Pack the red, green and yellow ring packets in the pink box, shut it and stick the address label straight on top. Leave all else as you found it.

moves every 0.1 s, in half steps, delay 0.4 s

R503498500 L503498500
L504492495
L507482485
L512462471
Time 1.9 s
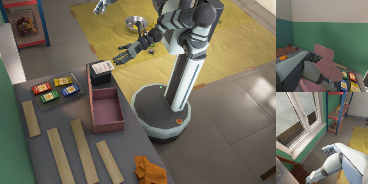C550 R463700563464564432443542571081t513490603i518589604m503590605r489590602e517645634 L495687462415553509517511598081t513510603i518411604m503411605r489410602e580625459

L518442457e566538425
L522430446e569558412
L523424438e561566418
L522422440499500502500e546566432
L521426444e532556449
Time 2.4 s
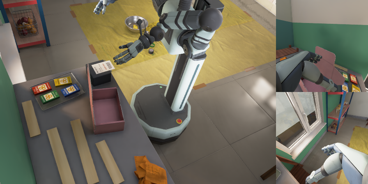C550 R463700564464564432443542571081t513490603i518589604m503590605r489590602e517645634 L497679456415553509517511598081t513510603i518411604m503411605r489410602e591629450

L517440454e521538468
L513458469e511522483
L507474485e504510493
hold
hold
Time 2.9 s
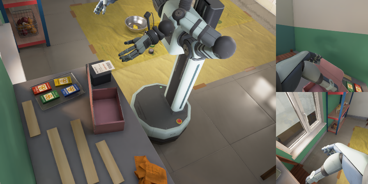C550 R463700563464564433443542571081t513490603i518589604m503590605r489590602e517645634 L503660440415553509517510598081t513510603i518411604m503411605r489410602e603644434

L502500501
hold
hold
hold
L503498503
hold
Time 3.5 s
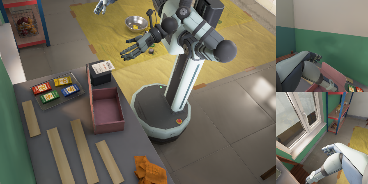C550 R463700563464564433443542571081t513490603i518589604m503590605r489590602e517645634 L504657438415552509517511598081t513510603i518411604m503411605r489410602e604646433

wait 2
B503503505
B510511517
L501500496 B520521533
B529531547
B535539558
B539544564
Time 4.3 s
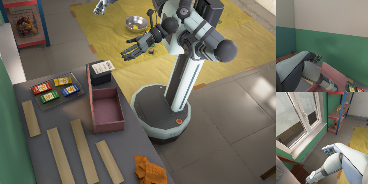C550 R461700557466564431441543568081t513490603i518589604m503590605r489590602e514645630 L507656434415552506514511598081t513510603i518411604m503411605r489410602e605646431

B540544566
B537542564
B532537556
B526529545
B518520530
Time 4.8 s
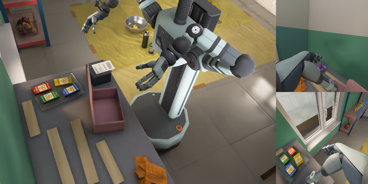C550 R453700502481565426428542555081t513490603i518589604m503590605r489590602e489645584 L523658391416553489493510599081t513510603i518411604m503411605r489410602e621646409

B509509514
hold
hold
hold
hold
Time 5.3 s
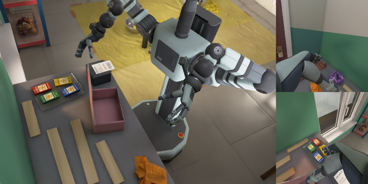C550 R456700464492565424421542544081t513490603i518589604m503590605r489590602e479645552 L541658364418552477479510597081t513510603i518411604m503411605r489410602e635646398

hold
hold
hold
hold
R500496503 L502496504
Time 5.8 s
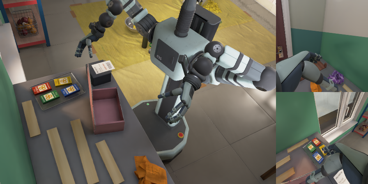C550 R455700466492565424421542544081t513490603i518589604m503590605r489590602e478645552 L540657365418553477479510597081t513510603i518411604m503411605r489410602e635646398

R502484501e500486497 L502484501e498486499
R503468500e498468499 L500468500e498468499
R502460501e498458499 L502460501e498458499
R500466503e498462499 L503464503e498462499
R502476501e498476499 L503476503e498476499
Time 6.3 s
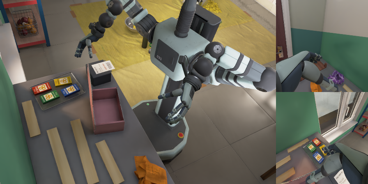C550 R455698466492564424421542544081t513490603i518589604m503590605r489590602e479644552 L540656366418552477479511597081t513510603i518411604m503411605r489410602e635645398

L502492501
R502498501
hold
hold
hold
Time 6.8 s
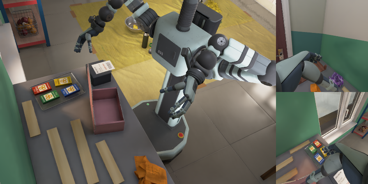C550 R455691466492564424421542544081t513490603i518589604m503590605r489590602e478636552 L540648366418552477479511597081t513510603i518411604m503411605r489410602e635637398

R499502502500496503500t500503501i500497501m500497500r500497500
R494506501502490507500t500506501i500494501m500493500r500493500
R490510499505482512500t500509501i500491501m500491500r500491500
R486512498508476515500t500505500i500495500m500495500r500495500
R483514496509472518500t500505500i500496500m500495500r500495500
R481514495507470519500i500499500m500499500r500496500
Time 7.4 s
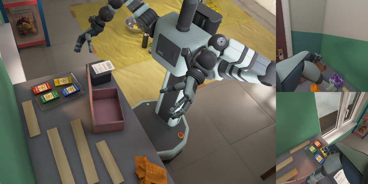C550 R455692466492564424419541543081t513491604i518587605m503588605r490588602e478637552 L540648366418552477479511597081t513510603i518411604m503411605r489410602e635637398

R480514496507470519500t500518501i500490501m500494500
R480514496509470521500t500502500i500498500m500498500
R483514496509470521500t500512500i500494500m500496500
R482514493507470519500t500493499i500503499m500501500
R482514493507470519500m500501500
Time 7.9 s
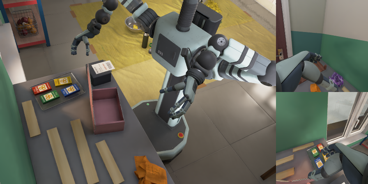C550 R450696465500569428406525524067t513500605i518579606m503580605r490578602e475645556 L540648366418552477479511597081t513510603i518411604m503411605r489410602e635637398

R484516494509468521500m500501500
R484516494509468521500
R485516493509470521500t500499500
R485516493509470521500
R486518491510470519500
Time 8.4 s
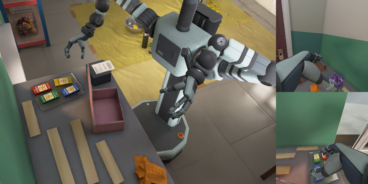C550 R445700463506575434400505497061t513503605i518576605m503577605r490578602e472654562 L540648366418552477479511597081t513510603i518411604m503411605r489410602e635637398

R488518493510470519500
R488518493507468519500
R488518493507468519500
R487518494509470521500
R490518494509470521500
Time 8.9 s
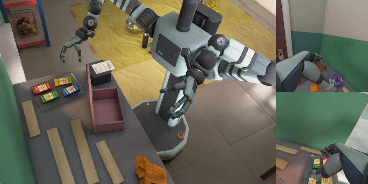C550 R440705461508582443406488469063t513501604i518577605m503577605r490578602e471661564 L540648366418552477479511597081t513510603i518411604m503411605r489410602e635637398

R491520492509470521500
R488520493509470521500
R488518493509470521500
R490518494507470519500
R490518494507470519500
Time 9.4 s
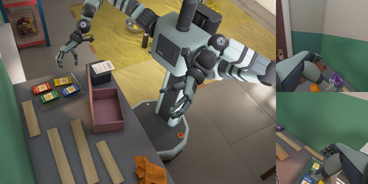C550 R436711459507588453422475442063t513501604i518577605m503577605r490578602e470664564 L540648366418552477479511597081t513510603i518411604m503411605r489410602e635637398

R490520494509470521500
R490520494509470521500
R490520494510470519500
R488518493510470519500
R488518493507470519500
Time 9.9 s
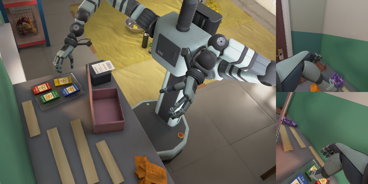C550 R433716457502592461448468421063t513501604i518577605m503577605r490578602e468663560 L540648366418552477479511597081t513510603i518411604m503411605r489410602e635637398

R490520494507470519500
R490520494509470521500
R490518494509470521500e489498467
R490518494507470519500e489502467
R487518494509470518500e490500465
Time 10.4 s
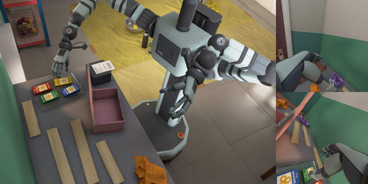C550 R429722455495595469479468408063t513501604i518577605m503577605r490578602e465662552 L540648366418552477479511597081t513510603i518411604m503411605r489410602e635637398

R487520494510470519500
R490520494509470521500
R490520494509470521500
R488518495509470521500
R488518495509470521500
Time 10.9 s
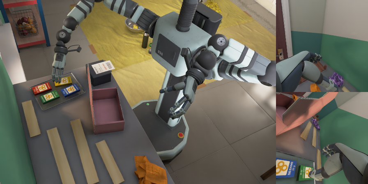C550 R425728453485595474512475404063t513501604i518577605m503577605r490578602e463661543 L540648366418552477479511597081t513510603i518411604m503411605r489410602e635637398

R488520495509470518500
R491520495509472518500
R491518495507474516500
R493512496505480512500
R496508499504488508500
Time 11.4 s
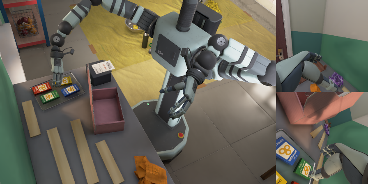C550 R421734451474593476542488410063t513501604i518577605m503577605r490578602e461661533 L540648366418552477479511597081t513510603i518411604m503411605r489410602e635637398

hold
R502498501500498503500
hold
hold
hold
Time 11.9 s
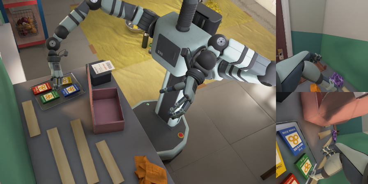C550 R418738450468591475559499419063t513501604i518577605m503577605r490578602e461661527 L540648366418552477479511597081t513510603i518411604m503411605r489410602e635637398

hold
R503498503
R505498504
hold
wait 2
R498506499
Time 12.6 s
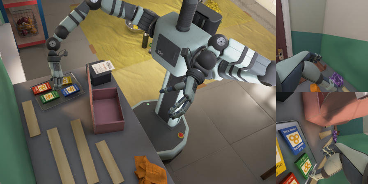C550 R419738450467591475559499420063t513501604i518577605m503577605r490578602e461661527 L540648366418552477479511597081t513510603i518411604m503411605r489410602e635637398

R495518496
R490534494
R485544490500502500500
R483550489
R483550489
R486542491
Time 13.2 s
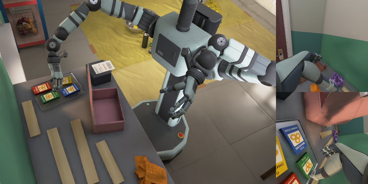C550 R417742449467591475559499420063t513501604i518577605m503577605r490578602e460664525 L540648366418552477479511597081t513510603i518411604m503411605r489410602e635637398

R489530491
R494518495
R497508497t500502500i500497500m500498500r500498500
R500504500t500505500i500494500m500495500r500495500
R502504501t500505500i500494500m500495500
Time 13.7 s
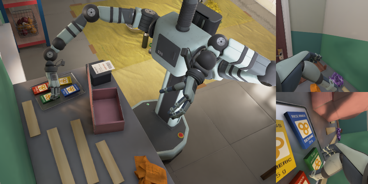C550 R413755446467591475559499419063t513501604i518577605m503577605r490578602e459676518 L540648366418553477479511597081t513510603i518411604m503411605r489410602e635637398

R502504501t500505500i500494500m500495500r500495500
R502504501t500505500i500495500m500495500r500495500
Rt500505500i500495500m500495500r500495500
Rt500499500i500500501m500495500r500495500
Rt500502500i500499500m500499500r500495500
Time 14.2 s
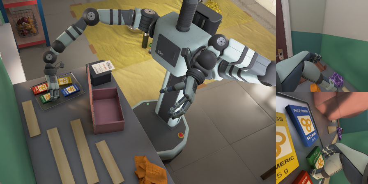C550 R412757445467591475559499419053t513506604i518571605m503572605r490573602e459678516 L540648366418552477479511597081t513510603i518411604m503411605r489410602e635637398

Rt501507500i500497500r500496500
Rt501511499i500495499
Rm500498500
R502498501i500494499m500496499r500498500 Lt500499501i500502501m500502500r500502500
R503490503t500508500i500493500 Lt500495501i500505501m500505500r500505500
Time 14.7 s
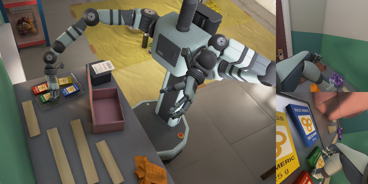C550 R412757445467591475559499419049t512507604i518569605m503569605r490565602e459678516 L540648366418552477479511597081t513510603i518411604m503411605r489410602e635637398

R505476507 Lt500492501i500508501m500508500r500508500
R514458514500502500500 Lt500490501i500509500m500510500r500510500
R528444526501504498500 Lt500489500i500510500m500511500r500511500
R545440543503506497500e510434569 L503498503t500489500i500510500m500511500r500511500
R559444557501508496500e516436584 Lt500489500i500511500m500511500r500511500
R571452565501508496500e522444586 Lt500489500i500511500m500511500r500511500
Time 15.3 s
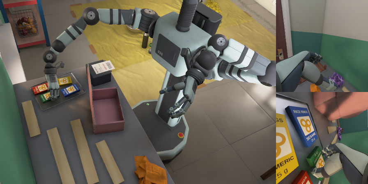C550 R413754446467591475558499419047t513509605i518568605m503569605r490563602e459673519 L540648366418553477479511597074t513504604i518418606m503417605r490417602e635637398

R577462567502506494500e527456586 Lt500489500i500511500m500511500r500511500
R581468565504504493500e530470585 Lt500498500i500501500m500501500r500506500
R582472561505504494500 Lt500494499i500503499m500502499r500505500
R586474556505502494500 Lt499500500i500503500m500503500r500502500
R591474550504500493500 Lt500496500i500505500m500505500r500502500
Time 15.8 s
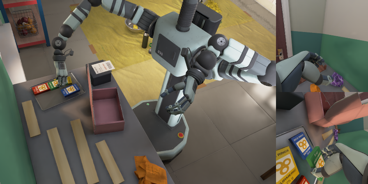C550 R427740460468592479553499415047t513509605i518568606m503569605r490563602e464657542 L540648366418552477479511597040t513487605i518435605m503434605r490434602e635637398

R594474537505498491500 Lt500501500i500499500m500499500
R597474521506496490500e527500543 Lt501494499i500502499m500500499
R596476497505494491500 Lt500499500i500501500m500501500
R593480476505494491500 Lt500499500i500501500m500501500
R583484454505498494500 Lt500496499i500503500m500502500
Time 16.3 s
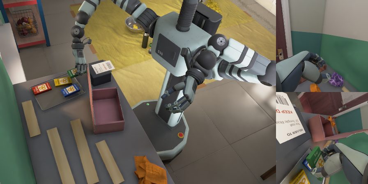C550 R452732477474595483551499414047t513509605i518568606m503569605r490563602e473654563 L540648366418552477479511597029t513482604i518440605m503440605r490440602e635637398

R574488434504502495500 Lt500492499i500504500m500502500
R561494418501508498500
R550498409497514503500 Lt500503501i500498501m500499501
R538500404495522506500 Li500497500m500500501
R531502401495526509500
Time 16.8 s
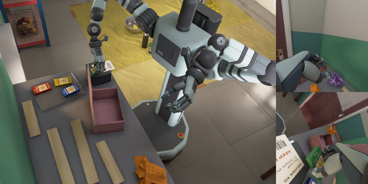C550 R474728471480597487553500415047t513509605i518568606m503569605r490563602e473646556 L540648366418552477479511597024t513478604i518442605m503440605r490441602e634637398

R522502401495530512500 Lm500501500
R518504403494532513500
R515506411494534513500
R513504422496532515500
R511502444495524512500e545498412
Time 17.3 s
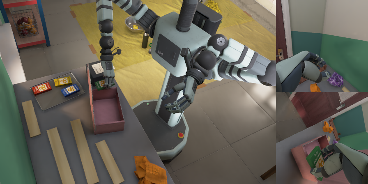C550 R486728445474596490538500407047t513509605i518568606m503569605r490563602e474635522 L540648366418553477479511597025t513479604i518442605m503441606r490441602e634637398

R508500465496514507500
R502500486
R498500499499502502500
hold
hold
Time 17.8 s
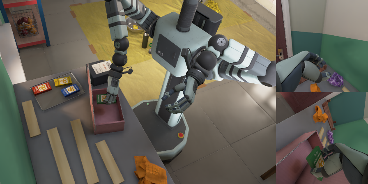C550 R491730424462592495512499401047t513509605i518568606m503569605r490563602e487633495 L541649365418552477479510597025t513479605i518441605m503441606r490441602e635637398

hold
R500498503
R499498504
R498498506
L501498506
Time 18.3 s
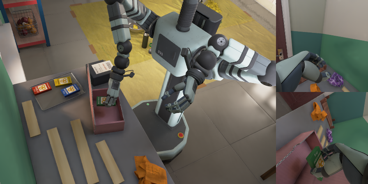C550 R490730423461592495510499401047t513509605i518568606m503569605r490563602e487633494 L540648366418552477479511597025t513479605i518441605m503441606r490441602e635637398

hold
hold
hold
R500510503
R500526503
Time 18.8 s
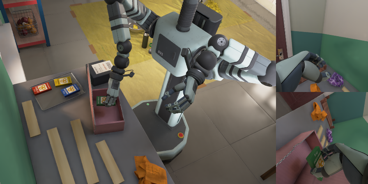C550 R490730423461592495510499401047t513509605i518568606m503569605r490563602e487633494 L540648366418552477479511597025t513479605i518441605m503441606r490441602e635637398

R500544500
R500556500500502500500
R500564503
R500566503
R500562503
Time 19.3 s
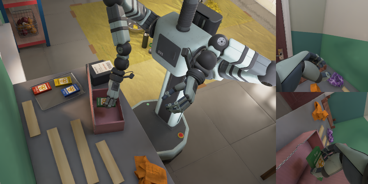C550 R490737423461592495510499401047t513509605i518568606m503569605r490563602e486636491 L540648366418552477479511597025t513479605i518441605m503441606r490441602e635637398

R500552503500500500500t500507499i500496499m500498500
R502540504t500502500i500499500m500499500
R500528503t500499500i500501500m500501500
R500516503r500501500
R500508503t500499500i500501500m500501500r500502500
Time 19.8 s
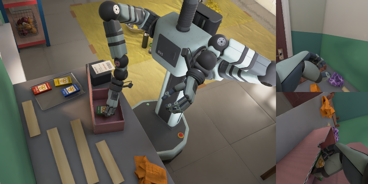C550 R490753423461592496509499400047t513509604i518568605m503569605r490563602e483648482 L540648366418552477479511597025t513479605i518441605m503441606r490441602e635637398

Rt500499500i500501500m500501500
R500500503t500497500i500503500m500503500r500504500
Rt500494500i500507500m500506500r500509500
Ri500507500m500507500r500512500
Rr500511500
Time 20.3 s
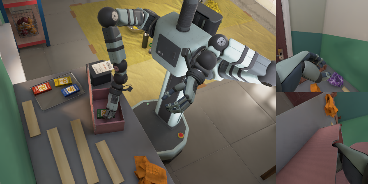C550 R490757423461592496509499400051t513506605i518570605m503570605r490564602e483652480 L540648366418552477479511597025t513479605i518441605m503441606r490441602e635637398

hold
R499488502
R499474502
R500450503e503466521
R501428506e505448535
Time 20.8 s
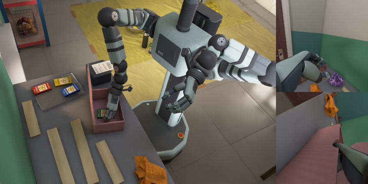C550 R490757423461592496509499400064t512501605i518577605m503578605r490578602e483652480 L540648366418552477479511597025t513479605i518441605m503441606r490441602e635637398

R496412515500496500500e505436554
R493408528500492500500r500499500e500434575
R484414547501486498500t500501500
R476420563500482497500 L499496504
R471428575500478497500
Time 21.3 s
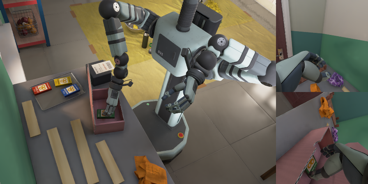C550 R490742424461592495511499401065t512501605i518577605m503578605r490578602e484641488 L540649366418552477479510597025t513479605i518441605m503441606r490441602e635637398

R470434579500478497500 L499498504
R466436578501478498500
R463440579500478500500
R459444578500480500500
R451448574501482498500e501546621
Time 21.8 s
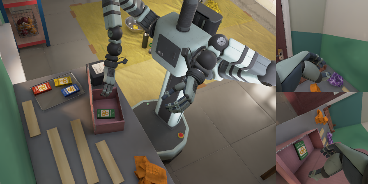C550 R483721441463592488528499404064t512501605i518577605m503578605r490578602e479630522 L540648366418552477479511597025t513479605i518441605m503441606r490441602e635637398

R441456568501486498500e488570602
R429468560500490500500e483580577
R416488547502494501500e478574545
R409506534e474562515
R408526517e474540494
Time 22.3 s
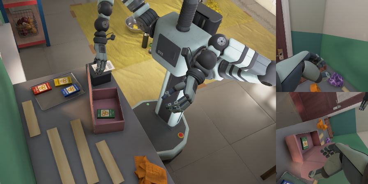C550 R469706460466592481544498410064t512501605i518577605m503578605r490578602e478641557 L540648366418552477479511597025t513479605i518441605m503441606r490441602e635637398

R410540505500502503500e477520478
R412550499500500503500
R416556498500498503500
R419560494499496504500
R420564493
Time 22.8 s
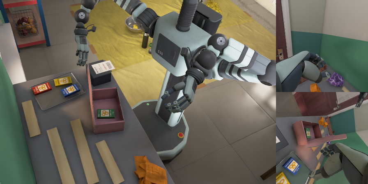C550 R442711467466592481546499411064t512501605i518577605m503578605r490578602e472655561 L540648366418553477479511597025t513479605i518441605m503441606r490441602e634637398

R421566491499496502500
R424566491499494502500
R428564492499492502500
R434558492499494502500
R450544495500496503500
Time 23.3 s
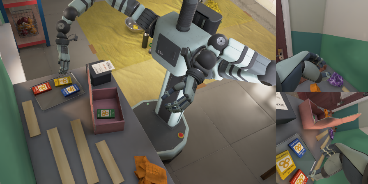C550 R421726465465592479549499413064t512501605i518577605m503578605r490578602e464658548 L540648366418552477479511597025t513479605i518441605m503441606r490441602e635637398

R469528497500496503500
R487510500
R499500502
hold
hold
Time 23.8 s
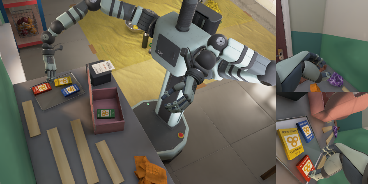C550 R406741463466591477555499416064t512501605i518577605m503578605r490578602e459669532 L540648366418553477479511597025t513479605i518441605m503441606r490441602e635637398

hold
hold
R503498500
hold
R503498500
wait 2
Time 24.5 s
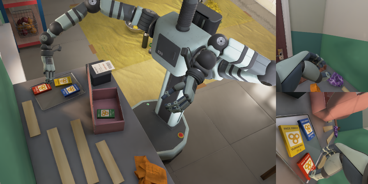C550 R405741462466591477554500416064t512501605i518577605m503578605r490578602e459669532 L540648366418552477479511597025t513479605i518441605m503441606r490441602e635637398

R498510499
R494522495
R489538491
R483550489
R481550489
R485540490t500502500i500499500m500498500r500499500
R492526494t500505500i500496500m500495500r500496500
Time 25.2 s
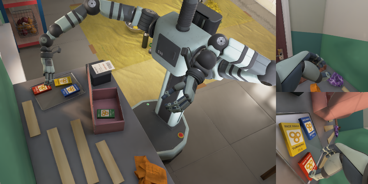C550 R403748461466591477555499416064t512501605i518577605m503578605r490578602e458673529 L540648366418552477479511597025t513479605i518441605m503441606r490441602e635637398

R495514496r500495500
R497506500t500505500i500496500m500495500r500495500
R502502501t500504500i500495500m500495500r500495500
R503502500t500504500m500495500r500495500
R503504500t500504500i500495500m500495500r500495500
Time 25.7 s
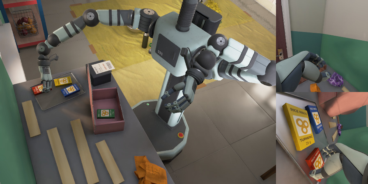C550 R400756459466591477554499416057t513505605i518574605m503574605r490574602e458684521 L540648366418553477479511597025t513479605i518441605m503441606r490441602e635637398

Rt500499500i500495500m500501500r500495500
Ri500495500m500501500r500495500
Rt500503500i500499500m500499500r500497500
Rt501509500i500498500m500497500
Rt501511500i500497500m500496500
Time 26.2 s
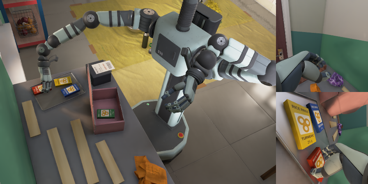C550 R400757458466591477554499416049t512507605i518569605m503569605r490567602e458685520 L540648366418552477479511597025t513479605i518441605m503441606r490441602e635637398

hold
R503500503i500495499m500496499r500499500
R503492503
R506480505
R516460508
R531444516501504498500
R553440526503506497500
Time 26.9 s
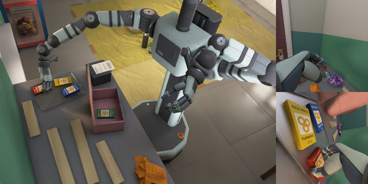C550 R400757459466591477554499416047t513509605i518568605m503569605r490563602e458684521 L540648366418552477479511597025t513479605i518441605m503441606r490441602e635637398

R571446533502506494500e516436581
R583456538502506494500
R591464537502504494500
R595470536504504493500
R595474533505504491500t499509499i500496500
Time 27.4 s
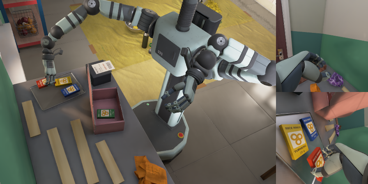C550 R412743465467592480551499414047t513509605i518568605m503568605r490563602e460668536 L540648366418552477479511597025t513479605i518441605m503441606r490441602e635637398

R596476531505502491500
R598476530504500493500
R600476524503500490500e527520559
R601478517503498490500e521526544
R599478507505496491500
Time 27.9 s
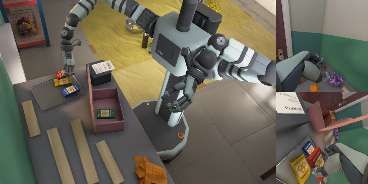C550 R435736474471595484548500412047t512509605i518569605m503569605r490563602e467662557 L540648366418552477479511597025t513479605i518441605m503441606r490441602e635637398

R596478494505496491500
R595480477505496491500
R589480462505494491500
R577484445502498494500
R566488430501502498500
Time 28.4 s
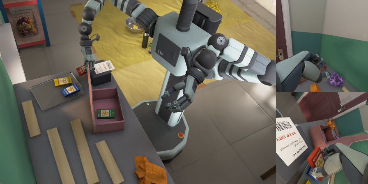C550 R464730477480597488549499413047t512509605i518569605m503569605r490563602e472666569 L540648366418552477479511597025t513479605i518441605m503441606r490441602e634637398

R555494418499508502500
R544498409496514505500
R534502406495520509500
R527504405495526512500e500466372
R521506406494530513500e514470365
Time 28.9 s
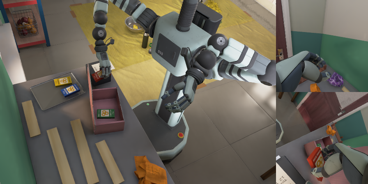C550 R482727462482598490548500413047t512509605i518569605m503569605r490563602e469651551 L540648366418553477479511597025t513479605i518441605m503441606r490441602e634637398

R518508410494530516500e529472363
R514508418494530516500
R513506428496528515500
R510504448497520513500
R506500468498514509500
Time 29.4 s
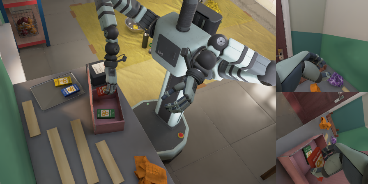C550 R490729434469595492524500403047t512509605i518569605m503569605r490563602e472640515 L540648366418552477479511597025t513479605i518441605m503441606r490441602e634637398

R502500488
R500498500499502502500t501508499i500495500
hold
hold
hold
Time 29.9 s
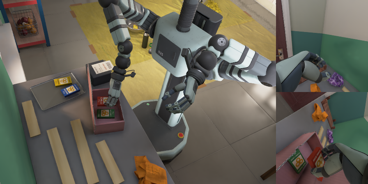C550 R492730423461592496510500400047t512509605i518569605m503569605r490563602e482638495 L540648366418552477479510597025t513479605i518441605m503441606r490441602e634637398

hold
hold
R499500504
hold
hold
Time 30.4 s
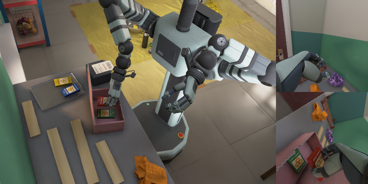C550 R492730423461592496510499400047t513509604i518568605m503569605r490563602e482638494 L540648366418552477479510597025t513479605i518441605m503441606r490441602e635637398

hold
R500512503
R500528503
R499548504
R499564504
R500568503
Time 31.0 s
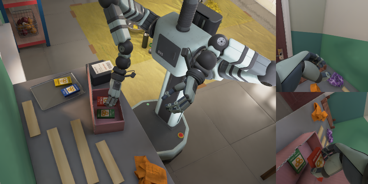C550 R492731423461592495510499400047t513509604i518568605m503569605r490563602e482638494 L540648366418552477479511597025t513479605i518441605m503441606r490441602e635637398

R500562503t500506500i500496500m500497500
R500550503t500502500i500499500m500499500
R500536503t500499500i500501500m500501500
R502522504r500501500
R502510504t500499500i500501500m500501500r500502500e493516499
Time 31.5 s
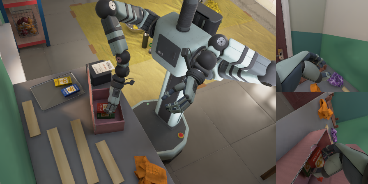C550 R492747423461592496510499400047t513509604i518569605m503569605r490563602e479649487 L540648366418552477479510597025t513479605i518441605m503441606r490441602e634637398

R500504503i500501500m500501500
Rt500497500i500503500m500503500r500504500
Rt500494500i500506500m500506500r500509500
Rt500494500i500507500m500507500r500512500
Rr500510500
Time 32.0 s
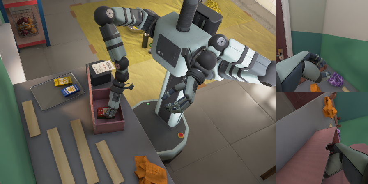C550 R492753424461592496509499400051t513507604i518570605m503570605r490565602e478654485 L540648366418552477479511597025t513479605i518441605m503441606r490441602e635637398

hold
hold
R500496503
R500490503
R502474501
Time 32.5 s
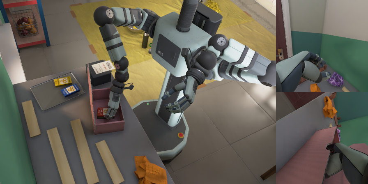C550 R492753424461592496509499400065t512501604i518578605m503578605r490578602e478654485 L540648366418552477479511597025t513479605i518441605m503441606r490441602e635637398

R500456503
R494436513500498500500
R487424525500494497500r500501500
R477432549501486496500
R468448572499480494500e457482626
R462466589501478493500e451506646
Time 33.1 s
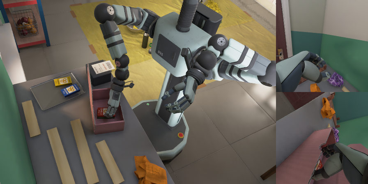C550 R491746424461592496510499400065t512501604i518578605m503578605r490578602e479647489 L540648366418552477479510597025t513479605i518441605m503441606r490441602e635637398

R460480597501476493500
R461488600502474494500
R461492600502476494500
R459496599502478494500
R458498597501478496500
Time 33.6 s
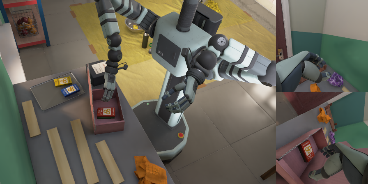C550 R483732441466593490525499403065t512500604i518578605m503578605r490579602e468643524 L540648366418552477479511597025t513479605i518441605m503441606r490441602e635637398

R450502594501482498500e526572616
R442506585503490500500e525580591
R431512567500498503500e521576562
R418516548499506507500e513562537
R407518524498512509500e499526507
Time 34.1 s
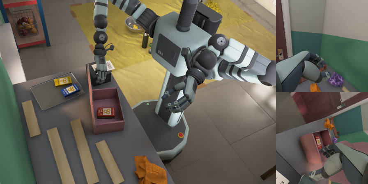C550 R471730467472595484546498411065t512500604i518578605m503578605r490579602e471659563 L540648366418552477479511597025t513479605i518441605m503441606r490441602e635637398

R402520504498516509500e487488481
R407524490498514509500e477470459
R415526483498510509500
R438522484499506507500
R462516489499502504500
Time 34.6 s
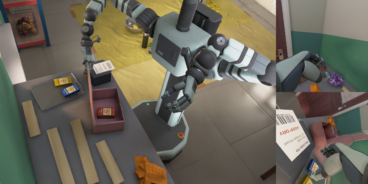C550 R448734480468593483543498410065t512500604i518578605m503578605r490579602e473670570 L540648366418552477479511597025t513479605i518441605m503441606r490441602e634637398

R484508494
hold
hold
hold
hold
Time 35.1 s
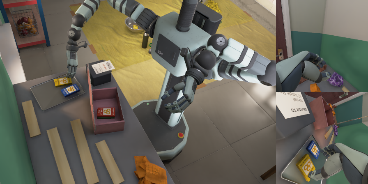C550 R430741476462591484538499407065t512500604i518578605m503578605r490579602e468666561 L540648366418553477479511597025t513479605i518441605m503441606r490441602e634637398

hold
R498508499
R491522498
R485538496
R480550493
R480550493
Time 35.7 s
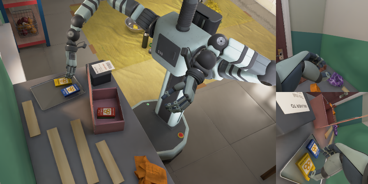C550 R430741475462591484537499407065t512500604i518578605m503578605r490579602e467666560 L540648366418552477479511597025t513479605i518441605m503441606r490441602e634637398

R482540493
R488526495
R494512498t500502500i500498500m500498500r500499500
R499504502t500506500i500495500m500495500r500496500
R502504501
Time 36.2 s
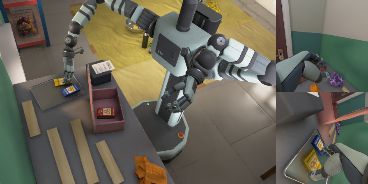C550 R425753474463591484538499407065t512500604i518578605m503578605r490579602e463669552 L540648366418553477479511597025t513479605i518441605m503441606r490441602e634637398

R502504501t500505500i500495500m500495500r500496500
R500502500t500505500i500495500m500495500r500496500
Rt500505500i500495500m500495500r500496500
R503500500t500505500i500495500m500495500r500496500
Rt500502500i500499500m500499500r500495500
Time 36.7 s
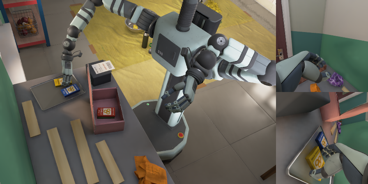C550 R424756473462591484538499407056t513505604i518573605m503574605r490575602e462670550 L540648366418552477479511597025t513479605i518441605m503441606r490441602e635637398

Rt500506500i500498500r500494500
Rt501510500i500496500m500499500
hold
Ri500495499m500496499r500498500
Ri500494499r500498500
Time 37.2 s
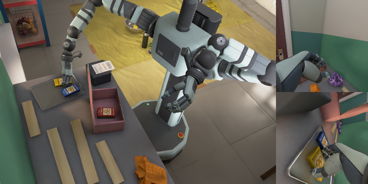C550 R424757473462591484538499407049t512508604i518569605m503570605r490568602e462670550 L540648366418552477479511597025t513479605i518441605m503441606r490441602e635637398

R502494501t501508499
R503486503
R510470501
R520448501501500498500
R537436505501500496500
R556434511504498493500e524484546
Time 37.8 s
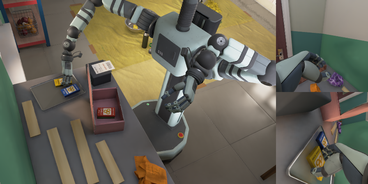C550 R424756473462591484538499407047t513510605i518569605m503569605r490564603e463670551 L540648366418553477479511597025t513479605i518441605m503441606r490441602e635637398

R571438518503496490500
R580446523505494488500
R587454521506494487500
R591458519506494487500
R593464510506492487500
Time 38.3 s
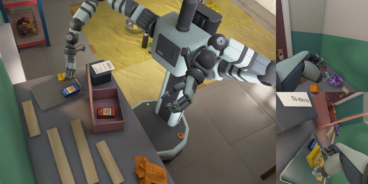C550 R433742475466593485538499408047t513509604i518569605m503569605r490564603e468666561 L540648366418552477479511597025t513479605i518441605m503441606r490441602e635637398

R593468497506492487500
R590474479506494490500
R584480458504494493500
R574486442502496494500
R565492429
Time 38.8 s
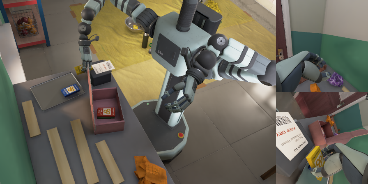C550 R458730480478597488544499410047t513509604i518569605m503569605r490564603e473667570 L540648366418552477479511597025t513479605i518441605m503441606r490441602e634637398

R555496418500504500500
R546500411497510503500
R539502407495514506500e485462383
R531502406494518510500e496468377
R525504408494524513500t499509499e511468371
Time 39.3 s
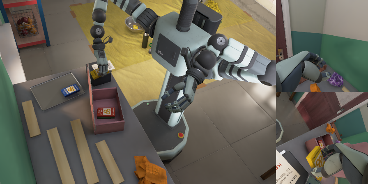C550 R478727465483598491547500412047t513509604i518569605m503569605r490564603e469651552 L540648366418553477479511597025t513479605i518441605m503441606r490441602e634637398

R521504413494528516500e527468368
R518504419495528519500e538472373
R512506427496528517500
R508506441497524513500
R503504459497516510500
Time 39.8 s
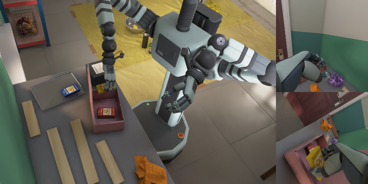C550 R488728440474596491531500405047t512510604i518569605m503569605r490564603e471640518 L540648366418553477479511597025t513479605i518441605m504441606r490441602e634637398

R501502477498510506500
hold
hold
hold
Rt501509500i499495500
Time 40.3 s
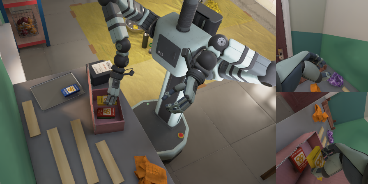C550 R491730423461592495511500401047t512510604i518569605m503569605r490564603e482638495 L540648365418552477479510597025t513479605i518441605m503441606r490441602e634637398

hold
R500500503
R500510503
R497524503
R497544503
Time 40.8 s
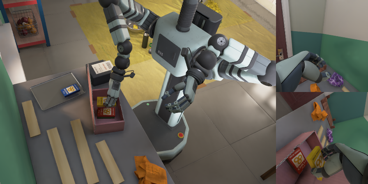C550 R491730423461592496510500400047t512510604i518569605m503569605r490564603e482638495 L540648366418552477479511597025t513479605i518441605m503441606r490441602e635637398

R500558503
R500558503
R500552503t501506499i500496500m500498500
R500542503t500502500i500499500m500499500
R502530504t500499500i500501500m500501500
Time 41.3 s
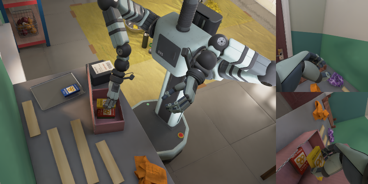C550 R490737423461592496510500400047t512510605i517569605m503569605r490564603e480643491 L540648366418552477479511597025t513479605i518441605m503441606r490441602e635637398

R502518504r500501500
R500508503i500501500m500501500r500502500
Rt500499500i500501500m500501500
Rt500497500i500503500m500503500r500504500
Rt500493500i500506500m500506500r500509500
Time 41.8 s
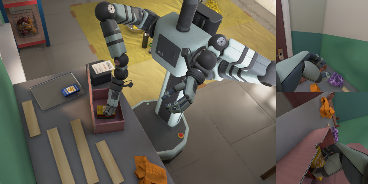C550 R490749423461592496509500400049t512508605i517570605m503570605r490564603e479651486 L540648366418552477479511597025t513479605i518441605m503441606r490441602e635637398

Rt500493500i500506500m500506500r500512500
Rt500496500
Ri500502500
R500496503
R500486503e495498506
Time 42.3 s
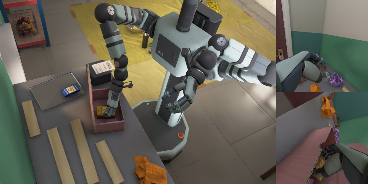C550 R490750423461592496509499400059t512504605i518575605m503575605r490571603e479651486 L540648366418552477479511597025t513479605i518441605m503441606r490441602e635637398

R500468503
R501448506
R499432517502498501500t500502500i500497500m500496500r500498500
R495428535504496501500t500506500i500493500m500493500r500494500
R489440556507496501500t500509500i500490500m500490500r500491500
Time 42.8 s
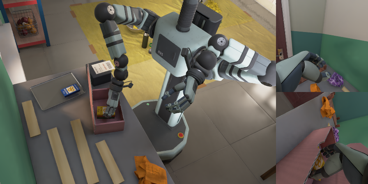C550 R490748423461592496509499400064t512501605i518578605m503577605r490578603e478649488 L540648366418552477479511597025t513479605i518441605m503441606r490441602e635637398

R483456577507496501500t500510500i500489500m500489500r500489500
R481470585507496501500t500510500i500489500m500489500r500489500
R482478587507496501500t500510500i500495500m500495500r500495500e481490591
R487482572507496501500t500503500i500495500m500496500r500495500
R492488550506496499500t500503500
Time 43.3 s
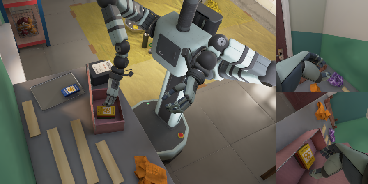C550 R488731432460592498512503401049t513507605i518569605m503569605r490571603e478636503 L540648366418552477479511597025t513479605i518441605m503441606r490441602e635637398

R495492527i500499500m500499500
R499496510t500507498i500497499m500498499
Rt500501500i500499500m501500500
Rt500501500
Ri500501500
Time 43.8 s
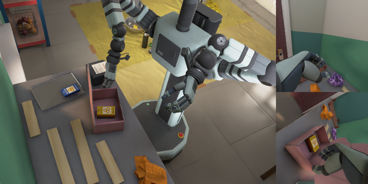C550 R484726450459591501516508402031t513517605i517560605m503560605r490561603e475634522 L540648366418552477479511597025t513479605i518441605m503441606r490441602e635637398

B496499496
Rm499500500 B486498484
B471496468
B458495453
B448494443
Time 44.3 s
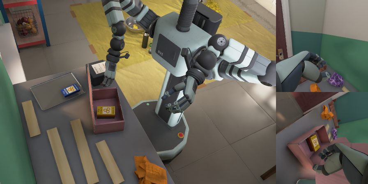C550 R484726451459591501516509402028t512519605i517559605m504560605r490561603e476634523 L540648366418552477479511597025t513479605i518441605m503441606r490441602e634637398

B443493438
B443493438
B449495443
B459496453
B471496467
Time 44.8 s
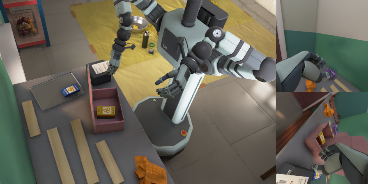C550 R491726482460591508500508400028t512519605i517559605m503560605r490561603e498634558 L534648390415552490495511599025t513479605i518441605m503441606r490441602e632637407

B486498483
hold
hold
hold
hold
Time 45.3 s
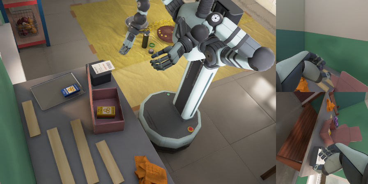C550 R506726515462591514483508402028t512519605i517559605m503560605r490561603e521634585 L531648417415552505512511599025t513480605i518441605m503441606r490441602e630637415

hold
hold
hold
hold
hold
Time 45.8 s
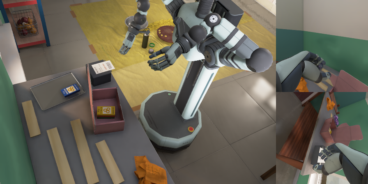C550 R504726514462591515483509402028t512519605i517559605m503560605r490561603e520634584 L530649415415553505512510599025t513480605i518441605m503441606r490441602e630637415

hold
L502498504
L496496505497504497500
L485496506492508494500
L474498509488510490500e474496499
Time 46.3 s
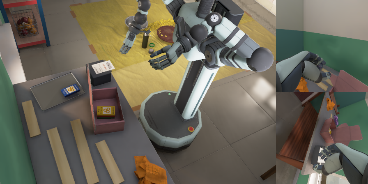C550 R505726514462591515483509402028t512519605i517559605m503560605r490561603e520634584 L530648416415553505512510599025t513480605i518441605m503441606r490441602e630637415

L463498513483516486500e463496498
L453498513477520484500e459498497
L446500515473524483500e453500497
L438504518473528480500e444502498
L431506518470530480500e439506498
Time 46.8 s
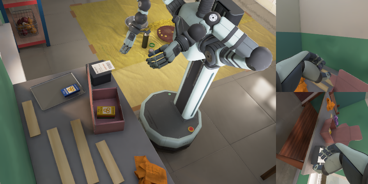C550 R505726514462591515483509402028t512519605i517559605m503560605r490561603e520634584 L526648417419558507520516597025t513480605i518441605m503441606r490441602e625636415

L426512516467532480500e434512497
L423518514467532480500e430518496
L422524513466534482500e429524498
L423530511466534485500e430532499
L425534508468532486500e432538500
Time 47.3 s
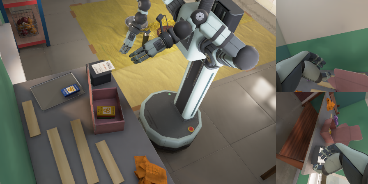C550 R505726514462591515483509402028t512519605i517559605m503560605r490561603e520634584 L509650421434574509547533582025t513480605i518441605m503441606r490441602e610637414

L429540503469530487500e433540502
L436546499472526490500e442542501
L443548497476522491500e446544502
L451546496478520492500e452544504
L460544495480518493500e459540505
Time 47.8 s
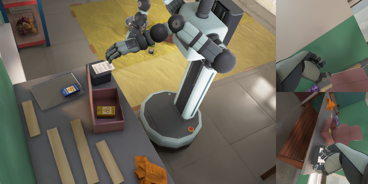C550 R505726514462591515483509402028t512519605i517559605m503560605r490561603e521634584 L487659423449586502575543551025t513480605i518441605m503441606r490441602e591645414

L470540493484514494500e468534504
L478532495490510497500e476526504
L485522496494506498500e485520503
L493510499496504499500e490514502
hold
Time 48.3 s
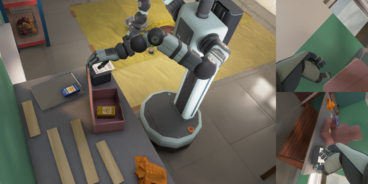C550 R505726514462591515483509402028t512519605i517559605m503560605r490561603e521634584 L473672420457590494586543526025t513480605i518441605m503441606r490441602e580656415

hold
R499500489500498500500
R493500471500496500500
R487502447501492498500
R481504429503488500500
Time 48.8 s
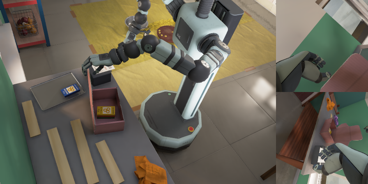C550 R505726514462591515483509402028t512519605i517559605m503560605r490561603e521634584 L470677419458590491588543520025t513480605i518441605m503441606r490441602e578659415

R477504415503486500500
R478502408501486498500
R476502407503486500500
R475502409503486500500
R475502409501486498500
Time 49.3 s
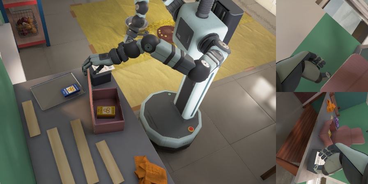C550 R501727501462591513490510401028t512519605i517559605m503560605r490561603e518635571 L470677419458590491588543520025t513480605i518441605m503441606r490441602e578659415

R475502409500486500500
R475504409502486501500
R476506410503486500500 L503500503
R477514418501486498500 L502506501
R479524428500488500500 L503514500500498500500
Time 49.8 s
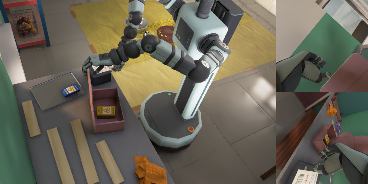C550 R495728475462592511503513401028t512519605i517559605m503560605r490561603e517641550 L470677419458590491588543520025t513480605i518441605m503441606r490441602e578659415

R484534450500492500500 L503526500
R492542472500494500500 L502536501
R498544490e491544482 L500540503
R500540500t500502500m500498500r500497500e489538491 L503540503498500499500t500498500i500501500m500502500r500502500
R499530504t500505500i500496500m500495500r500494500 L503530503t500495500i500504500m500506500r500505500
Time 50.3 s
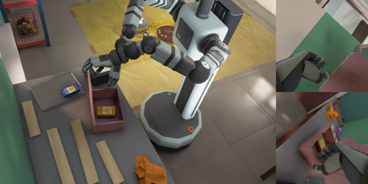C550 R489733452461592508515515402028t512519605i517559605m503560605r490561603e519653532 L470679419458590491588543521025t513480605i518441605m503441606r490441602e578660414

R502518504t500505500 L502518504t500495500r500505500
R503508503t500505500m500495500r500494500 L502506504t500495500i500504500m500506499r500505500
Rt500504500i500496500m500495500r500494500 Lt500496500i500504500m500506499r500505500
Rt500504500m500495500r500494500 Lt500496500i500504500m500505500r500505500
Rt500499500i500496500m500495500r500494499 Lt500496500i500504500m500504500r500505500
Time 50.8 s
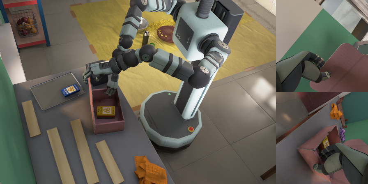C550 R488744450461592507517515403023t513522605i517558605m503557605r490557603e518660529 L470689418459591490588542521020t513477605i518444605m504445606r490444602e579665412

Rt500499500i500496500m500495500r500494499 Lt500495500i500504500m500505500r500505500
Ri500496500m500495500r500494500 Lt500495500i500504500m500505500r500505500
Ri500496500m500495500 Lt500495500i500505500m500505500r500505500
Ri500496500m500494500r500501500 Lt499500500i500505500m500500499r500501500
R501500506i500496500m500499499 L503500503499500504500i500505500m500499499
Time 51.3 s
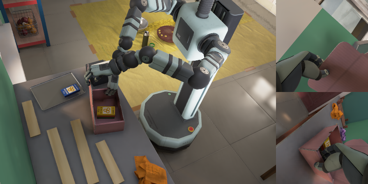C550 R488744450461592507517515403013t513525605i517551605m503549605r490547602e518661529 L470690418459591490588542521006t513470605i518450605m504453605r490452602e579665412

R501502506i500496500 L503502503498500512500t500494498i500501499m500502499r500502499
Ri500495500 L506504502497500519500t501488496i500503498m500505499
Rt500505499i500499499m501497499r500499500 L509504502494500526500t501483494i499506497m500506498r500503499
Rt501511497i500497498m501496499 L509506505491500532500t501483494i499507497
Rt502516495i500494496m501495498r500498499 L509508505492500535500m501506497r501504498
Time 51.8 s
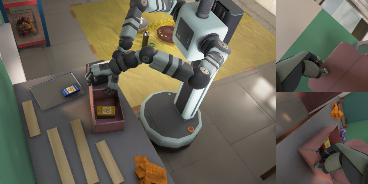C550 R488744450461592507517515403009t512524605i517546605m503546606r490546602e518661529 L470690418456589490587545520003t513470605i518455606m503454605r489454603e581666411

Ri499493497m500494498r500498499 L509512505495502535500i500508497e527552481
R502500501 L507516504496502536500
L509520502496504536500
L509526502497508534500
Rm501494497 L507532504498508530500
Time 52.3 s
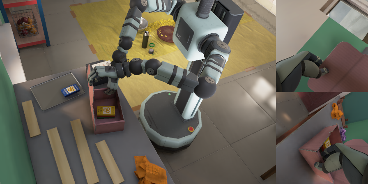C550 R488745450461592507517515403006t513527604i518545605m504545605r489546602e518661529 L472690419432572484570570516000t513467605i517453605m504455606r489454603e590675405

L506538502500508528500
L504540501499510526500t502487495i499510496m500508496
L503540500499510520500
L502538501500508518500
L502538501500508518500
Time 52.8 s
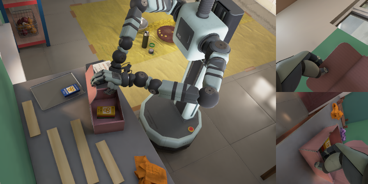C550 R489745450461592507517515403006t512527604i517545605m503545606r489545602e518661529 L473693419414550487549587511000t513466604i518453605m504455606r489454603e593687403

L500536500499510517500
L497534500498510514500i499507497r500502499
L497532500498508514500
L499530502500508513500
L500524503501506508500
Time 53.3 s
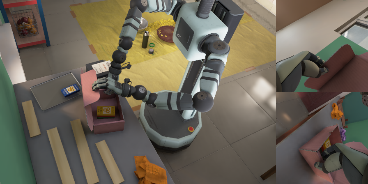C550 R488745450461592507517515403006t512527604i517545605m504545605r489545602e518661529 L474702419405531495530595506000t513466604i518455605m504456605r490455602e590696406

L500518503501504506500
L499512502t503485494i499505498r501500500
Ri500495498
hold
hold
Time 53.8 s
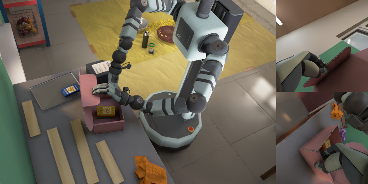C550 R489745450461592507517515403006t512527604i517545605m504545605r489545602e518661529 L474707419402520500520598504000t513467605i518456604m504455605r489455601e587703409

Rt501508498i500497499m500496498 L500502503500502497500t501492497i500503499m500504498
Rt500501500i500499500m500499500r500499500 L502500501501502496500t500499500i500501500m500501500
Rt500499500i500501500m500501500r500501500 L503494503502504494500t500501500i500499500m500499500r500499500
R500498503 L506486502502504491500
Rt500500499i500501500m500501500r500502500 L507480504503502487500t500501500i500499500m500499500r500498500
Rt500499500i500502500m500502500r500502500 L509474505504500485500i500499500m500499500r500498500
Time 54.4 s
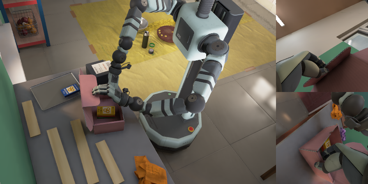C550 R489745450461592507517515403006t512526604i517545605m504545605r489545602e518661529 L474708419402520501520598504000t513468605i517456604m503455605r490455602e587702409

Rt500496500i500505500m500505500r500505500 L512472505503502484500t500504500i500495500m500495500r500495500e528470482
R500494503t501493500i500510500m500512499r500508500 L516470506503502484500t500508500i500489500m500490500r500492500e530472483
R500480503t501492500i500512501m500513500r500509500 L522466508506502484500t500510500i500486500m500488500r500490500
R500468503497502500500t500495500r500510500 L529462509506504484500i501491500m500492500r499492501
R496462507493506496500t500499500i501505500 L539460509507508485500i501497500
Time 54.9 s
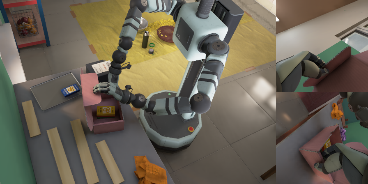C550 R489745450461592507517515403011t512524604i517547605m504547606r489547602e518661529 L476703419405530504530595506004t513469605i517453605m503453605r490452602e593695405

R493462512488512493500t500501500 L545460506509510486500t500501499i500502500m500501500r499500500
R487470515483518489500 L544466495514508486500t500503499i500499500m500498500r500498500
R483482517479522485500i500501500 L541474479522504487500
R485486518476524482500 L533486460527502486500t500502500
R483486520476524482500 L525496445532500487500
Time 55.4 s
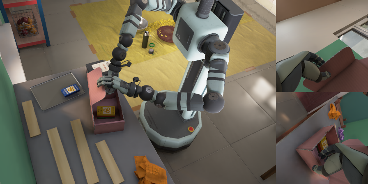C550 R487737451464593505513510401031t513517604i518560605m504561606r489560602e517656533 L485694420411544511545589511025t513479605i518441605m503441605r489441602e606686400

R483486520476524485500 L516502438534498487500r500499500
R485488521476524485500 L507506435536498488500
R486486523474524484500 L499514436536498488500
R485488524476524482500 L493522440536498488500
R486488523477524484500e483524546 L492528441534496487500
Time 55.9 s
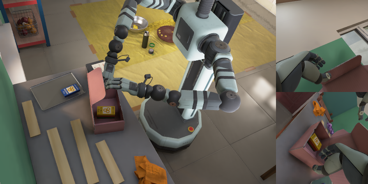C550 R483733454478597491490489401030t513518604i518560605m504561606r489561602e510658546 L493691409417550525556576532030t512482604i518440605m503439605r490439602e617682399

R486488523477524484500 L491532443534496487500
R486488523474524484500 L488532443536498488500
R486486523474524484500 L487534444535498490500
R488488524477524484500 L488536446533496489500e462516505
R488488524477524484500 L487536447534496487500e460520508
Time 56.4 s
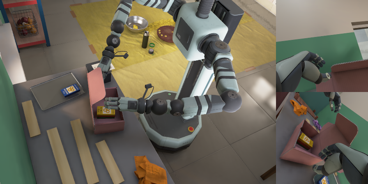C550 R479730459489596475468473409030t513518604i518560605m504561606r489561602e505662559 L492697393421548538561557555030t512482604i518440605m503439605r489439602e615682399

R488488524476524485500 L484536447534498487500
R486488523476524485500 L481536451534498487500
R486490523476524482500 L478536455533496489500
R488488521476524482500 L475534461530496489500
R489488522476526485500 L479524475522498492500
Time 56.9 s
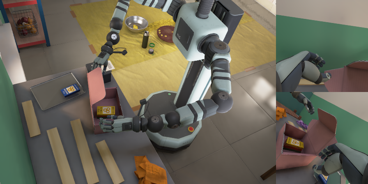C550 R475726465496589454441460430030t513518604i518560605m504561606r489561602e503667571 L488708377426540554565525572030t512482604i518440605m503439605r489439602e604686400

R488488524476526485500 L486514488514498496500
R488488524476524485500 L495504496505498497500
R488488521476524485500 L502498501
R489488519477524484500
R489490519476524482500e502524517
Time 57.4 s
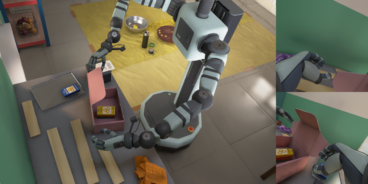C550 R470723470496577436420459455030t513518604i518560605m504561606r489561602e502673579 L482716368428531562565501576030t512482604i518440605m503439605r489439602e587691406

R486488520474524484500e502528517
R485490518476524485500 L502498504500500500500
R484488516476524485500
R484490513476524485500
R485490508477524484500
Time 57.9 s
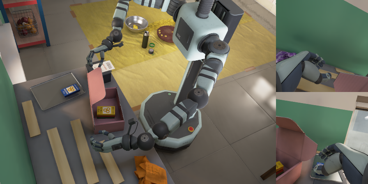C550 R467720474492563423408465481030t513518604i518560605m504561606r489561602e503679584 L482716367428531561565500576030t512482604i518440605m503439605r489439602e586690407

R485490503477524484500
R484492494476524485500
R484494492476524485500
R486498488477524484500
R490498487479522485500
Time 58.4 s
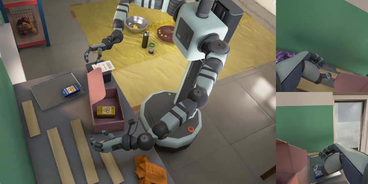C550 R462716476482547414403479509030t513518604i518560605m504561606r489561602e503683584 L482716367428531561565500576030t512482604i518440605m503439605r489439602e585690407

R493498489485516490500 L505496504
R495500493490510494500
R500498497494506498500
hold
hold
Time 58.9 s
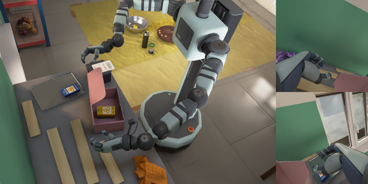C550 R457715473469532411405498532030t513518604i518561605m504561606r489561602e502688577 L482716367428531561565500576030t512482604i518440605m503439605r489439602e586690407

hold
hold
hold
L502496507
hold
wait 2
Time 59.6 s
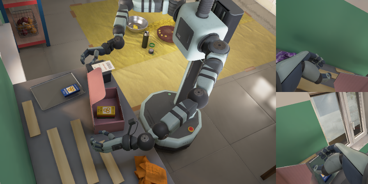C550 R457715472466530411407501536030t513518604i518561605m504561606r489561602e502689576 L482716367428531561565500576030t512482604i518440605m503439605r489439602e586690407

R503500497 L501498511
R503500487 L498498522
R507500472 L496498536
R511498462500502500500 L493498546
R513498456 L492498550
R512498458t500502500i500499500m500498500r500499500 L492498550t500499500m500502500r500502500
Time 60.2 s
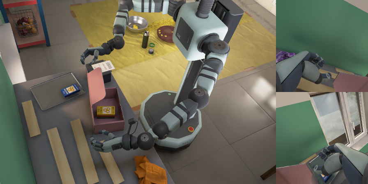C550 R457715470466530411407501536030t513518604i518561605m504561606r489561602e502689574 L482716369428531561565500576030t512482604i518440605m503439605r489439602e588690406

R509498468t500505500i500496500m500494500r500495500 L494498539t500495500i500503500m500505500r500505500
R507498480 L495496527r500505500
Rt500504500i500496500m500494500r500495500 Lt500496500i500503500m500505500r500505500
Rt500504500i500496500m500494500r500495500 L502498507t500496500i500503500m500505500r500505500
R506498502500504500500t500504500i500496500m500494500r500495500 L503498505502496501500i500503500m500505500r500505500
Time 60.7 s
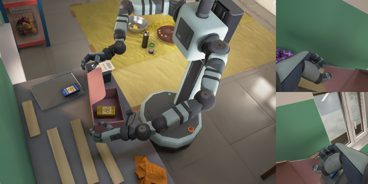C550 R459715460466530411407501536029t513519604i518560605m504560606r489560602e502690564 L479716380428531561565500576029t512481604i518440605m503440605r489440602e593689404

R510498503500512500500t500504500i500495500m500494499r500495500 L506498505502490501500t500497500i500503500m500505500r500506500
R516498500500520500500t500504500i500495500m500494499r500495500 L512498507500482500500t500496500i500503500m500505500r500506500
R521498500500528500500t500504500i500495500m500495500r500495500 L517498511500474500500t500496500i500503501m500505500r500506500
R527498499500534500500t500499500i500495500m500496500r500500499 L521496515500470500500t500501500i500503501m500505500r500500499
R528498497500536500500i500495500m500501500 L523496519500468500500i500504500m500505500e532506493
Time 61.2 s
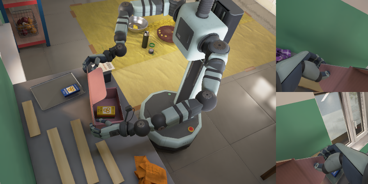C550 R460716458463530412408501539014t513525604i518553605m504550606r489552602e503691561 L479716382426531560563500578016t513475604i518445605m503448605r489448602e595689403

R531498494500534500500t500499500i500495500r501500499 L523496522500468500500i500506500m500505500
R529498493500530500500t500502500i500498500m500499500 L522498524500470500500i500506500m500500499
R524498494500522500500t501508498i499496498m500496499 L518496523500478500500i500506500
R518498494499514502500t502513496i499493496m500495498 L510498519500488500500t501496499i500502499m500503499
R510498498499508502500t503514495i499492496m500494497r500497499 L503498513500494500500t502490498i499505498m500505499
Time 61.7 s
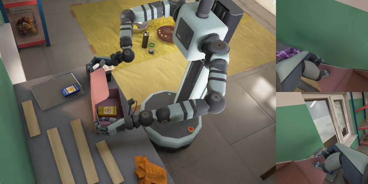C550 R465716458440531426423501563008t512526604i518547606m504546606r489552602e507699549 L483716384413531539541500591010t512474604i518450606m503455606r489448603e605689401

L501498508t502485496i499507496m500506498r500502499
Ri500496499r500497499 Lm501506497
Rt502511497 Lt502487496i500506498m501507497r501503499
Li500503499
Lm500507497
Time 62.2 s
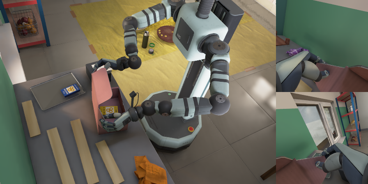C550 R470716457430531436433501574002t512531603i517544604m503545605r490552602e510701542 L486716387408531525526500596005t512472604i517454605m503456606r489449602e607689400

Ri500495498m501493497
R503498503t503510497i500496499m501494498 Lt502490497i500501500r500501500
R507498501t502508497 L505498507500498500500t502491497
R513498497t502507498i499498500 L512498510500496500500t502492497i500500501m501506497
R521498494i499498499m500495498r500499500 L523500516500494500500t501493498
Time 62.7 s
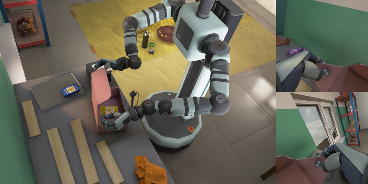C550 R470716457430531436433501574002t512531604i518544604m503545605r490551602e510701542 L486716387409531526527500596002t512471604i517457604m503456606r490450602e607689400

R529500490t502506498 L530500523500492500500t501494499
R533500489i500498499 L531500528500492500500t501495499i500502499
R534500484t501504499m500495497 L528500532500494500500t501496499i500501499
R532502480498502499500t501503499 L522502536500496500500i500501499
R531504476 L518504541500496500500
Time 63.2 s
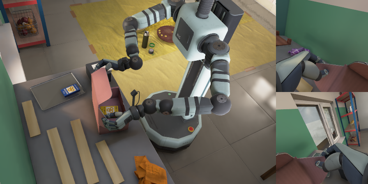C550 R473716456430531436433501574000t512531604i517544605m504545606r490550602e511701540 L489716389408531522524500597002t512470604i518455605m503456606r490450602e610689400

R529506472500502500500m500497499 L512506544t500497499
R526506472m500498499 L507510545t500498499
R527510471t499505499 L504512542
R526516475500496500500 L506516536500502500500
R527520481500494500500 L510522532501506498500t499496499
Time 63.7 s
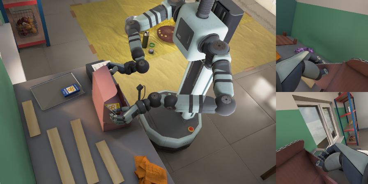C550 R481717451429531437434502575001t514530604i517545605m503544605r490550602e515702533 L496716397407531517518501598000t513469604i518456604m504456606r490451602e613689400

R525524489500494497500 L512526529
R525528498500494497500 L515530523
R523530504498492499500 L517534517501506498500
R519530505 L517536511501508498500
R516528508500492500500 L515534507501510498500
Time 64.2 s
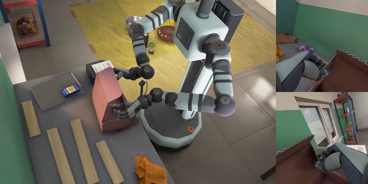C550 R487720446428531438435501576010t514527605i518552607m503548606r490550602e519703528 L498719404406531517518501598005t513472604i518453605m503454607r490451602e614691400

R512526510501490498500 L514532502501510498500
R510524513500490497500 L511528499498510499500
R508524515498490499500t501508497m500497499 L511528496498510499500
R505520512500490500500 L512524495501508498500t500496499i500502499m500505497
R504514508 L511520493501506498500t500498500i500501500m500501500
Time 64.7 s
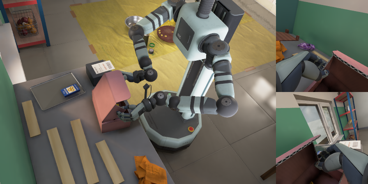C550 R492727448430531435432501573009t513528605i518552607m503545605r490550602e518706531 L503727405407531521522501598006t512472604i518453605m503454607r490451602e617692400

R503508505501496498500 L508514496t499499500i500499500m500499500
L506510499500504497500t499500500r500499500
R500500503t502503500i500496499 Li500499500m500499500r500498500
Lt499500500m500499500
Lt498503499i500497499m500496499r500496500
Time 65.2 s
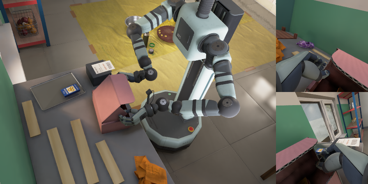C550 R494732451435531431428501569004t513530604i518548606m503545605r490550602e516707534 L506731404408531525527501596009t514475605i518452606m503453607r490451602e619693400

Lt498507499i500491499m500489499r500492500
Rt501504499 Lt499512499i499487499m500486499r500490500
Lt500508500i499491500m500491499
Lt501502500r500497500
L503496503i500500501
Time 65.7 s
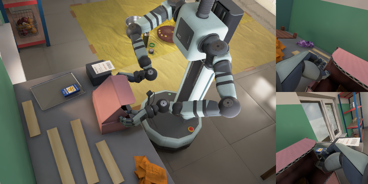C550 R494732451435531430427501568004t514530604i518548606m503544605r490550602e516707535 L506733404409532527528501596015t513477604i518449605m503450606r490447602e620693400

L509496505500502500500t500497500
L518496507500506500500
Rt500504499m501497499 L528496507500510500500
Rt500505499 L536496504500516500500
L543494492499524502500
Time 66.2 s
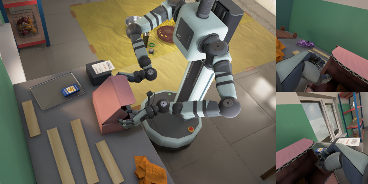C550 R494732451435532430427501568003t514530604i518547606m503544605r490550602e516707535 L506732404409532527529501596033t513484604i517439605m503439605r490439602e621693400

Rt500503499 L545488480498530499500
L540480471495532496500
L532466474492530491500t500503500i500497499m500497500r500497500
Ri499498499 L522452492486526486500t500506500i500494499m500494500r500493500
Ri499497499 L511440512481524482500t500509500i500491500m500491500r500490500
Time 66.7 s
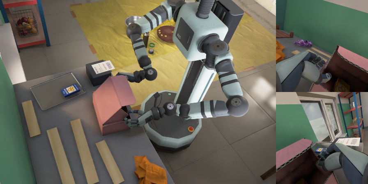C550 R494732451435532430427501568003t515531604i518547606m504545606r490550602e516707535 L516732404414532541543501590031t512483604i518439606m503439605r490439602e632688401

Ri500498499 L502438525478522479500t500510500i500490500m500491500r500490500
L497438531477520478500
L492440538475520477500
L487444541475520477500
L478450542475520477500m500499500
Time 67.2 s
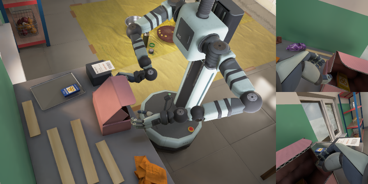C550 R494732451435532430427501568003t515530604i517546606m504544606r490550602e516707535 L522720401432547556565503576045t512489604i518432605m503432605r490431602e640683403

L470456542477520478500e419480487
L463466547477522478500e404478493
Rm500496498 L459476549475522477500
Ri500499500 L455482551475520477500
L455490554477520478500
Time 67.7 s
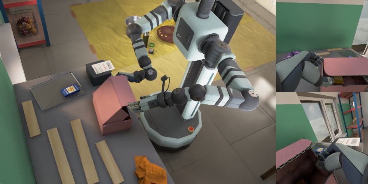C550 R494732451435532430427501568003t515530604i518546605m504544605r490550602e516707535 L519706411455571553578503562055t512495604i518427605m503427605r490426602e627678400

L457496558475520479500
Rt499504499i499498499 L458500559475520479500
Rt499505498 L460500560477520478500e407450545
Rt499503499m500497498 L461502559477520478500e414440556
Ri500499500 L462506557475518479500e422438565
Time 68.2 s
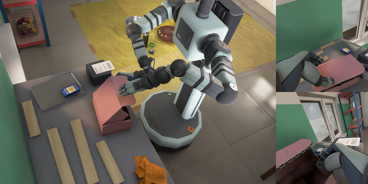C550 R494732451436532430427501568003t515530604i518547606m504544605r490550602e516707535 L508702425482588543589496545055t512495604i518427605m503427605r490426602e600668402

L465512551479516482500e431448567
Rt499504499 L474522538485514487500e451466553
Rt499503499 L484530523491508492500e467486533
L494534510495504496500
Rt500502500m500498499 L499532504
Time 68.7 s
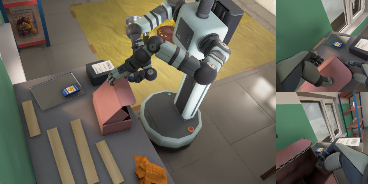C550 R494732451435532430427501568003t515530604i517547606m504544605r490550602e516707535 L497703440507597524594486530055t512495604i518427605m503427605r490426602e578653417

Rt500501500i500499500m500499500 L502522501
Rt500499500i500501500m500501500 L503510503
Rr500501500
Rt500499500i500501500m500501500r500502500
Rt500498500i500502500m500501500
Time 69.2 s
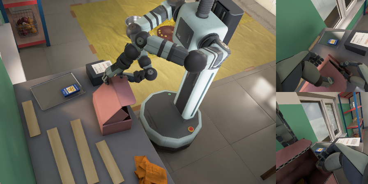C550 R494732451436532430427501568003t515530604i517547606m503544605r490550602e516707534 L494712443514598517595482526055t512495604i518427605m503427605r490426602e573653421

Rt500496500i500504500m500504500r500504500
Rt499492500i500509500m500510500r500508500
Rt499489500i500511499m500512499r500510500 Lt501500501
Ri500509500m500513500r500508500 L500500500
Rt499495500i500505500m500507500r500504500
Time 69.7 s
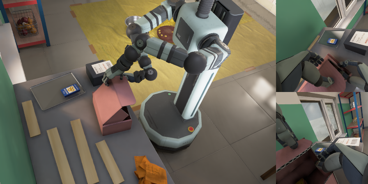C550 R494732451436532430427501568007t515528604i517549606m503546605r490551602e516707534 L494712443514598517595482526055t512495604i518427605m503427605r490426602e574653421

Rt499499500r500500501 Lt500499500
Rr500499500
hold
Lt500499500
hold
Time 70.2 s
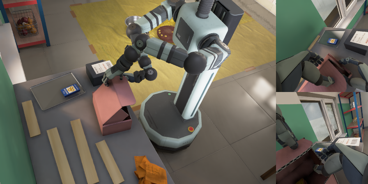C550 R494732451436532430427501568031t513517604i518560606m503561605r490562602e516707534 L494712443514598517595482526056t513495605i518427605m503427605r490426602e574653420

R503498505499498502500
R509498508499494502500
R513496516500486500500
R517494527500478500500
R515492541500472500500
R510490553502468501500t500499501i500501500m500501501r500502500 Lt499499499
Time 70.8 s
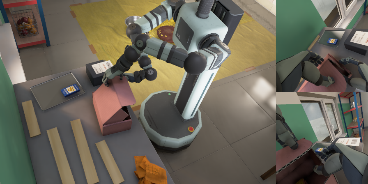C550 R494732451436531429426501567031t513518604i518561606m503561605r490561602e516706535 L494712443514598517595482526055t513495605i518427605m503427605r490426602e574653420

R499488554507468504500t500495501i500505500m500505501r500505500
R489488548513472506500t500492500i500508500m500508500r500508500
R480492533518474510500t500490500i500510500m500510500r500510500
R473494519521476512500t500489500i500511500m500510500r500511500
R470496508524478512500m500507500
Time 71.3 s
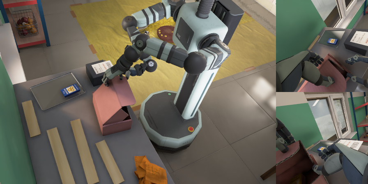C550 R498730460455531416412500548032t513517605i518561606m503562605r490562602e506698551 L494712443514598517595482526055t513494604i518427605m503427605r490426602e574653420

R469498500525478513500r500504500 Lt500499501
R467500496525476513500
R466502490525476513500
R468502489524478515500
R469502487524478515500
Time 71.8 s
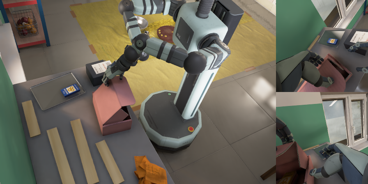C550 R492729466471543415404483524059t512504605i518575606m503575606r490576602e503679558 L494712443514598517595482526055t512494604i518427605m503427605r490426602e574653420

R470502486524478515500
R470504486524478515500 Lt500501500
R470504486524478512500
R472504484524478512500
R473504483524476515500
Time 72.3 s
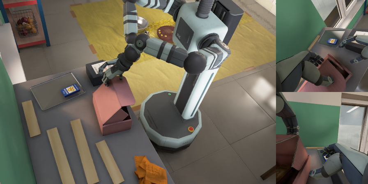C550 R483731462482559421406467497061t512503605i518576606m503575605r490576602e508660550 L494712443514598517595482526054t512494605i518427605m503427605r490426602e574653421

R474504481524476515500
R474504481524478515500
R475506479524478515500
R480508478524478515500
R484510476524478512500
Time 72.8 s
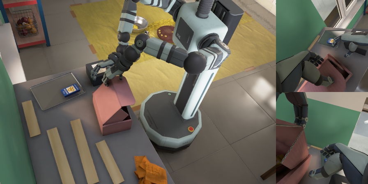C550 R476733458489574433415458468061t512503605i518576606m503575605r490576602e512656543 L493712443514598517595482526055t512494605i518427605m503427605r490426602e574653420

R489512475524478512500
R495512475523478514500 Lt501501499
R500508479517484511500
R502506488510490506500
R502502494505494504500
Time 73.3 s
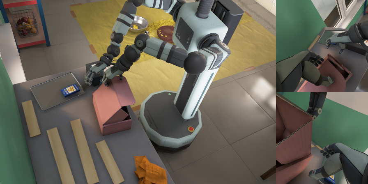C550 R470736451491586449430458442061t512503605i518576606m503575605r490576602e515658536 L494712443514598517595482526055t512494605i518427605m503427605r490426602e574653420

hold
hold
Lt500500501
Lt499500501
R500500503
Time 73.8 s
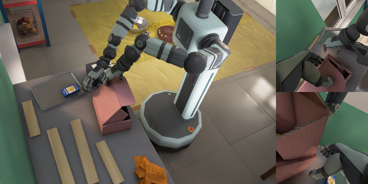C550 R470739447490590458441461429061t512503605i518576606m503575605r490576602e517660531 L494712443514598517595482526055t513495604i518427605m503427605r490426602e574653420

R503504500
R505512497
R509520492
R512526489 L502500501499500502500
R513524490 L504504501498500506500t500499500
R514518493 L506508499497500513500
R511510499 L506512499495498522500
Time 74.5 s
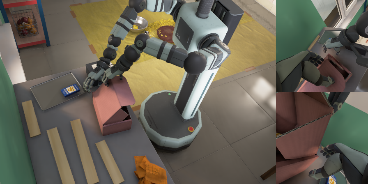C550 R470741446490590458441461430061t512503605i518576606m503575605r490576602e517662530 L494712443514598517595482526055t513495605i518427605m503427605r490426602e574653420

R509504502 L508518499493498528500t499500500
L510522498491500529500
L507524498491500529500
R502500501i500499500 L504524498495498525500
L501526498496500520500
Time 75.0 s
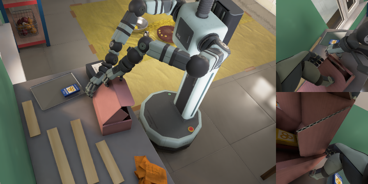C550 R473746444490590458441461430061t512503605i518576606m503575605r490576602e517665528 L494715442499599513596498527055t514494605i518427605m503427605r490426602e579656415

L497526497496500515500t497500499
L494528498496500507500
L491526498497500503500
L493522496499500502500t497498500
L494516498
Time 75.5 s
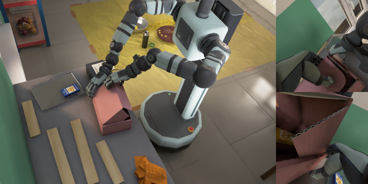C550 R473746444490590458441461430061t512503605i517576605m503575605r490576602e517665528 L494721441478597507594519527056t514495605i518427605m503427605r490426602e585663409

L496512499
hold
Ri501498500 Lt498496500
Lt498496501
hold
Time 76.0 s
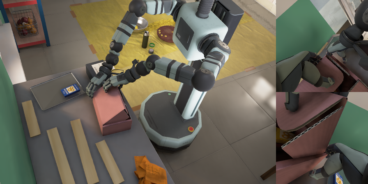C550 R473746444490590458441461430061t512503605i517576605m503575605r490576602e517665528 L492726441477597506594521527057t513496604i518427605m503427605r490426602e584665409

Lt498496501
Lt498496500
Lt498495500
Lt499496500m500501500
L502504501497500503500t499496500
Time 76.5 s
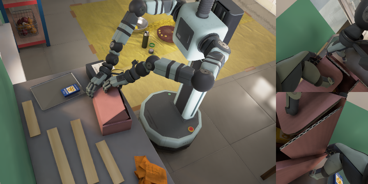C550 R473746444490590458441461430060t512503605i518575605m503575605r490576602e517665528 L492726441477597506594521527056t512496605i518427605m503427605r490426602e584665409

L504508501496502507500
L507514504497502513500
L512520505495502519500
Ri500499500 L515522504494502523500e527540481
L518522507494502523500t500497500m501500500e524544481
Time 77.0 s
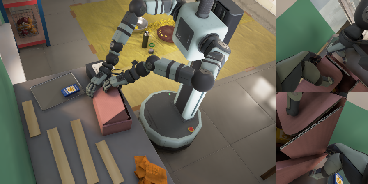C550 R473746444490590458441461430060t512503605i518575605m503575605r490576602e517665528 L492726441474596505594524526055t512494605i518426605m503427605r490426602e584666409

L519518508494500513500t500502501i500497501m501497501r500496500e516526490
L518512507494498501500t500507500i500493500m501493500r500493500e501512498
L518510507496498489500t499508500i500493500m500494500r500494500e493498505
L518510507497498485500t499506500i500495500m500496500e485488508
L518514507500498482500t500503500
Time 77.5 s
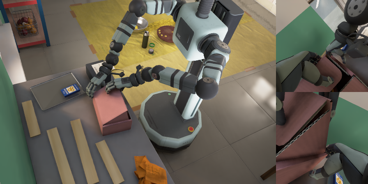C550 R473746444490590458441461430060t512503605i518575605m503575605r490576602e517665528 L495731441459591501589540524056t512494605i518425605m503425605r490426602e591674405

Ri499500500 L516520508503500481500
R499494504i500501500 L513522506503500484500i500503501m499504500
R495488506 L512524505502500488500m499505500r499501501
R491474514500502500500 L509524505501500490500i500504501m499506500
R488458521 L507522504501500493500i500504500m500506500
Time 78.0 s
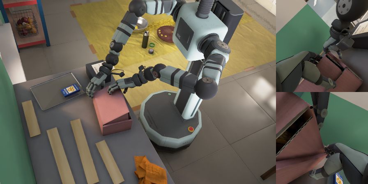C550 R473746444490590458441461430060t512503605i518575605m503575605r490576602e517665528 L499734443468595499592531525075t512503605i518415605m504414605r490418602e588672406

R488444524502498501500 L505516504501500496500m500507500
R490438521503492503500t500498500i500499500m500499500r500499500 L503510503m500507500r501500500
R494438513506482505500t500502500i500496500m500496500r500496500
R495446503508474506500i500495500m500495500r500495500 Li500499500m500507501
R495450493506470508500i500495500m500495500r500495500
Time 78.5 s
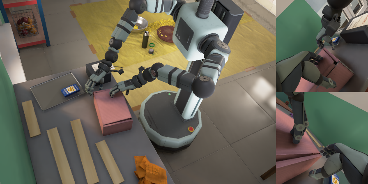C550 R471740447489590459441461430061t512503605i518576605m503575605r490576602e517659532 L501739443476597500594523525072t512502605i518419606m503416605r489419603e586672407

R495454491508468509500t500502500i500495500m500495500r500495500
R498456490508468509500t500503500i500495500m500495500r500495500
R499458492508470506500i500495500m500495500r500495500
R499466494506476505500t500503500i500495500m500495500r500495500
R498478499503484505500t500503500i500495500m500495500r500495500
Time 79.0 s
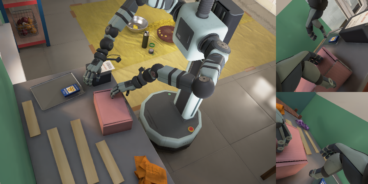C550 R469725448492592462459462417054t513504605i518570605m503570605r490571602e518653535 L501740443476597501594523525070t512502605i518419605m503419605r490419603e586673407

R500488500503492503500i500495500m500495500r500495500
Rt500503500i500495500m500494500r500495500
Rt500504500i500495500m500494500r500495500
Rt500504500i500495500m500494500r500495500
Rt500505500i500495500m500494500r500495500
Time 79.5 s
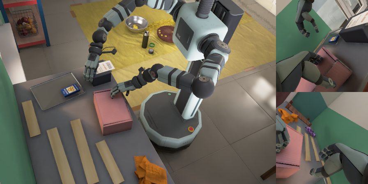C550 R468717446494594466481465408042t513508605i518563605m503562606r490563602e517655535 L501740443476597501594523525070t512502605i518419605m503420605r490419603e586673407

Rt500506500i500495500m500494500r500495500
Rt500506500i500495500m500494500r500495500
Rt500507500i500495500m500494500r500495500
Rt500507500i500495500m500494500r500495500
Rt500507500i500495500m500494500r500495500 Lm500504500
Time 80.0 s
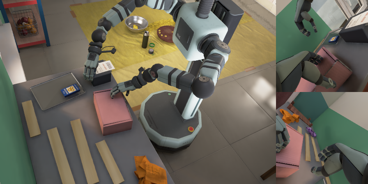C550 R468716446494594466481466408026t513515605i518554605m503552606r490555602e517655534 L501740443476597500594523525070t512502605i518419605m503420605r490419603e586673407

Rt500507500i500494500m500495500r500495500
Rt500507500i500494500r500495500
Rt500507499m500498499r500495500
Rt500507499i500497499
Rt500506500 L503492503
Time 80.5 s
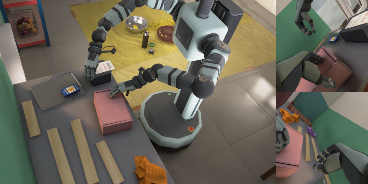C550 R468717446494594466481466408010t513523605i518548606m503544606r490548602e517655534 L501740443476597501594523525070t512502605i518419605m503420605r490419603e586673407

Rt500505500i500499500 L505482504
Rt500505500 L508470506502504504500m500500501
Rt500505498i499496499m500499500 L514466512505508509500t500499500i500502500m500503500r500501500
Rt500507497i499494498m500498499 L525470521508512515500t500496500i500505500m500506500r500505500
Rt500503499i500497499m500499500 L532476527512516520500t500493500i500508500m500509500r500508500
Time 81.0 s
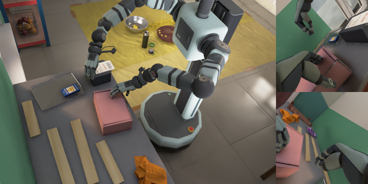C550 R468717446494594466481466408000t513533605i518543606m503541605r490542602e517655534 L502739444477597501594522525069t512502605i518419605m503423605r490419603e586672407

Rt501505499i500497499 L534484531514518524500t500490500i500510500m500510500r500510500
L531486534514516527500t500491500i500511500m500511500r500511500
Rt501504499 L526490537517516527500t500491500i500511500m500506500r500511500
Rt501503499i500498500 L523492541517516527500t500491500i500507500m500505500r500510500
L521494544515516528500t500491500i500505500r500505500
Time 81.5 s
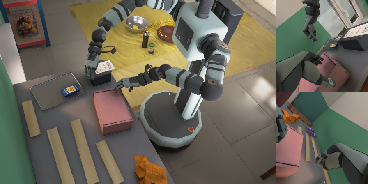C550 R468716446494594466481466408000t512534605i518542605m503541605r490542602e517655534 L507732448465593510593533517057t512497605i518426605m503430606r490425602e600675401

L521496546515514528500t500500499m500503499r500503500
Rt501505498i499497499 L519498549517512530500t500499500m500501500
L515500557517510530500t500497500i500502500
L511506564516506531500t501494499i500503499m500501499e464580522
L508510572516502531500t500497500i500501500m500499500
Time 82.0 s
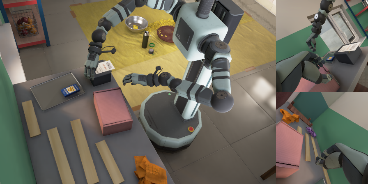C550 R468717446494594466481466408000t512535605i518542606m503541605r490542602e517655534 L513730459446579529584554509032t512484605i518438606m503440606r490438603e610688400

Rm500499499 L501514579511494530500t500499500m500499500
L495518587506488531500m500500501
L487522591499482526500e442628603
L478524589495476522500e467630621
L469526581490472518500e486616632
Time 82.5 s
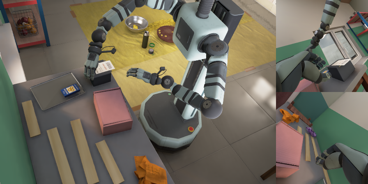C550 R468717446494594466481466408000t512535604i517543606m503541605r490542602e517655534 L515732479427553542564576515028t513481605i518441605m503440605r490439603e599710408

L461526572486472514500e496592632
Rt500504499i500497499 L453522557485472511500e499564622
L451518540487476510500e496542604
L459514523491482505500e492520569
L474508509493490502500
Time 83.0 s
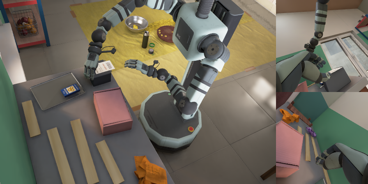C550 R468716446494594466481466408000t512535604i517543606m503541605r490542602e517655534 L508737499411540524545587522028t513481605i518441606m503441606r490439603e590742440

L487502503
hold
L503498500500500500500
hold
L500500500
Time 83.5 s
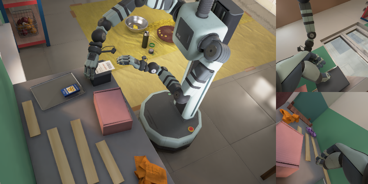C550 R468717446494594466481466408000t512535604i518543606m503541605r490542602e517655534 L497742505407536505536591520028t513481605i518441606m503441606r490439603e588747456

L494500498
L486500491
L476502485
L469502481
L469500481
L472502484t500497500i500503500m500504500r500503500
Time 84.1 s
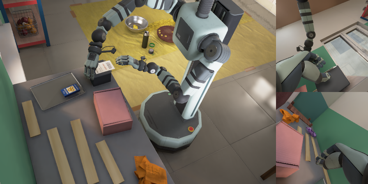C550 R468716446494594466481466408000t512535604i518543606m503541605r490542602e517655534 L496742505407536504536591520028t513481605i518441606m503441606r490439603e587747456

L479502488t500494500i500506500m500506500r500506500
L487500494i500506500m500506500
Lt500495500i500506500m500506500r500506500
Lt500495500i500506500m500506500r500506500
Lt500495500i500506500m500506500r500506500
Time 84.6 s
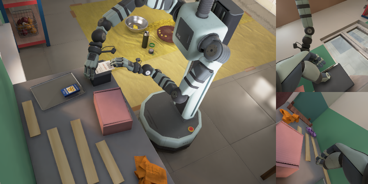C550 R468717446494594466481466408000t512535604i518543606m503541605r490542602e517655534 L488743500407536505537591520025t513480605i518442606m503443606r490441603e583744454

Lt500495500i500506500m500506500r500506499
Lt500495500i500507500m500507500r500506499
Lt500495500i500506500m500502499r500501500
Rt501504499i500496499 L503500500t500494500
Lt500495498i500504499m500504498r500502499
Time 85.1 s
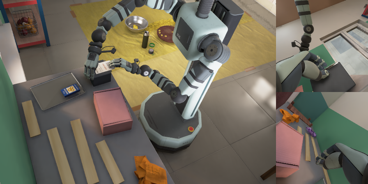C550 R468716446494594466481466408000t512535604i518543606m503541605r490542602e517655534 L487743499407536505537591520007t513472605i518451606m503452606r490450603e583744454

L501500498t501490496i499506498m500507498
Rt501503499i499498499 Lt502486494i499509496m501509497r500504498
Ri499499500
Li499507497
Lt501487495r500502499
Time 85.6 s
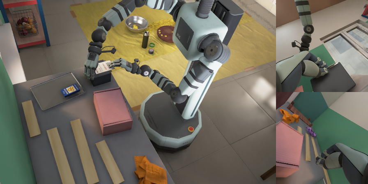C550 R468717446494594466481466408000t512535605i518542605m503541605r490542602e517655534 L487743499407536505537591520000t513468605i518457606m503453606r490452603e583744453

Rt501504498i500497499
hold
L503500500
L503494500
L503480500e503500497
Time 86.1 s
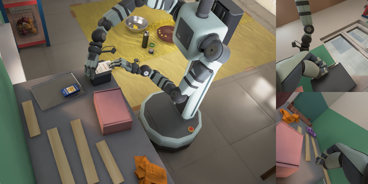C550 R468717446494594466481466408000t512535604i518543606m503541605r490542602e517655534 L487742499407536505536591520000t513467604i517458605m504454607r489453602e583744453

L504462501
L507446501
L508430499t501490496m499504498r500499500
L509424489t501493497i500506497m499503498r500499501
L512432471500502500500
L517448449500504500500m500502498e511478437
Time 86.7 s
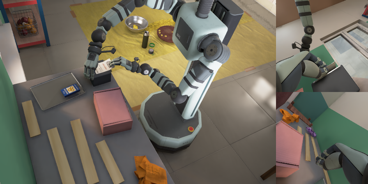C550 R468717446494594466481466408000t512535604i518542606m503541605r490542602e517655534 L487737499407537504537591520000t513466604i517458605m504457606r489455601e582743452

L522468424502506501500r500501500e532474415
L522484409502508501500e544464401
L518494403500508500500e551454399
L517498402500508500500e556446408
L517500402499508502500
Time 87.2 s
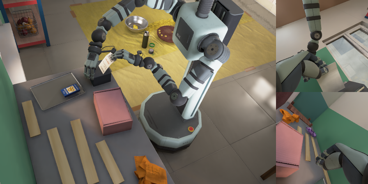C550 R468717446494594466481466408000t512535604i518542606m503541605r490542602e517655534 L490720491407537506537591519000t513466604i518457605m503457605r489454602e584737438

L517500402499506502500
L516500403500506500500
L516500403500508500500
L516500403500508500500e555450462
L514500405500506500500e552458473
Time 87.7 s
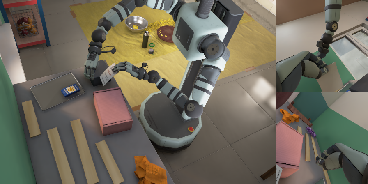C550 R468716446494594466481466408000t512535604i518542606m503541605r490542602e517655534 L495719464408536513538591516000t513466604i518457605m503456605r489454602e599722414

L515500411500506500500e541462479
L513498425500506500500e530470486
L508498447500504500500
L506498468500502500500
hold
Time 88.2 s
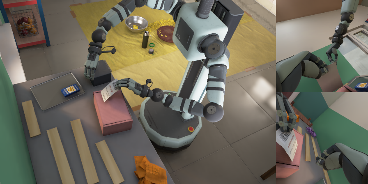C550 R468716446494594466481466408000t512535604i518542606m503541605r490542602e517655534 L499720437409537519539591514000t513466604i518457605m503456605r489454602e614709404

L502498501
hold
Rt501505499
hold
Lt500493498i499507497m501502499r500501500
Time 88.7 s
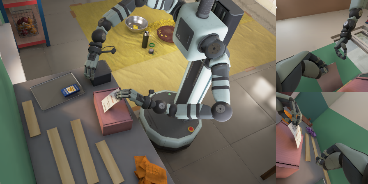C550 R468717446494594466481466408000t512535604i518542606m503541605r490542602e517655535 L501720426410537522540591513000t513466604i518457605m503456605r489454602e617706403

Rt501504499
L499498504
hold
hold
L503506503
L503514503
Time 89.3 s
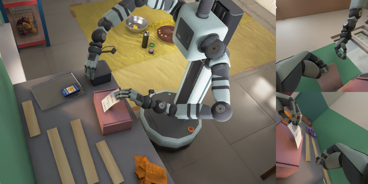C550 R468717446494594466481466408000t512535604i518543606m503541605r490542602e517655534 L501720427410537522540591513000t513466604i518457605m504456605r489455602e617706403

L505526504
R504500501 L506536505
R509504492497500500500 L509538505
R518510479493500502500 L510532506
R531522460490500502500 L510528506
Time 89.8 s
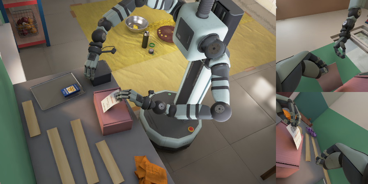C550 R468717446494594466481466408000t512535604i518543606m503541605r490542602e517655534 L502723427410537522540591513000t513466604i518457605m504456605r489455602e616707404

R542532444489500504500 L512526505
R545536436487500503500 L512524505
R547534438487500503500 L509518505
R536526454490500502500t500504499 L506510505
R523516472493500502500 L503504505
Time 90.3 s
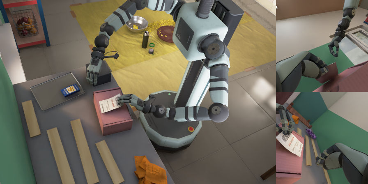C550 R474721437493592461482460410000t512535604i518543606m503541605r490542602e518659530 L504732428410537522540591513000t513466604i518457605m504456605r489455602e616711405

R512506489
L500500503
hold
Rt501503499
hold
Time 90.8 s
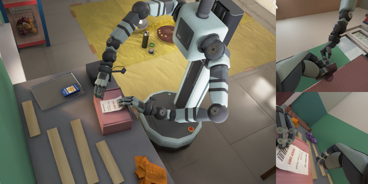C550 R482728425492588454482453414000t512535604i518542606m503541605r490542602e521666523 L505736428410537522540591513000t513466604i518457605m504456605r489455602e616712406

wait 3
R504502498
R509510492 L500498503500498500500
R517520483
R521526478e501538490 L502498501500498500500
R520528480e497542495
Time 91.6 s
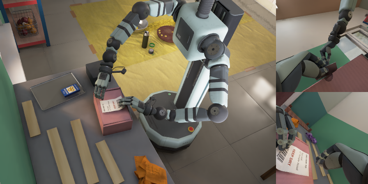C550 R482728425492588454482453414000t512535604i518542606m503541605r490542602e521666523 L505736428410537522540591513000t513466604i518457605m504456605r489455602e616713406

R514526486e498540493
R509522492
R506518499 Lm500502500r500501500
R503510503 L500494503
R503510503t501505498 L500490503t501495498i499506498m500501500
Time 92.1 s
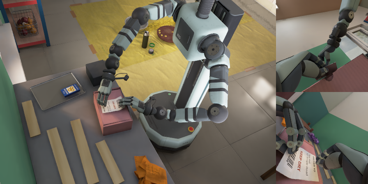C550 R486735420492588454482453413000t512535604i518542606m503541605r490542602e522674521 L505736428409537521540591514000t513466604i518457605m504456605r489455602e616713406

Rt501505498i500495498m500498499 Lt500498499i500502499m500500499r500499500
R503508503500500500500 L502496501t501500500i500499500
Ri499495498 Lt500501500m500499500r500498500
Li500499500m500499500r500498500
Lt500501500i500499500m500498500r500498500
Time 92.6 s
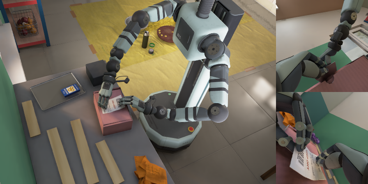C550 R487737419491588454482453414000t512537603i518543606m503541605r490542602e522677520 L505735428409537521540591513000t512467604i517457605m504456606r489456602e616712406

Lt500503500i500497500m500496500r500497500
Rt500503498i500495498 Lt501508500i500491500m500492500r500493500
Lt501511500i500490500m500491500r500492500
Ri500496498 Lt501511500
Rt500502499i499496499 Lt501508500
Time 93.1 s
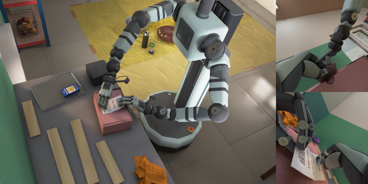C550 R487737419491588453482452414000t512538603i518544606m503541605r490542602e522677520 L505734428409537521540591513002t512469604i518455605m504454605r489453602e616712406

hold
Rt500503499 Lr500499500
Ri499495498 Lt501501500
hold
Ri499495498 Lt501500500
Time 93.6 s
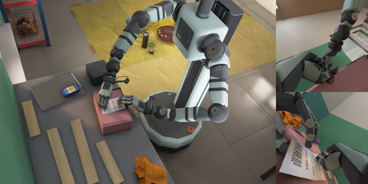C550 R487738419491588453482453414000t512538602i519544606m503541605r490542602e522677520 L505734428409537521540591513023t512481604i518445605m504445605r489445602e616712406

Lt501500500
Lt501499500
R500504503t501504500i499494498 L503498503
L505498504t500498500
L512498505t500497500
Rt501504499 L522498505t499497500
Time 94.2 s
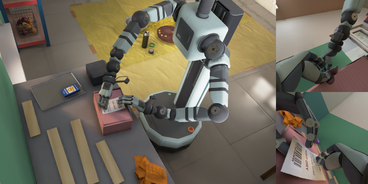C550 R487738419491588453482453414000t512538602i518543606m503541605r490542602e522677520 L505734428409537521540591513023t513481604i518445605m504445605r489444602e616712406

L533498504
L539496504
L545492499e537488497
L552488494t500502500i500497500m500497500r500497500
R503500503 L559482482t500506500i500493500m500494500r500494500
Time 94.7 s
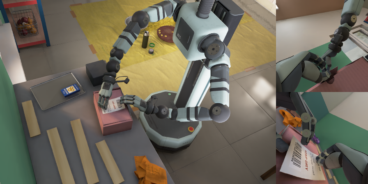C550 R487737419491588453482453414000t512539603i519544606m503541605r490542602e522677520 L509734429409537521540591513020t513477604i518445605m504445605r489444602e619711405

R505492504t501503499i499494498 L565476469t500509500i500490500m500491500r500491500
R516486508t501500500i499496499m501499500 L568472463t500511500i500489500m500490500r500490500
R528480513 L565470466i500493500
R536486517t500501499e495466512 L550476474
R537498518t500501499e490480515 L531484482
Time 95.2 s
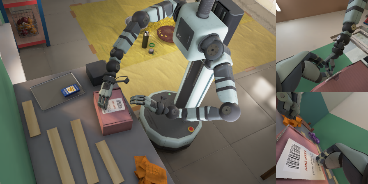C550 R487737419491588454482453414000t512539603i519544606m503541605r490542602e522676520 L523731426409537521540591513027t512480604i518441605m504441605r489440602e631702403

R525512513t500502499e496496505 L512494492
R510518506i500498499e500510497 L503498500
R506516502
R502508501t500502499
R500504503
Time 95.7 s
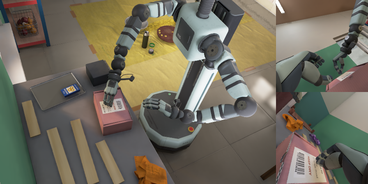C550 R495735422491588453482453414000t512536604i518542606m504541605r490542602e521668523 L536726418409537521540591513045t512490604i518432605m503432605r489432602e640693403

R503500503t501504498i500497499
R509488505t500500499i500499500
R518480510
R530480514
R540490518
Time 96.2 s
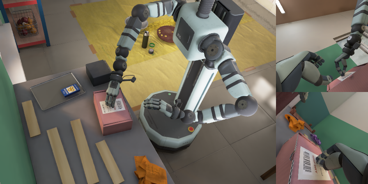C550 R495737422491588453482453414000t512537603i518542605m504541605r490542602e521669523 L536726418409537521540591513045t512490604i518432605m503432605r489432602e639693403

R534502513t500502500
R519514508e493510505
R509518505e489522504
R502516504e489524504
R500510503
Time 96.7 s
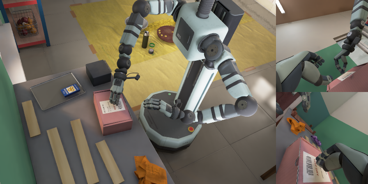C550 R502735425491588454482453414000t512535603i519542606m504541605r490542602e522662524 L536726418409537521540591513045t512490604i518432605m503432605r489432602e640693403

Rt500503499i500498499m500499499
R502506501t500503499i500497499
hold
Rm500498499
Ri499496498
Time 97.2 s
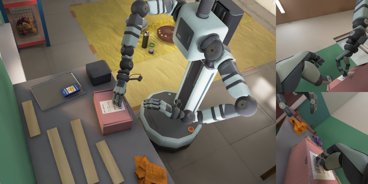C550 R504738426491588453482452414000t512537603i519543606m504541605r490542602e520665525 L536726418409537521540591513045t512490604i518432605m503432605r489432602e640693403

Rt500503499
R502496501i498496498
R502486504
R501468511
R499450523t501504500
R498438540t501496502i500503501m500506501r499507501
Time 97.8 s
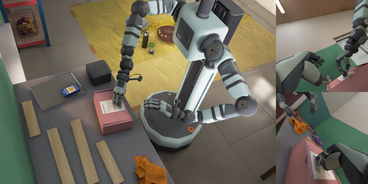C550 R504738425491588454482453414000t512538602i519543605m503541605r490542602e520665525 L536726418409537521540591513045t512490604i518432605m503432605r489432602e639693403

R498436553t501482503i500515502m500515502r499517501
R496438564t501472502i501522501m500524501r499526500
R495444574498500499500t500475500i500522499m500523499r501519499
R497452581t500485499i499515498
R498458584r501506499
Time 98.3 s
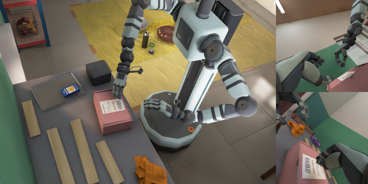C550 R503725433491588454482453414002t512533604i518547606m503547606r489549603e519652533 L536726418409537521540591513045t512490604i518432605m503432605r489432602e640693403

R499462580r500504500
R498466571m500501500 L502498501
R499474554
R500484534e500490534
R500492516
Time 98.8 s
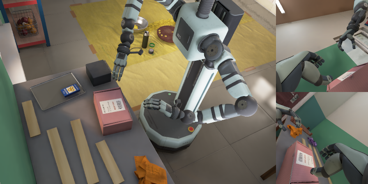C550 R501712454491588453482452414049t512508605i517570605m503570605r490570602e519638551 L536726418409537521540591513045t512490604i518432605m503432605r489432602e640693403

R501496506
hold
hold
hold
hold
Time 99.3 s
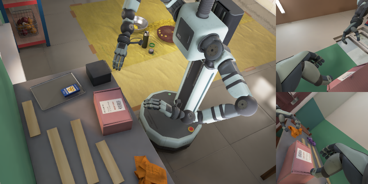C550 R501709461491588453482452414050t512508605i517570605m503570605r489571602e520634559 L536726418409537521540591513045t512490604i518432605m503432605r489432602e640693403

hold
hold
hold
hold
hold
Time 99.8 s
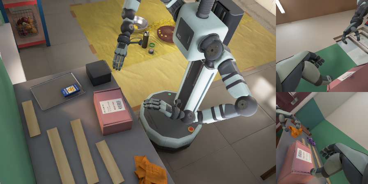C550 R501709462491588453482452414050t512508605i517570605m503570605r489571602e520634559 L536726418409537521540591513045t512490604i518432605m503432605r489432602e640693403

hold
hold
hold
hold
hold
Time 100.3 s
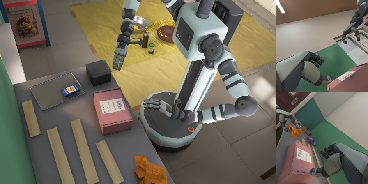C550 R501709461491588453482452414050t512508605i517570605m503570605r489571602e520634559 L536726418409537521540591513045t512490604i518432605m503432605r489432602e640693403

done
